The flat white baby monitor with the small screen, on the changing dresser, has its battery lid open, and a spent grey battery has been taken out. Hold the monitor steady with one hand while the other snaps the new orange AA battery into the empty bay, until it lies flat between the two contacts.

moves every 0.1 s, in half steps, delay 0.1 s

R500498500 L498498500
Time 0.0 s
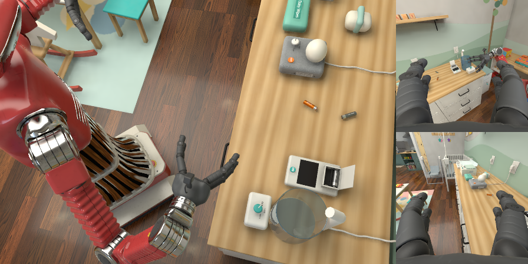C567 R492708320535522591594499465126t518426647i518574647m482574647r482426647e421759261 L435649389576518437435513425126t518574647i518426647m482426647r482574647e390697484

R517496513500506504500t500504500i500496500m500496500r500504500 L510514497
R544494533501516512500t500507500i500493500m500493500r500507500 L530540492500498502500
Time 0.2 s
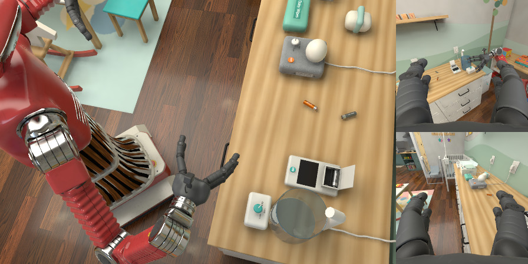C567 R493708321536522591593500463126t518427647i518573647m482573647r482427647e421758261 L436651389576518437435513425126t518574647i518426647m482426647r482574647e390698484

R567496548499522518500t500510500i500490500m500490500r500510500 L545562487
R577496553499528522500t500510500i500490500m500490500r500510500 L553574485500498500500
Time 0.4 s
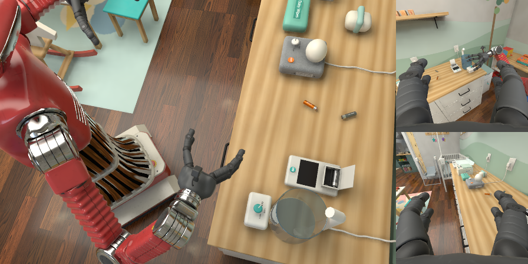C567 R501707326541525588590506456117t518433647i518566647m482566647r482434647e425755260 L441657388576519438435513425126t518574647i518426647m482426647r482574647e391703483

R579496547499530522500t500509500i500490500m500490500r500510500 L555578483500498500500
R577496539497530522500t500506500i500490500m500490500r500510500 L553576481
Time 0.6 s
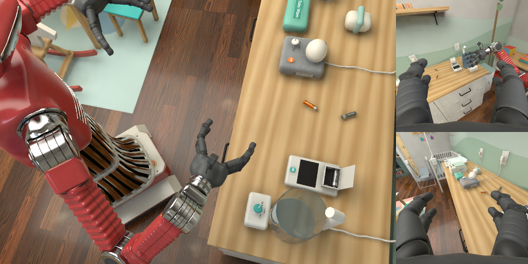C567 R509707332548530583584513447104t518440647i518560647m482560647r482440647e431749257 L447666386577519438436513424126t518574647i518426647m482426647r482574647e391710481

R576498533495530524500t500505500i500490500m500490500r500510500 L553578479500498500500
R576500527495530524500t500505500i500496500m500496500r500504500 L553578479
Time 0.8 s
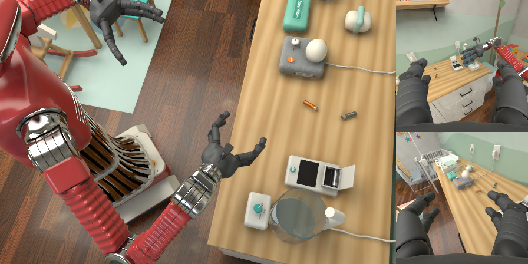C567 R518708335553536576576520438095t518443647i518554647m482554647r482446647e437741255 L453675384577519439436512424126t518574647i518426647m482426647r482574647e391718479

R573502519495530522500t500507500i500496500m500496500r500504500 L553574479
R571504512495530520500t500499500i500495500m500495500r500505500 L551574479
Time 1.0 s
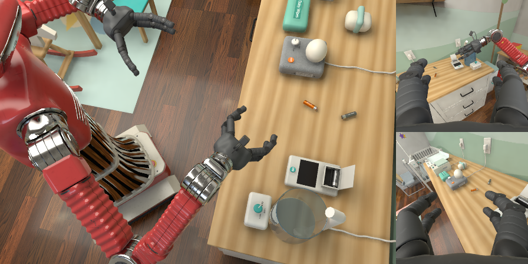C567 R527708338558542570567525430089t518447647i518552647m482552647r482448647e442732254 L459684381577519439437513424126t518574647i518426647m482426647r482574647e391724476

R564506504493528518500t500503501i500488500m500488500r500512500 L547568479500498502500
R556506499493524516500t500499500i500499500m500499500r500501500 L541560483
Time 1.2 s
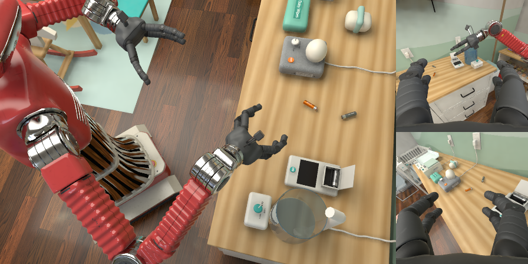C567 R534710338561548562557527423085t518446647i518547647m482547647r482453647e447722252 L465692379577520439437512423126t518574647i518426647m482426647r482574647e391729474

R550508495493522514500t500504500e528430500 L537554484
R548510491493522514500t500502499e531464516 L537554484498498500500
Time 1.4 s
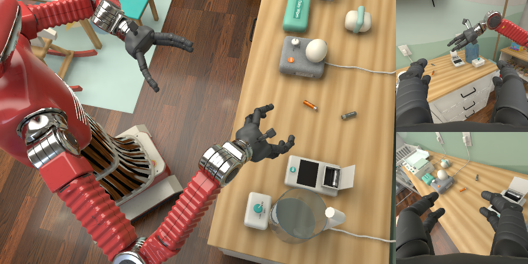C567 R540711338563554556549528417083t518448647i518547647m482547647r482453647e450714252 L469698378577520440437512423126t518574647i518426647m482426647r482574647e391733472

R545512487493522512500e536508536 L537552484
R545514487493522512500e539524546 L537552484500498502500
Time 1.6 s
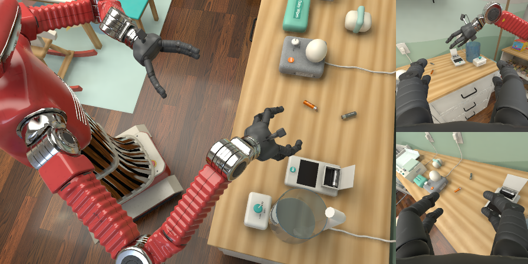C567 R545713336565558549540528413083t518450647i518549647m482549647r482451647e454714256 L473704376578519440438511423126t518574647i518426647m482426647r482574647e390737469

R551522485491524513500e539514546 L541558481500496502500
R557526480487528513500e539508550 L547568479498496502500
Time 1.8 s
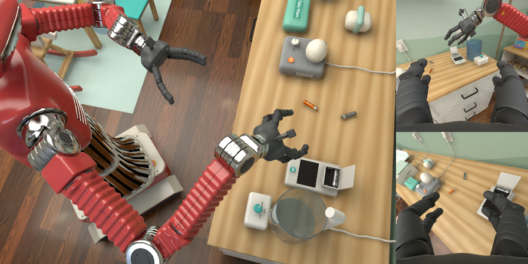C567 R551715334565563541531527409083t518450647i518549647m482549647r482451647e458716261 L478711374578520441438511422126t518574647i518426647m482426647r482574647e391740466

R561534474485532511500 L551574479498494504500
R562540470483534509500 L553578479498494504500
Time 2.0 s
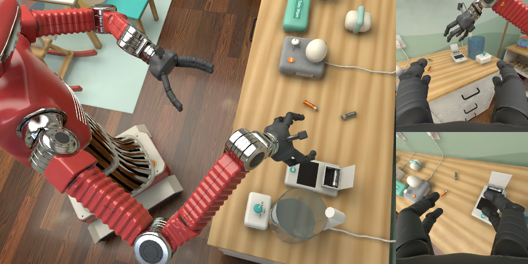C567 R557719331566569530519523405083t518450647i518549647m482549647r482451647e462717267 L484719372579521443440509421126t518574647i518426647m482426647r482574647e391743462

R558546468482532507500 L551576477498492506500
R558548466482532505500 L551574477498490506500
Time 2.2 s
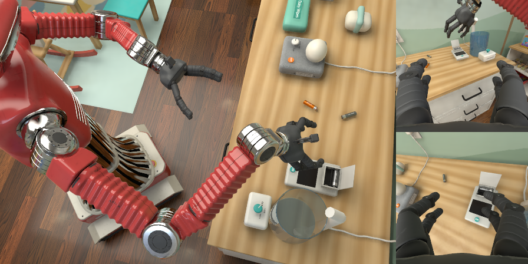C567 R564725328567572518507517402083t518450647i518549647m482549647r482451647e466718273 L490728370580522444442507419126t518574647i518426647m482426647r482574647e391747457

R554552465482534501500 L549570479498488506500
R550550467482532499500 L545564483497488508500
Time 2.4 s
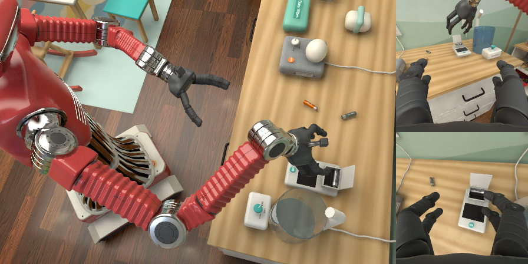C567 R570731324567574504495511401083t518450647i518549647m482549647r482451647e469719278 L496736367582524448445506417126t518574647i518426647m482426647r482574647e392750451

R542546471484526499500 L537554486497488508500
R535540476488522497500 L529542488496490506500
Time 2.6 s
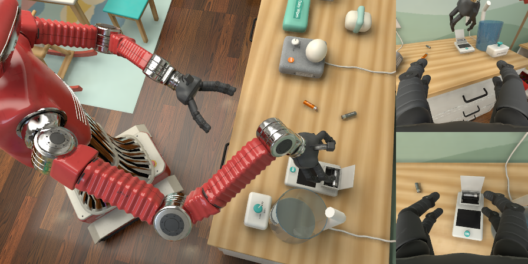C567 R574735321567574495486506401083t518450647i518549647m482549647r482451647e470720281 L499741366583525450447503415126t518574647i518426647m482426647r482574647e392751448

R523530483492516497500 L519528491498492504500
R513518489494510498500 L510514495500494502500
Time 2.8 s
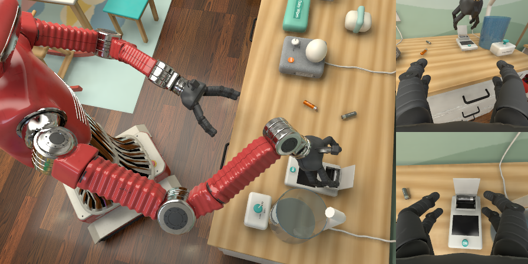C567 R578740318567573486478502402083t518450647i518549647m482549647r482451647e472721286 L503746365584527453451501413126t518574647i518426647m482426647r482574647e392753442

R507508492496506498500 L504508496500496502500
R504504496 L502504498
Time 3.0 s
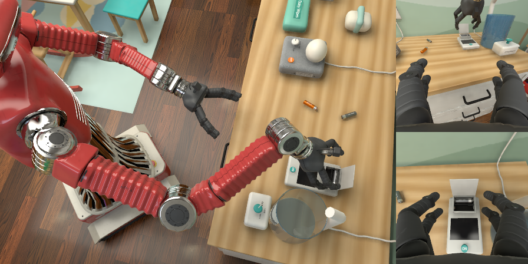C567 R579741317567572483476500403083t518450647i518549647m482549647r482451647e472721287 L503747365585527454452500412126t518574647i518426647m482426647r482574647e392754441

hold
hold
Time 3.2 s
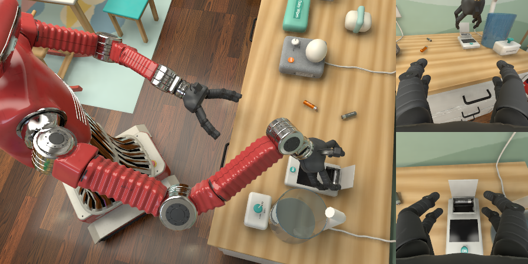C567 R580742317567572483476500403083t518450647i518549647m482549647r482451647e472722287 L504748365585528454452500412126t518574647i518426647m482426647r482574647e392754441

hold
hold
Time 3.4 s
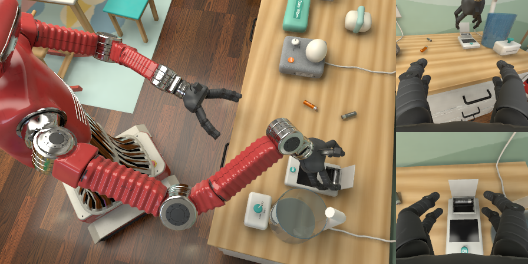C567 R580741317567572483476500403083t518450647i518549647m482549647r482451647e472722287 L504748365585528454452500412126t518574647i518426647m482426647r482574647e392754441

hold
R496494498 L498494498
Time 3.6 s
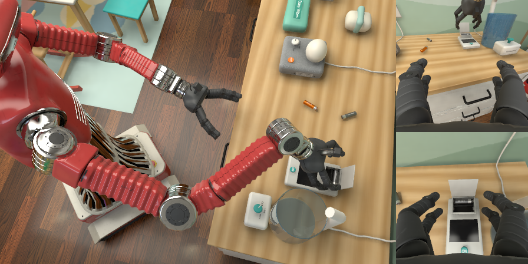C567 R580741317567572483476500403083t518450647i518549647m482549647r482451647e472722287 L504748365585528454452500412126t518574647i518426647m482426647r482574647e392754441

hold
R498496498
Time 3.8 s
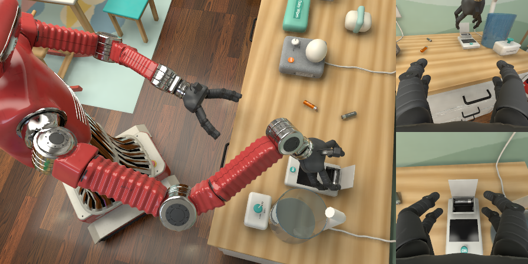C567 R579741317567572483476500403083t518450647i518549647m482549647r482451647e472722287 L504747364585527454452500412126t518574647i518426647m482426647r482574647e392754441

hold
hold
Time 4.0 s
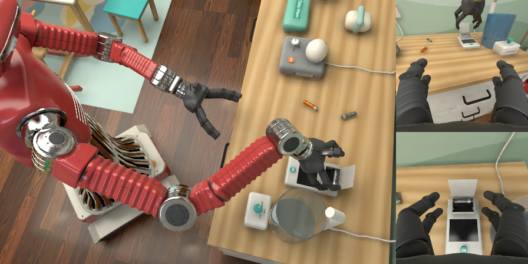C567 R579741317567572483476500403083t518450647i518549647m482549647r482451647e472722287 L504747364585527454452500412126t518574647i518426647m482426647r482574647e392754441

R504514496500502500500
R510532493
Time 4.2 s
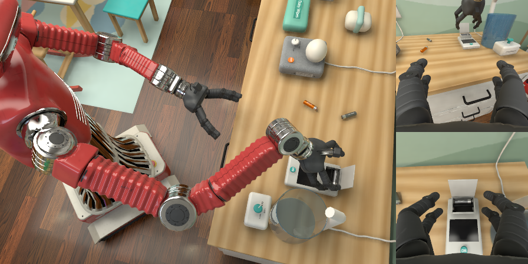C567 R580742317567572483475500403083t518450647i518549647m482549647r482451647e472722287 L503747364585527454452500412126t518574647i518426647m482426647r482574647e392754441

R508540494
R504534496
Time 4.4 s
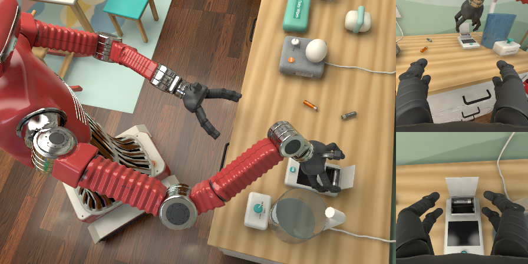C567 R581747316567572483475500403083t518450647i518549647m482549647r482451647e472723288 L504747364585528454452500412126t518574647i518426647m482426647r482574647e392754441

R502526496
R500520498
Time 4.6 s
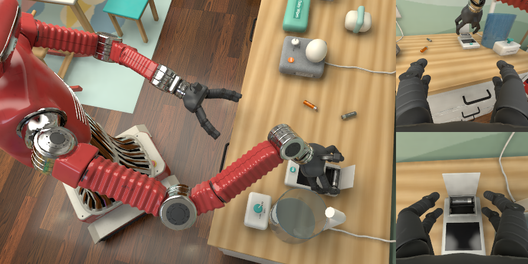C567 R581750316567572483475500403083t518450647i518549647m482549647r482451647e471724287 L503747364585528454452500412126t518574647i518426647m482426647r482574647e392754441

hold
R498500500
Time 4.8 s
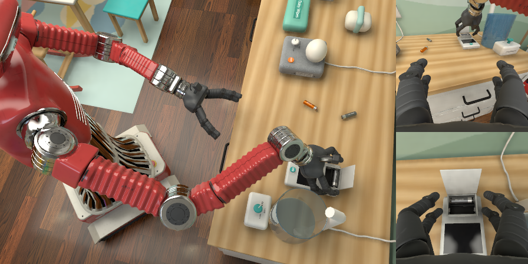C567 R581752316567572483475500403083t518450647i518549647m482549647r482451647e471725287 L504747364585528454452500412126t518574647i518426647m482426647r482574647e392754441

hold
hold
R498500498t500504500i500499500m500499500r500501500
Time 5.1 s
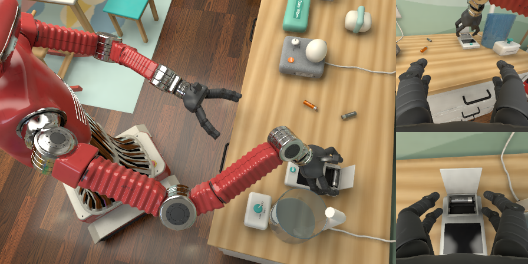C567 R581752316567572483475500403083t518450647i518549647m482549647r482451647e471725287 L503747364585527454452500412126t518574647i518426647m482426647r482574647e392754441

R498502498t500507500i500496500m500496500r500504500
Rt500510500i500492500m500492500r500508500
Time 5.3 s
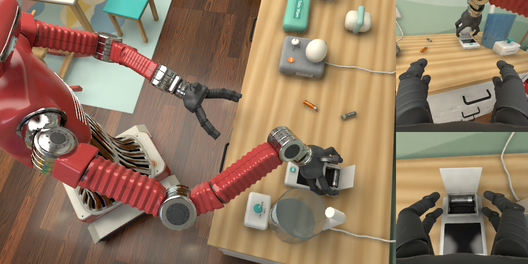C567 R581753316567572483475500403079t518453647i518548647m482548647r482452647e471725287 L503747364585528454452500412126t518574647i518426647m482426647r482574647e392754441

Rt500510500i500490500m500490500r500510500
R498498500i500489500m500489500r500511500
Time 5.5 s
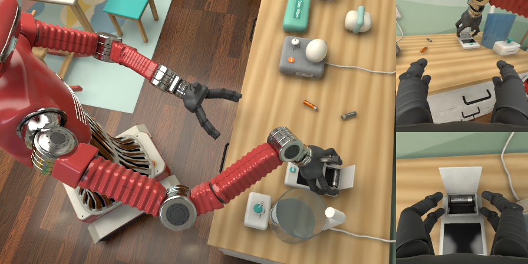C567 R581753316567572483475500403067t518460647i518542647m482542647r482457647e471725287 L504747364585528454452500412126t518574647i518426647m482426647r482574647e392754441

Rt500507500i500488500m500488500r500512500
Ri500490500m500501500r500499500
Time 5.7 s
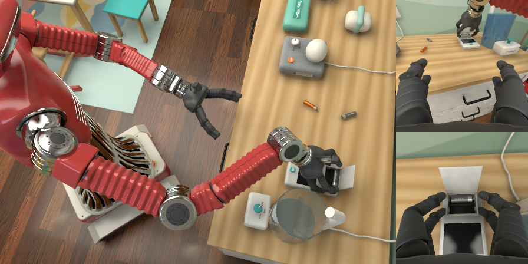C567 R581753316567572483475500403056t518464647i518536647m482540647r482460647e471725287 L503747364585527454452500412126t518574647i518426647m482426647r482574647e392754441

Rt500505500i500495500
Rt500505500i500496499m500501499r500499499
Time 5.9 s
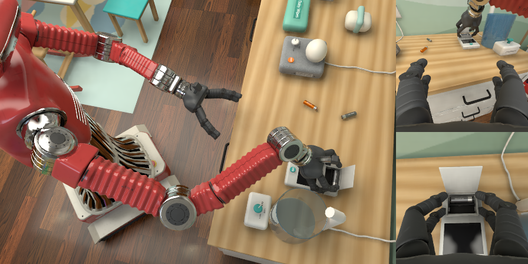C567 R581753316567572483475500403048t518467647i518531647m482541647r482458647e471725287 L503747364585527454452500412126t518574647i518426647m482426647r482574647e392754441

Rt500502500i500496499m500495499r500505499
Rt500505499i500491498m500489499r500511499
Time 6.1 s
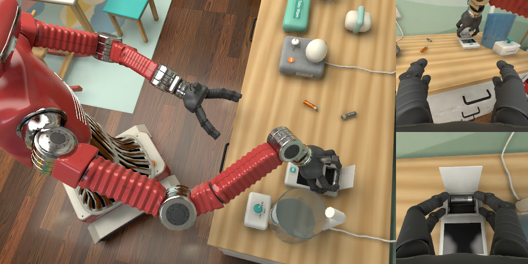C567 R581753316567572483475500403044t518470647i518529646m482541647r482459647e471725287 L504747364585528454452500412126t518574647i518426647m482426647r482574647e392754441

R498496500t500508498i500486497m500483498r500517498
R490496507t500509497i500486496m500481497r500519497
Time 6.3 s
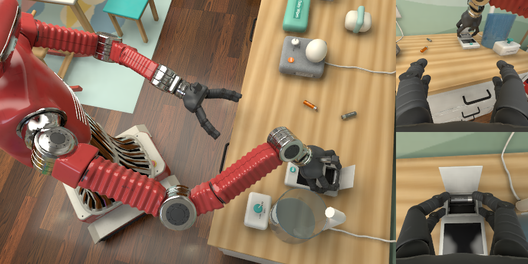C567 R581753316567572483475500403038t518471646i518525646m482540647r482460647e471725287 L504747364585528454452500412126t518574647i518426647m482426647r482574647e392754441

R479496515500502500500t500506498
R464496526500504500500t500502499i500496499
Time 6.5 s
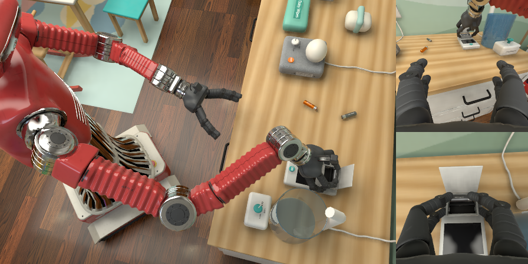C567 R580753317567572482475500403023t518478644i518516643m482539647r482461647e471725287 L504747364585528454452500412126t518574647i518426647m482426647r482574647e392754441

R452496535500504500500e493502484
R443496546500506500500e493502486
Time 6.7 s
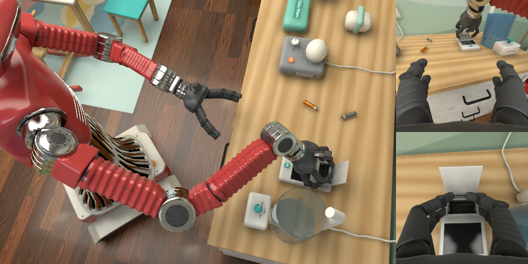C567 R574753321567572481473500404020t518479644i518514643m482539647r482461647e470726285 L504747364585528454452500412126t518574647i518426647m482426647r482574647e392754441

R433496552500508500500
R431496556500508500500
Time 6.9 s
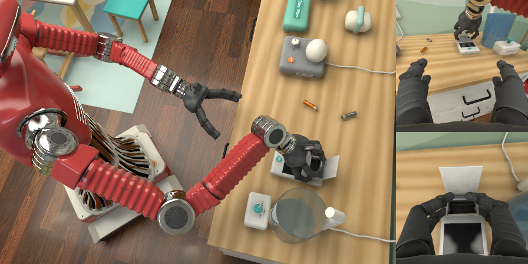C567 R567753327566572479470500405020t518479644i518514643m482539647r482461647e469727285 L504747364585528454452500412126t518574647i518426647m482426647r482574647e392754441

R431496554500506500500e500506506
R429496556502506500500e504494506
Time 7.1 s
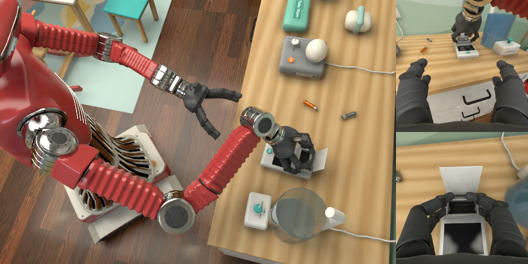C567 R560753333566572477468500405020t518479644i518514643m482539647r482461647e469728285 L504747364585527454452500412126t518574647i518426647m482426647r482574647e392754441

R433496554502508500500e510482507
R437496550500508502500e513476509
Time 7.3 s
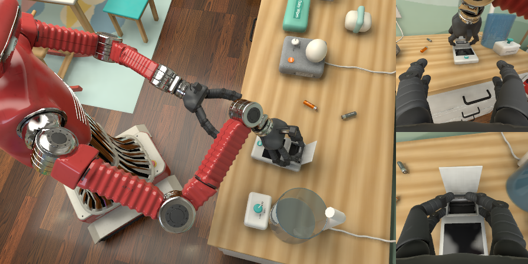C567 R553753339566571476465500406020t518478644i518514643m482539647r482461647e470726285 L504747364585527454452500412126t518574647i518426647m482426647r482574647e392754441

R446496541500506502500e513476509
R460496531e511484511
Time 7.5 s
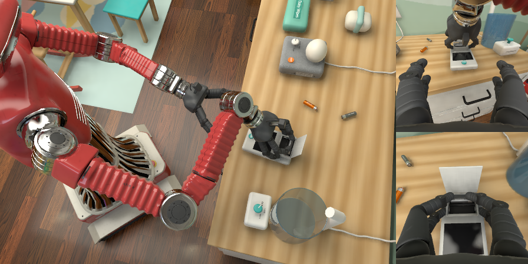C567 R547753344565572474463500407020t518478644i518514643m482539647r482461647e471723287 L504747364585527454452500412126t518574647i518426647m482426647r482574647e392754441

R473496518500502500500e506490508
R487496509
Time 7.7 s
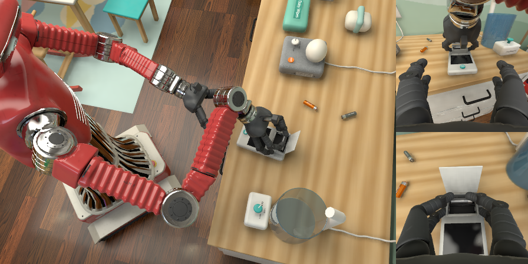C567 R544753346565571474463500407020t518478644i518514643m482539647r482461647e472722287 L504747364585528454452500412126t518574647i518426647m482426647r482574647e392754441

hold
hold
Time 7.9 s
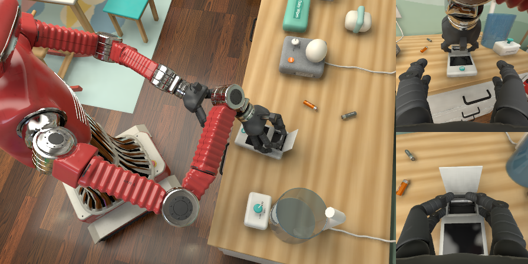C567 R543753346565572474462500407020t518479644i518514643m482539647r482461647e472722287 L504747364585528454452500412126t518574647i518426647m482426647r482574647e392754441

hold
Rt500497501i500503501m500484498r500515498
Rt500487503i500516504m500495500r500505500
Rt500476503i500530504m500506500r500494500
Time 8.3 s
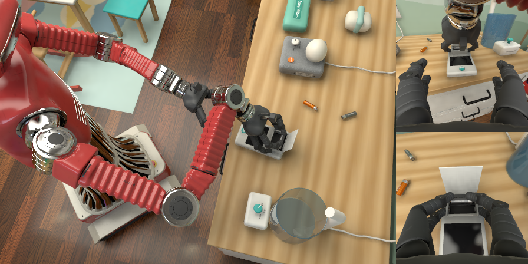C567 R543753346565572474462500407020t518478644i518514643m482539647r482461647e472722287 L504747364585528454452500412126t518574647i518426647m482426647r482574647e392754441

Rt500476502i500532503m500510500r500490500
Rt500484500i500522500m500511500r500489500
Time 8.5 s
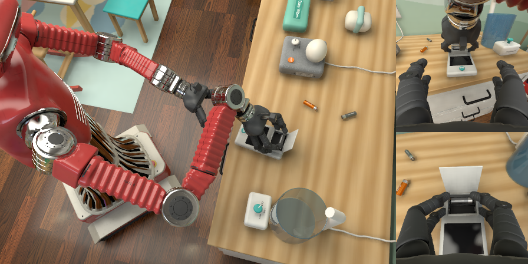C567 R543753346565572474462500407057t518461647i518533647m482542647r482458647e472722287 L503747364585527454452500412126t518574647i518426647m482426647r482574647e392754441

Ri500511499m500507499r500493499
Rm500502500r500498500
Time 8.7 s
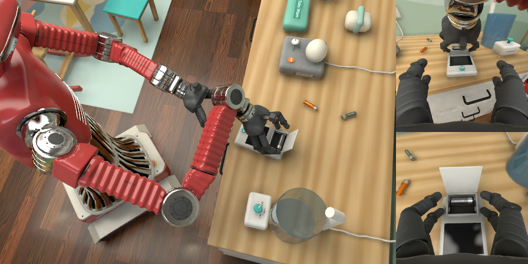C567 R543753346565572474462500407080t518451647i518547647m482549647r482451647e472722287 L503747364585528454452500412126t518574647i518426647m482426647r482574647e392754441

hold
hold
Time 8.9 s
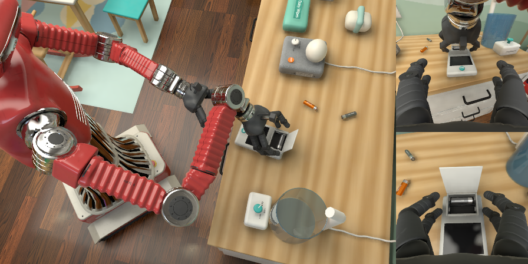C567 R543753346565572474462500407084t518450647i518550647m482550647r482450647e472722287 L503747364585528454452500412126t518574647i518426647m482426647r482574647e392754441

hold
R498466500t500505500i500496500m500497500r500503500e508474498
R498438500500496502500t500507500i500495500m500493500r500507500e512458497
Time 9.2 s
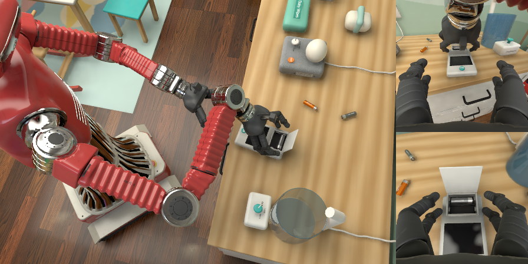C567 R543753346565572474462500407084t518450647i518550646m482550647r482450647e472722287 L504747364585528454452500412126t518574647i518426647m482426647r482574647e392754441

R498430502500484502500t500505500i500495500m500490500r500505500
R500442506500472502500i500495500m500495500r500505500
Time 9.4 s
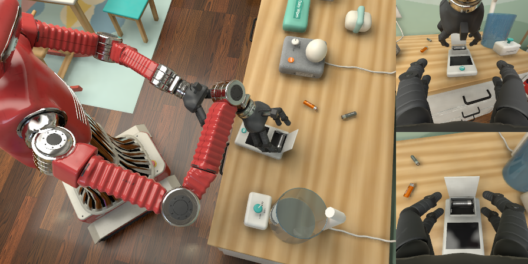C567 R543743347565572477467500406074t518456647i518546646m482544647r482455647e473716286 L503747364585527454452500412126t518574647i518426647m482426647r482574647e392754441

R509456521500466500500i500495500m500496500r500505500
R514472537500464502500
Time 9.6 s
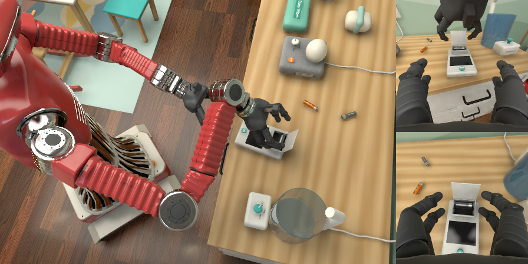C567 R544739349567572485479499402071t518456647i518543646m482542647r482457647e473714284 L503747364585527454452500412126t518574647i518426647m482426647r482574647e392754441

R517482547500464502500t500504500i500497500
R517488547500466502500t500503500i500496500m500496500r500504500 L500498498
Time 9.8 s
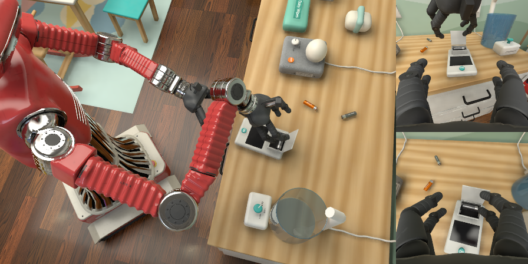C567 R546737354568573494493499400069t518457647i518541646m482541647r482459647e473713285 L504747364585527454452500412126t518574647i518426647m482426647r482574647e392754441

R519490549500464502500t500507499i500490499m500489499r500510499 L504502496
R521492549500464502500t500502500i500499500m500500499r500500499 L510506493
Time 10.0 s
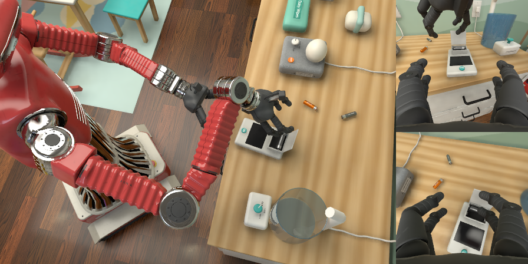C567 R548736360567574503506499400062t518460647i518538646m482537647r482463647e474713286 L504748364585528454452500412126t518574647i518426647m482426647r482574647e393754440

R527496544500464500500i500502500m500503500r500497500 L513508491
R531500542500464500500 L513508489
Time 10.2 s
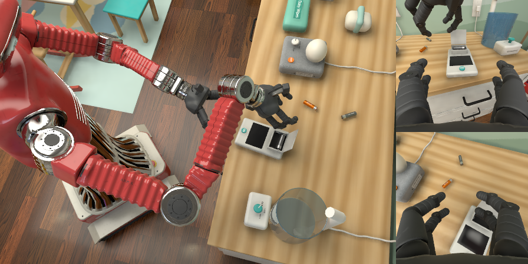C567 R551736364566574510516498401059t518461646i518536646m482536646r482464646e474713287 L505749363585527454452500412126t518574647i518426647m482426647r482574647e393754440

R532504538500464502500t500499500 L513510491500498500500
R536506534500464502500 L511508491
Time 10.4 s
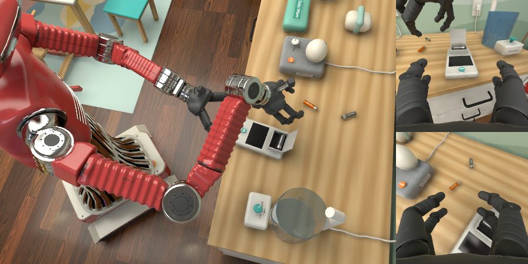C567 R555737370563575520533498406063t518460647i518539646m482540647r482460647e476713290 L507750362585528455453500412126t518574647i518426647m482426647r482574647e394753437

R540510530502464502500 L509506491
R542514527500464502500 L508504496
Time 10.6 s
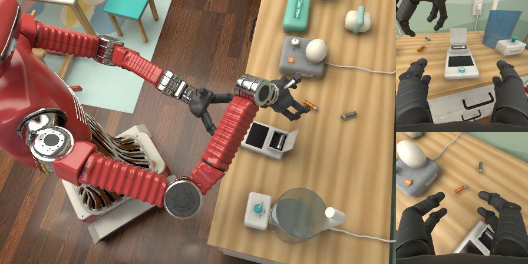C567 R560739374559576529545499411063t518460647i518539646m482540647r482460647e476713293 L508751361585528455453500412126t518574647i518426647m482426647r482574647e395753436

R544516523500464500500 L506502496
R545518519500466500500 L504502496
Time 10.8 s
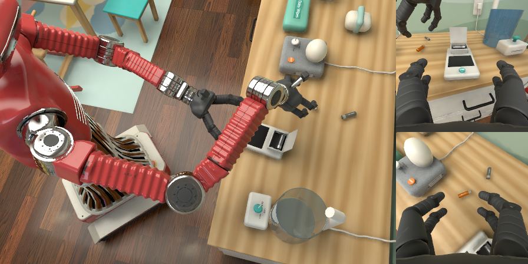C567 R565741377554576537557499418064t518460647i518539646m482540647r482460647e477713297 L509752361585528455453500412126t518574647i518426647m482426647r482574647e395753435

R545518517500466502500 L502500496
R545520519500466500500 L502500498
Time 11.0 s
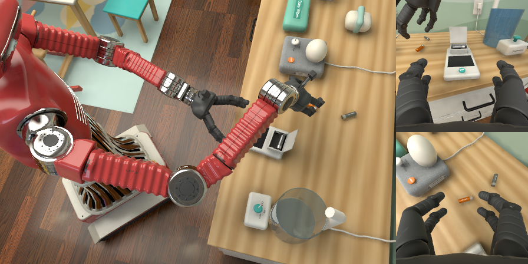C567 R569743379548577543567500426064t518460647i518539646m482540647r482460647e479713302 L510752361585527455453500412126t518574647i518426647m482426647r482574647e395753435

R541522517500472500500
R533524512500480500500 L500498498
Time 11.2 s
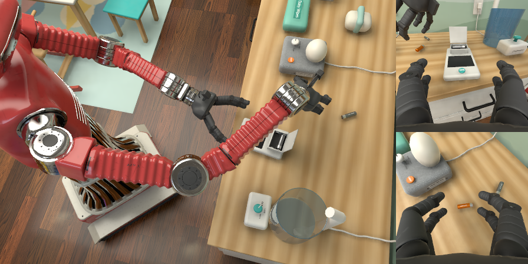C567 R573745381543577547574500432064t518460647i518539646m482540647r482460647e479712306 L510753361585527455453500412126t518574647i518426647m482426647r482574647e395753435

R518520507 L500498498
R504516502 L500498498
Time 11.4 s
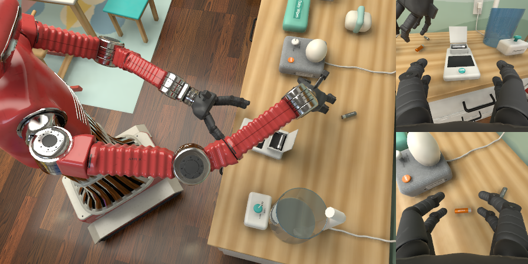C567 R576748382540577550578501437064t518460647i518539646m482540647r482460647e480712314 L510753361585527455453500412126t518574647i518426647m482426647r482574647e395752435

R500508498
R500502498
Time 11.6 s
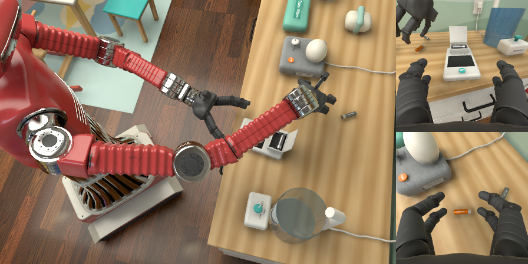C567 R577750382540577550578500437064t518460647i518539646m482540647r482460647e480712315 L510753360585528455453500412126t518574647i518426647m482426647r482574647e395752434

hold
R498498500
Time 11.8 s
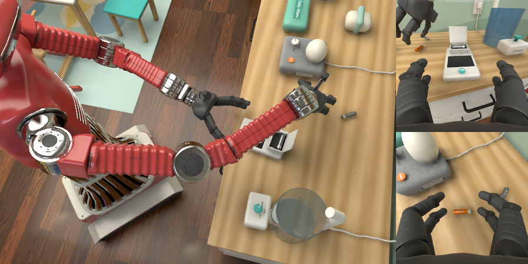C567 R577750382540577550578500437064t518460647i518539646m482540647r482460647e480712315 L510753360585527455453500412126t518574647i518426647m482426647r482574647e395752434

hold
hold
R498496498500498500500
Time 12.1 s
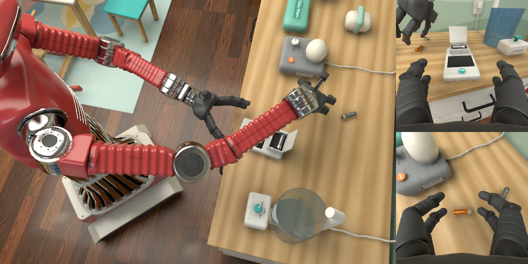C567 R577750382540577550578500437064t518460647i518539646m482540647r482460647e480712315 L510753360585527455453500412126t518574647i518426647m482426647r482574647e395752434

Le504494506
Le509484515
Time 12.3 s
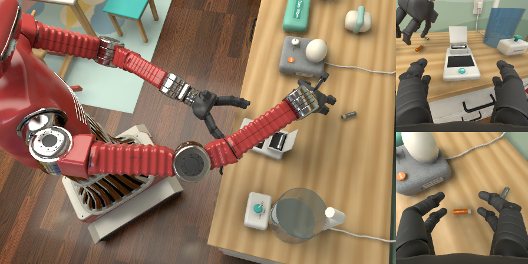C567 R577750382540577550578500438064t518460647i518539646m482540647r482460647e480712315 L510753360585528455453500412126t518574647i518426647m482426647r482574647e395752434

L500498498e511480519
R498510500 L511502491e516480501
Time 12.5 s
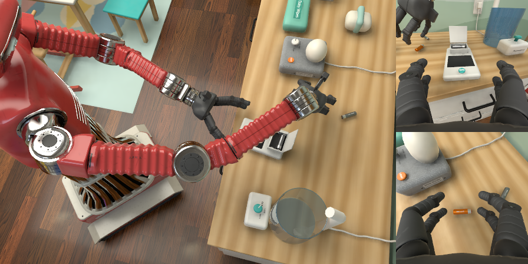C567 R577750382540577550578500438064t518460647i518539646m482540647r482460647e480712315 L511753360585527455453500412126t518574647i518426647m482426647r482574647e397750437

R498526500500496500500 L529512482
R498532500 L535516478500498500500
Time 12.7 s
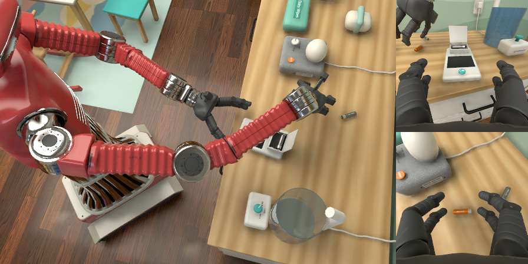C567 R577753382539577551579500439064t518460647i518539646m482540647r482460647e480713316 L514754359585527455453500412126t518574647i518426647m482426647r482574647e399748435

R500524498 L529518482
R498512498 L519514489500500500500
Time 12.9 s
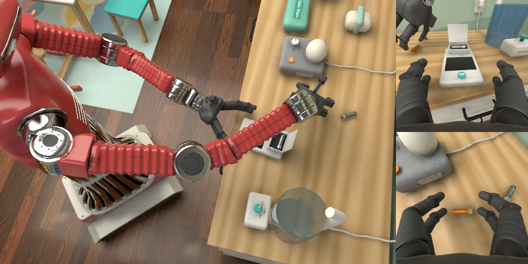C567 R577757382539577551579500439064t518460647i518539646m482540647r482460647e480715317 L517757357585528456454500411126t518574647i518426647m482426647r482574647e400747431

R498506498 L512508493
R498504500 L506502496
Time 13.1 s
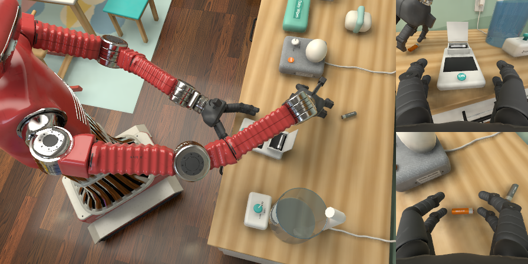C567 R577758382539577551579500439064t518460647i518539646m482540647r482460647e480715317 L519758356585527455454500411126t518574647i518426647m482426647r482574647e401745429

R498502500
L500498498
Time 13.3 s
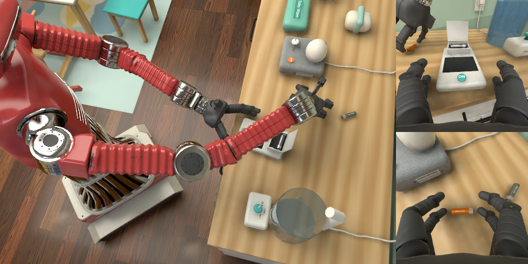C567 R577758383539577551579500439064t518460647i518539646m482540647r482460647e480715317 L519758356585527455454500411126t518574647i518426647m482426647r482574647e402745429

hold
L498498500
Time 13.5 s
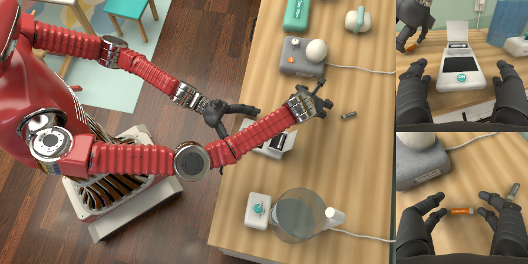C567 R577758382539577551579500439064t518460647i518539646m482540647r482460647e480715317 L519758356585528455454500411126t518574647i518426647m482426647r482574647e402745429

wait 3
R500500498t500502500i500498500m500498500r500502500 Lt500498500i500503500m500503500r500497500
R500502498500498500500t500506500i500494500m500494500r500506500 Lt500494500i500506500m500506500r500494500
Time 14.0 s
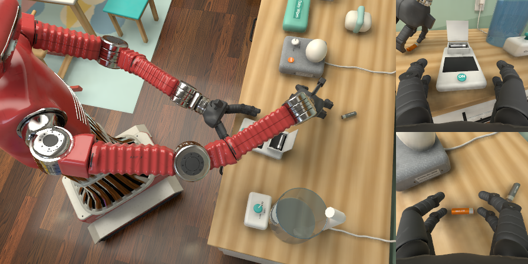C567 R577758382539577551579500439064t518460647i518539646m482540647r482460647e480715317 L519758356585528455454500411126t518574647i518426647m482426647r482574647e402745429

Rt500509500i500491500m500491500r500509500 Lt500491500i500509500m500509500r500491500
R498498500t500511500i500489500m500489500r500511500 Lt500490500i500510500m500510500r500490500
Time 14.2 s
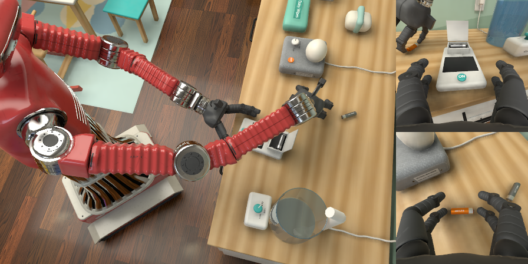C567 R577759382538577551580500440057t518464647i518536646m482537647r482463647e480715317 L519758356585528455454500411123t518570647i518431647m482431647r482569647e402745429

Rt500511500i500488500m500488500r500512500 Lt500490500i500510500m500510500r500490500
Rt500502499i500497499m500497499r500503499 Lt500493500i500510500m500510500r500490500
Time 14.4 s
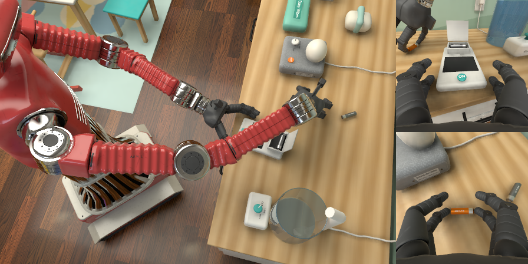C567 R577759382538577551580500440044t518471647i518530646m482531647r482469647e480715317 L519758356585528455454500411110t518563647i518437647m482437647r482563647e402745429

Rt500502499i500495499m500492498r500508498 Lt500494500i500511500m500511500r500489500
Rt500505498i500491497m500485496r500514496 Lt500495500i500511500m500505500r500489500
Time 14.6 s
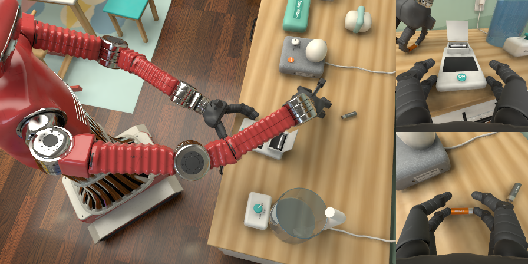C567 R577759382538577551580500440036t518474646i518526646m482531647r482469647e480715317 L519758356585528455454500411101t518559647i518442647m482442647r482558647e402745429

Rt500508498i500488497m500483496r500517496 Lt500494500i500511500m500498500r500501500
R498492498 Lt500493500i500511500
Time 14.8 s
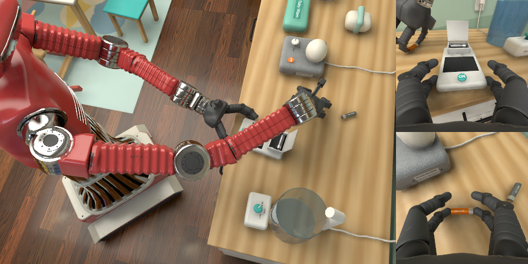C567 R577759382538577551580500440029t518476645i518521645m482530647r482469646e480715317 L519758356585528455454500411089t518555647i518450647m482442646r482556646e401745429

R496476498500506500500i500496499m500484496r500516496 Lt500492500i500511500
R496458496500514500500 Lt500493500i500505500
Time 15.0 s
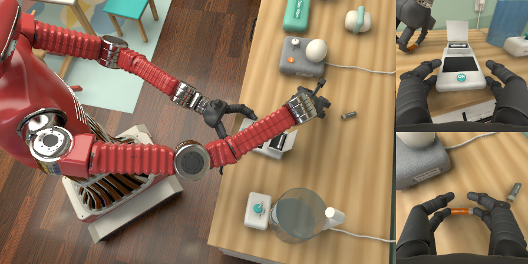C567 R577759382539577551580500439019t518480644i518515643m482530647r482470646e480715316 L519758356585528455454500411078t518550647i518457647m482441647r482557647e402745429

R492448493500522500500 Lt500493500i500505500
R487446489500530500500 Lt500495500i500504500
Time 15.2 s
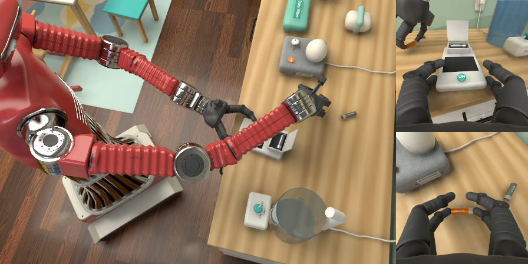C567 R576754382542577548575500434019t518480644i518515643m482530646r482470646e480714313 L519758356585528455454500411070t518546647i518460647m482441647r482557647e402745429

R483448487500536502500 Lt500495500
R477454485500536504500 Lt500496500
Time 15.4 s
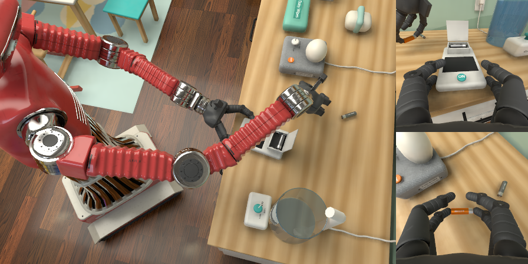C567 R575748380547577543567500426019t518480644i518515643m482530646r482470646e480712309 L519758356585528455454500411064t518542647i518463647m482441647r482557647e402745429

R465456484500536502500 Lt500496500
R453464481500536502500 Lt500497500
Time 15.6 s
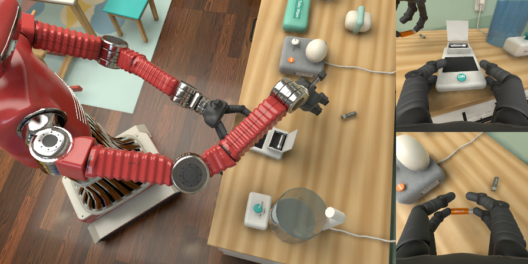C567 R573744379552578536556501417019t518480644i518515643m482530646r482470646e479711305 L519758356585527455454500411060t518540647i518464647m482441647r482557647e402745429

R446472477500536502500 Lt500501500i500502500m500501500r500499500
R444480477498536504500 Lt500497499i500507499m500508501r500492501
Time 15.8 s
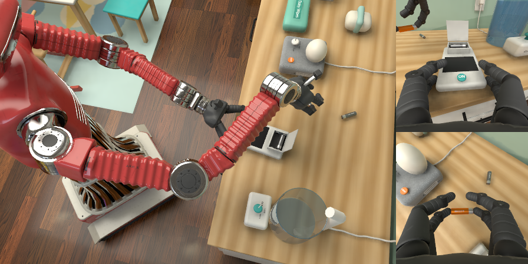C567 R567740376556578529544501410019t518480644i518515643m482530646r482470646e479711300 L519758356585527455454500411058t518538647i518464647m482441647r482557647e402745429

R442484476498536504500 Lt500492499i500513498m500515501r500485501
R444486473500536502500 Lt500488498i500518496m500521501r500480500
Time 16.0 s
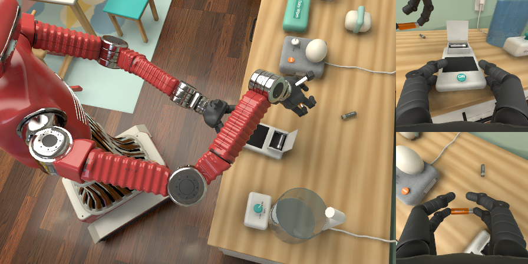C567 R561739374559578520532501405019t518481644i518515643m482530646r482470646e478710297 L519758356585527455454500411054t518537646i518468646m482442647r482556647e402745429

R450492465500534502500
R453498461498536504500 Li500508498
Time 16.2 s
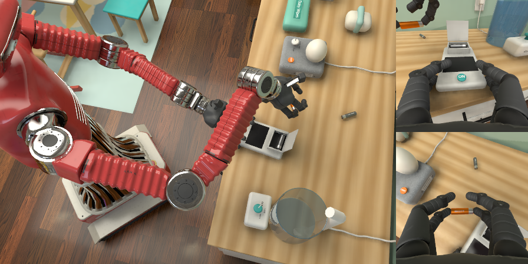C567 R556738370561578513519501402019t518480644i518515643m482530646r482470646e477710294 L519758356585528455454500411035t518529645i518479644m482443647r482555647e402745429

R459502454498536504500
R465508452500536504500 Li500501500
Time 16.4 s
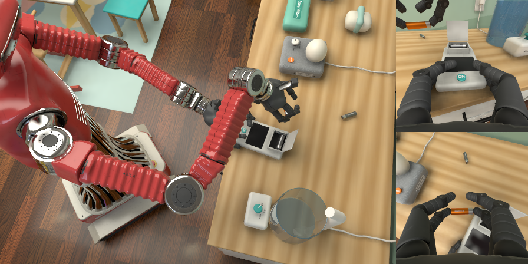C567 R551738366561579504506501400019t518481644i518515643m482530646r482470646e477710292 L519758356585528456454500411028t518526645i518483643m482443647r482554647e401745429

R471512448500536504500 Li500499500
R475514447498536504500 Li500499500
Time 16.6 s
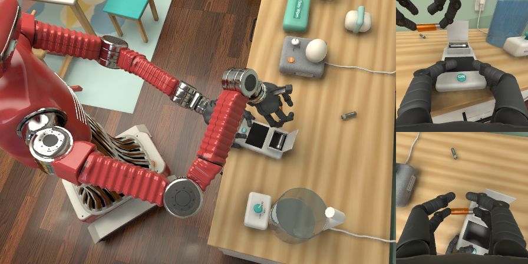C567 R548739360560580496492501400019t518481644i518515643m482530646r482470646e476711290 L519758356585528456454500411027t518526645i518483643m482443647r482554647e401745429

R479514449498534502500
R481514453498530502500
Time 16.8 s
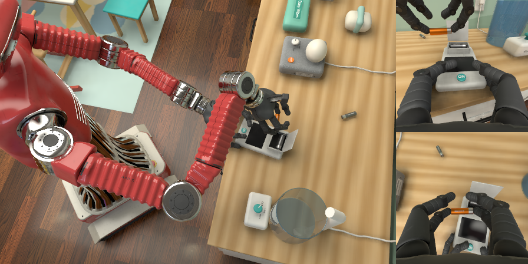C567 R545741355559580490482501402019t518481644i518515643m482530646r482470646e475711289 L519758356585528456454500411028t518526645i518483643m482443647r482554647e401745429

R486510465500522502500
R491504479500514502500
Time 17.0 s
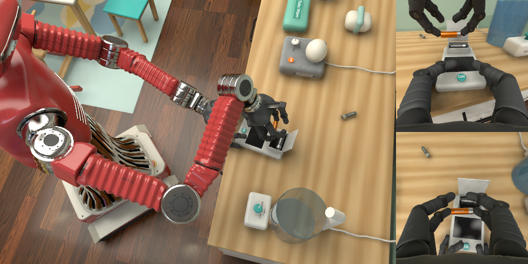C567 R543743349556581482469500405019t518481644i518515643m482530646r482470646e475712287 L519758356585528456454500411028t518526645i518483643m482443647r482554647e401745429

R493500488500508500500
R496500494500504500500
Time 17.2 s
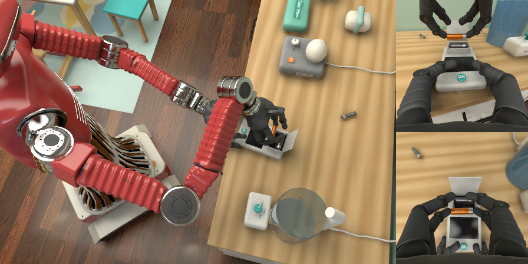C567 R542744347555581479465500406019t518481644i518515643m482530646r482470646e474712287 L519758356585528456454500411028t518526645i518483643m482443647r482554647e401745429

R498498496
hold
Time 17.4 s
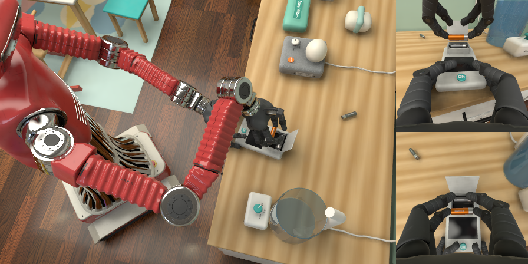C567 R542744347555581479464501407019t518481644i518515643m482530646r482470646e474712287 L519758356585528456454500411028t518526645i518483643m482443647r482554647e401745429

hold
hold
R508510496500504500500
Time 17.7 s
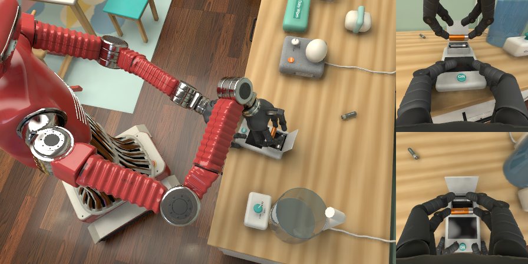C567 R542744346555581479464500407019t518481644i518515643m482530646r482470646e474712287 L519758356585528456454500411028t518526645i518483643m482443647r482554647e401745429

R515522491500506500500
R512522493
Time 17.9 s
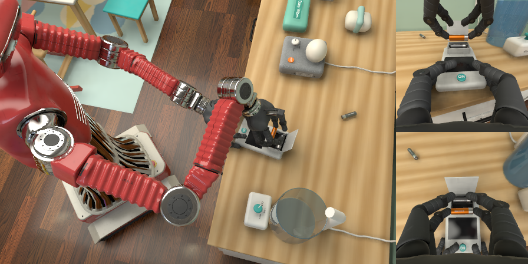C567 R543745346555581478462500407019t518481644i518515643m482530646r482470646e474713287 L519758356585528456454500411028t518526645i518483643m482443647r482554647e401745429

R504514498
R500506498
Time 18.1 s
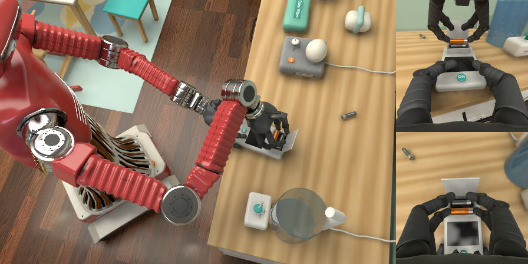C567 R545748345554581477461500408019t518481644i518515643m482530646r482470646e474714287 L519758356585528456454500411028t518526645i518483643m482443647r482554647e401745429

R500502498
hold
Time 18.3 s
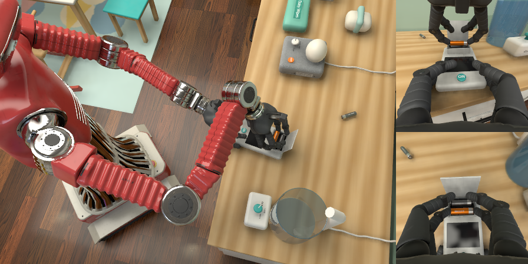C567 R545749345554581477461500408019t518481644i518515643m482530646r482470646e474714287 L519758356585528456454500411028t518526645i518483643m482443647r482554647e401745429

R498498500
hold
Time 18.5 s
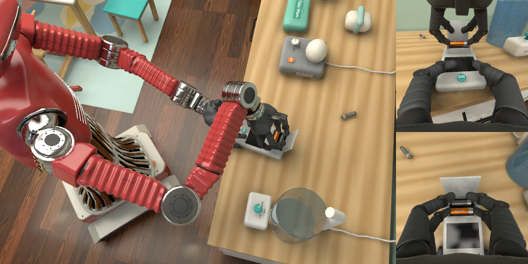C567 R545749345554581477461500408019t518481644i518515643m482530646r482470646e474714287 L519758356585528456454500411028t518526645i518483643m482443647r482554647e402745429

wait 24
Rt500498501i500502501m500486497r500514497
Rt500492502i500511503m500495499r500505499
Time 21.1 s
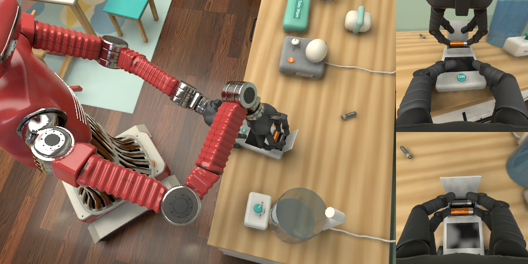C567 R545749345554581477461500408019t518480644i518515643m482530647r482470646e474714287 L519758356585528456454500411028t518526645i518483643m482443647r482554647e402745429

Rt500485502i500519503m500504500r500496500
Rt500486501i500519502m500506500r500494500
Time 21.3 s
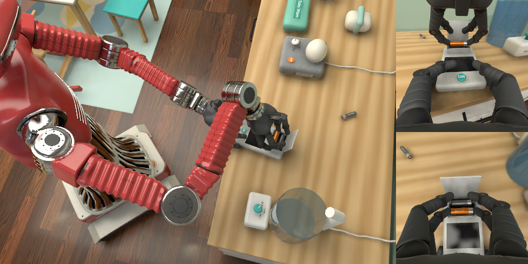C567 R545749345554581477461500408035t518473646i518524646m482531647r482469646e474714287 L519758356585528456454500411028t518526645i518483643m482443647r482554647e402745429

Rt500491501m500506500r500494500
hold
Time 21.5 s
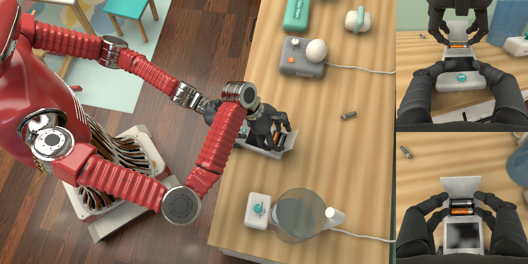C567 R545749345554581477461500408054t518465646i518534646m482535647r482465646e474714287 L519758356585528456454500411028t518526645i518483643m482443647r482554647e402745429

Rm500502500r500498500
hold
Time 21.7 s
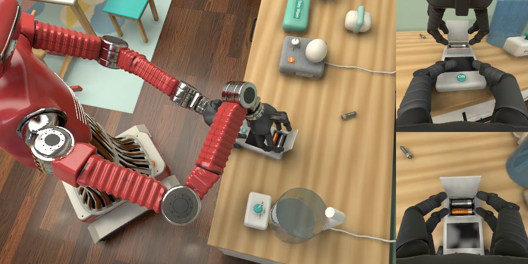C567 R545749345554581477461500408057t518464647i518536646m482537647r482463646e474714287 L519758356585528456454500411028t518526645i518483643m482443647r482554647e402745429

hold
Rt500502500i500498501m500498500r500502500
Rt500506500i500495501m500494500r500505500
Rt500509500i500491500m500491500r500509500
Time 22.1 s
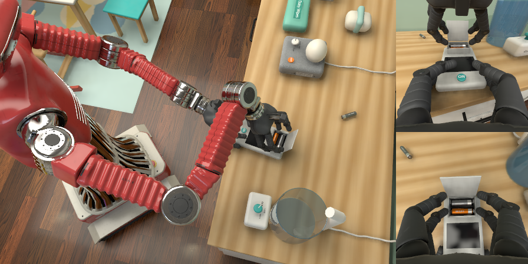C567 R545749345554581477461500408053t518466647i518535647m482535647r482465646e474714287 L519758356585528456454500411028t518526645i518483643m482443647r482554647e402745429

Rt500511500i500489500m500489500r500511500
Rt500506500i500495500m500490500r500511500
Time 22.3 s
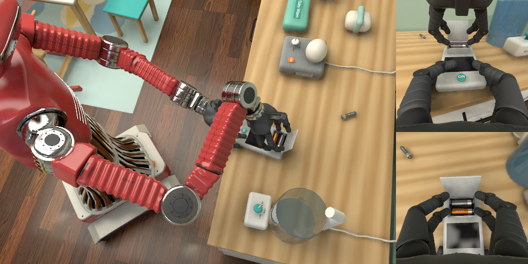C567 R545749345554581477461500408040t518473647i518529647m482529647r482471647e474714287 L519758356585528456454500411028t518526645i518483643m482443647r482554647e402745429

Rt500505500i500495500m500495500r500505500
Rt500501500i500499500m500499500r500501500
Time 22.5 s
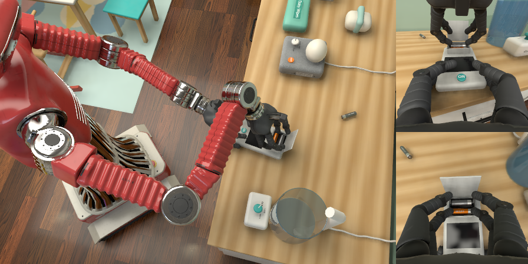C567 R545749345554581477461500408035t518475647i518526647m482524647r482475646e474714287 L519758356585528456454500411028t518526645i518483643m482443647r482554647e402745429

Rt500506498i500492498m500495498r500505498
Rt500501500i500498500m500498500r500502500
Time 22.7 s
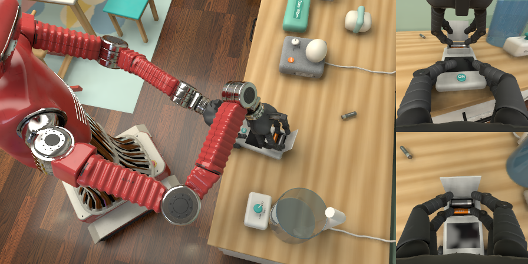C567 R545749345554581477461500408031t518478646i518524646m482523646r482477646e474714287 L519758356585528456454500411028t518526645i518483643m482443647r482554647e402745429

R498500500t500502500i500498500m500497500r500502500
R498504500t500505499i500493498m500492498r500507498
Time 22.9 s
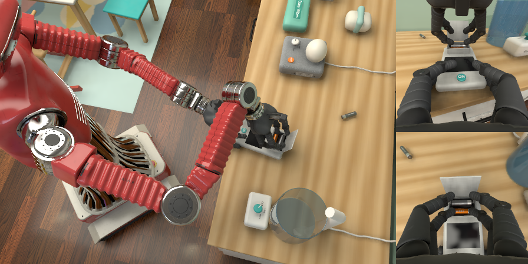C567 R545749345554581477461500408027t518479646i518522646m482521646r482478646e474714287 L519758356585528456454500411028t518526645i518483643m482443647r482554647e402745429

R498506500t500499500i500500501m500501500r500500501
R498506500i500501501
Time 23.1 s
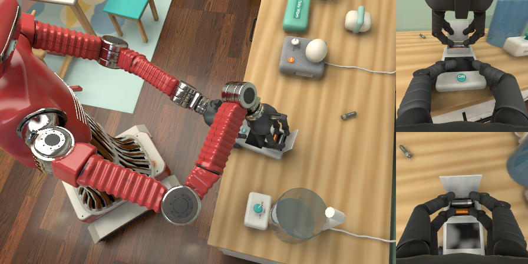C567 R545750345554581477461500408021t518482646i518519645m482517645r482482645e474714287 L519758356585528456454500411028t518526645i518483643m482443647r482554647e402745429

hold
Rr500496501
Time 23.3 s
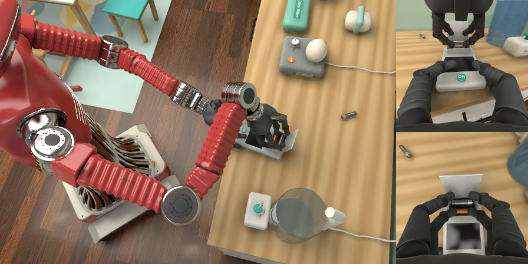C567 R545750346554581477461501408027t518479646i518521647m482519645r482481646e474714287 L519758356585527456454500411028t518526645i518483643m482443647r482554647e402745429

Rm500503502r500495501
Rm500503502
Rm500504502r500495502
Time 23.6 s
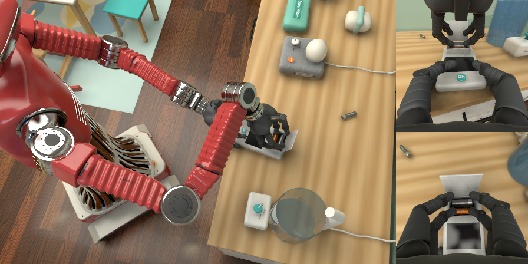C567 R545750346554581478461501408028t518478646i518522647m482520646r482479646e474714287 L519758356585527456454500411028t518526645i518483643m482443647r482554647e402745429

Rt500498501i500502500m500506502r500494502 Lt500501500m500519501
R498496498t500495500i500506500m500511501r500490501 Lt500511504i500487505m500511502r500491502
R496486500t500493500i500507500m500514501r500488501 Lt500532505i500463507m500495502r500507502
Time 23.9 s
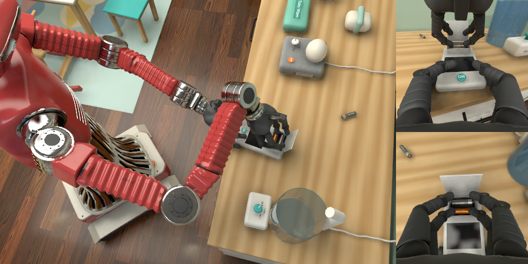C567 R545750346554581478461500408030t518477647i518523647m482522647r482477647e474714287 L519758356585527456454500411029t518527645i518482643m482443647r482554647e402745429

R492480502500498500500t500495500m500512501r500489500 Lt500544501i500448503m500484500r500518500
R484478505m500503500r500498500 Lt500533498i500457498m500482498r500519498
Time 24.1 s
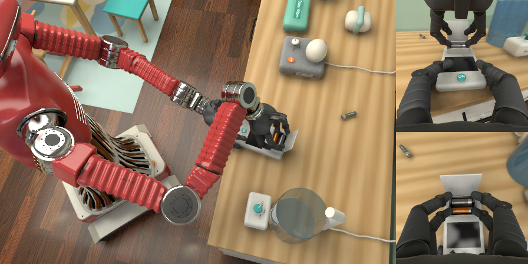C567 R545749346554581477461500408037t518473647i518526647m482529647r482471647e474714287 L519758356585527455454500411055t518539649i518469648m482442648r482556648e401745429

R478484505m500497499r500503499 Lt500518497m500488498r500513498
R476492507 Lt500507498m500496499r500505499
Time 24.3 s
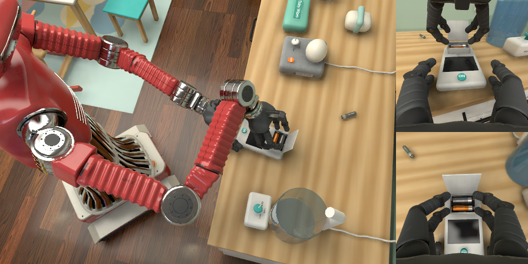C567 R543747346554581478462500407042t518471647i518529647m482533647r482467647e474713287 L519758356585527455454500411123t518570648i518431648m482427647r482572647e402745429

R476502507 Lr500501500
R478508507m500498500 Lt500500499
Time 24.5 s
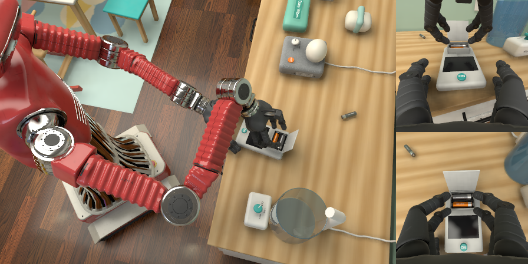C567 R540747347555581478462500407042t518471647i518529647m482530647r482470647e474714287 L519758356585527455454500411126t518574647i518427647m482425646r482575646e402745429

R488514503 Lt500499500
R496520500
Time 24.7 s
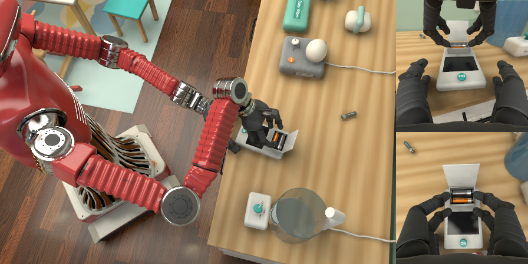C567 R538748348554581478462500407042t518471647i518529647m482529647r482470646e474715287 L519758356585527455454500411126t518574646i518427647m482425646r482574647e402745429

R502520498
R504516498
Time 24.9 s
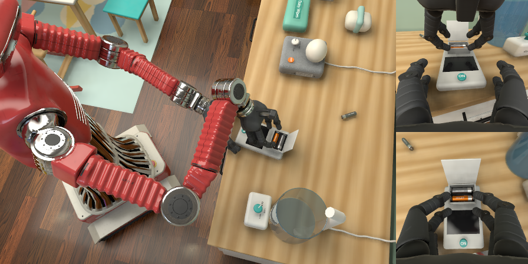C567 R538751348554581478462500407042t518471647i518529647m482529647r482470646e474715287 L519758356585528455454500411126t518574646i518427647m482425646r482574647e402745429

R511508491 L490494503
R521500485500498500500 L481492509
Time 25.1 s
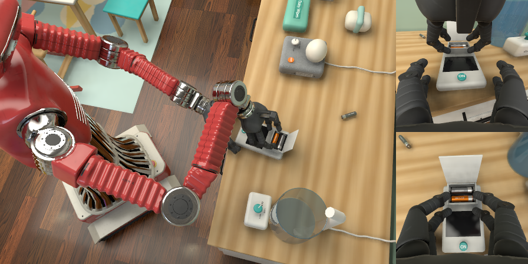C567 R539753348554581478462500408042t518471647i518529647m482529647r482470646e474716287 L519758356585528455454500411126t518574647i518427647m482425646r482574647e401746429

R531496476500496500500 L473492514
R540496467500496500500 L467492516
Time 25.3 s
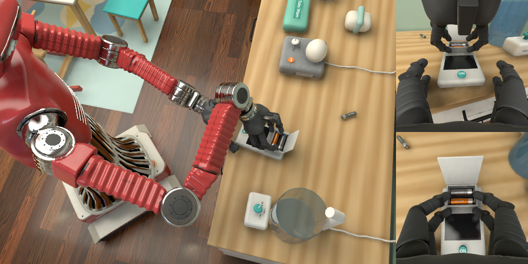C567 R542753346554581478463500407042t518471647i518529647m482529647r482470646e473715286 L517758357585527456454500411126t518574647i518427647m482425646r482574647e399748432

R548496459500496500500 L463494516e473530524
R553496457500494498500 L463494518e469536516
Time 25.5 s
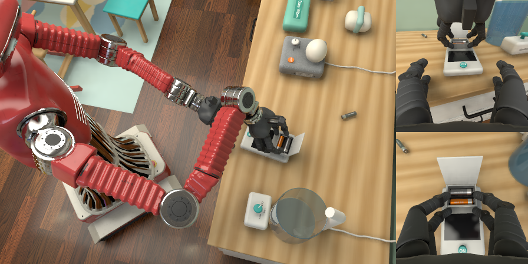C567 R545753343554581479464500407042t518471647i518529647m482529647r482470646e473715285 L514757359585528456454500411126t518574647i518427647m482425646r482574647e398749434

R555496454500494498500 L463494518e467534512
R555496452500494500500 L467492516e471528510
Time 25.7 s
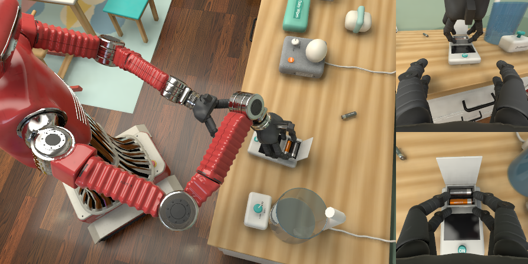C567 R551753339555581480466500406042t518471647i518529647m482529647r482470646e473714283 L510757361585528456454500411126t518574647i518427647m482425646r482574647e395753436

R555496452500494500500 L471492514e474524508
R555498456500494498500 L475496510e480520507
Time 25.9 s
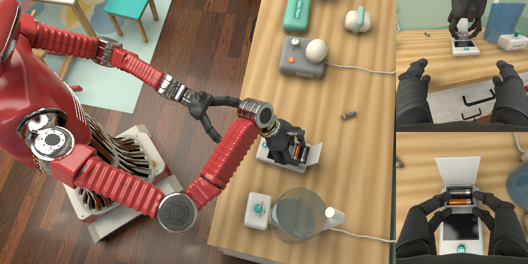C567 R558753334555581481468500405042t518471647i518529647m482529647r482470646e472713283 L506756363585528456454500411126t518574647i518427647m482425646r482574647e391756437

R555498454500492498500 L481496509e482516507
R555496454 L485496509e486512505
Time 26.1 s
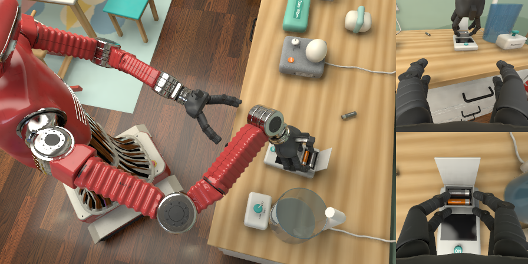C567 R565753328556581482470500404042t518471647i518529647m482529647r482470646e473712282 L503756364585528455454500411126t518574647i518427647m482425646r482574647e388759438

R549496457502494498500 L490496503
R542496465r500501500
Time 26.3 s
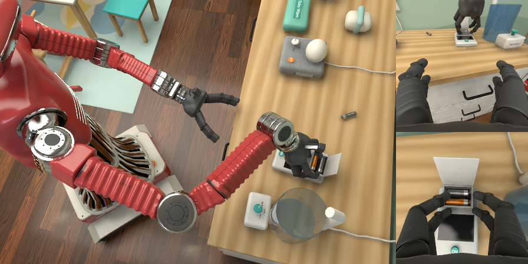C567 R571753323556581484472500404042t518471647i518529647m482529647r482470646e473712283 L502756365585528455454500411126t518574647i518427647m482425646r482574647e387760438

R532496472500496498500 L498496500
R517494485
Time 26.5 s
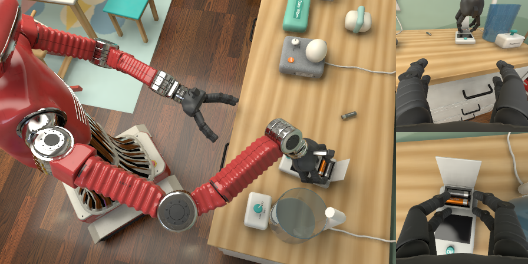C567 R575753320557581485474500403042t518471647i518529647m482529647r482470646e473712284 L501756365585528455454500411126t518574647i518427647m482425646r482574647e387760438

R494480502
R473462518500500500500
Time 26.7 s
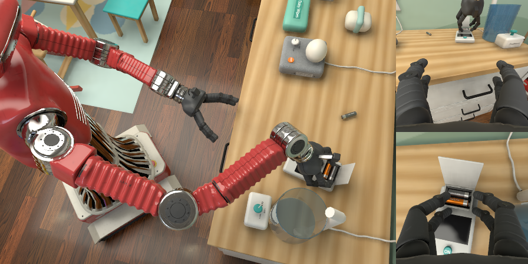C567 R577752319557581486475500403042t518471647i518529647m482529647r482471646e473711284 L501756365585528455454500411126t518574647i518427647m482425646r482574647e387760438

R456444529
R446434535
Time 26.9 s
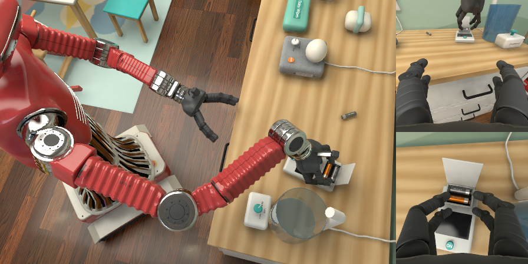C567 R574748321557581486475500403042t518471647i518529647m482529647r482471646e473709282 L501756365585528455454500411126t518574647i518427647m482425646r482574647e387760439

R448438535
R454444531
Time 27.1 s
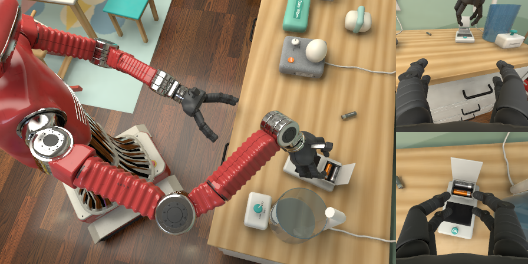C567 R568741325557581486475500403042t518471647i518529647m482529647r482471646e473708281 L501756365585527455454500411126t518574647i518427647m482425646r482574647e387760439

R464454526
R473466518
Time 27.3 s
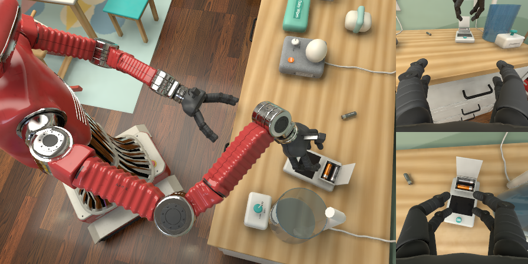C567 R563735328557581486475500403042t518471647i518529647m482529647r482471646e473706281 L501756365585527455454500411126t518574647i518427647m482425646r482574647e387760439

R485480511
hold
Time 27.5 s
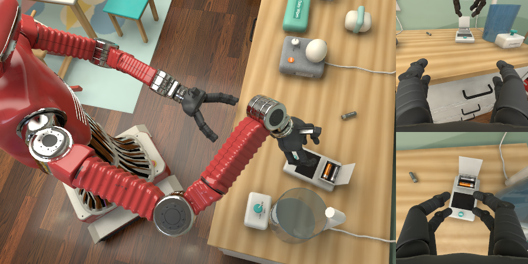C567 R561732330557581486475500403042t518471647i518529647m482529647r482471646e473706281 L501756365585527455454500411126t518574647i518427647m482425646r482574647e387760439

hold
hold
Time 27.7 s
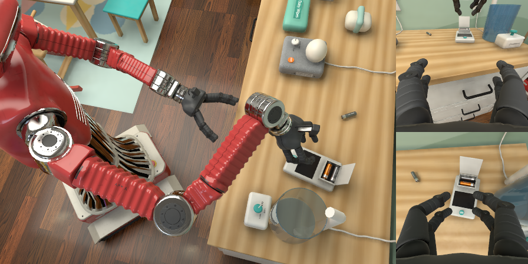C567 R561732330557581486475500403042t518471647i518529647m482529647r482471646e473706281 L501756365585528455454500411126t518574647i518427647m482425646r482574647e387760439

hold
hold
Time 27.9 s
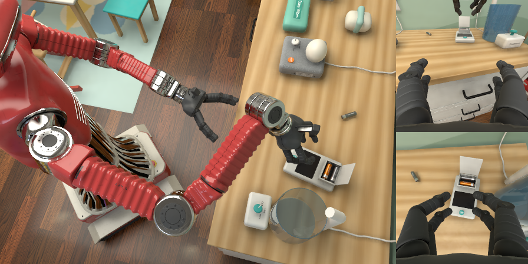C567 R561732330557581486475500403042t518471647i518529647m482529647r482471646e473706281 L501756365585528455454500411126t518574647i518427647m482425646r482574647e387760439

hold
hold
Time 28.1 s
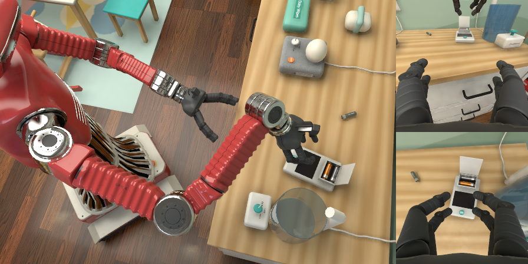C567 R561732330557581486475500403042t518471647i518529647m482529647r482471646e473706281 L501756365585528455454500411126t518574647i518427647m482425646r482574647e387760439

hold
hold
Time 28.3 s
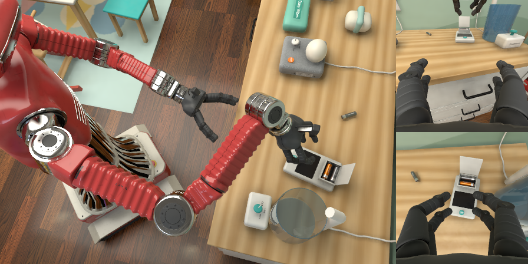C567 R561732330557581486475500403042t518471647i518529647m482529647r482471646e473706281 L501756365585528455454500411126t518574647i518427647m482425646r482574647e387760439

hold
hold
hold
R498496498
done
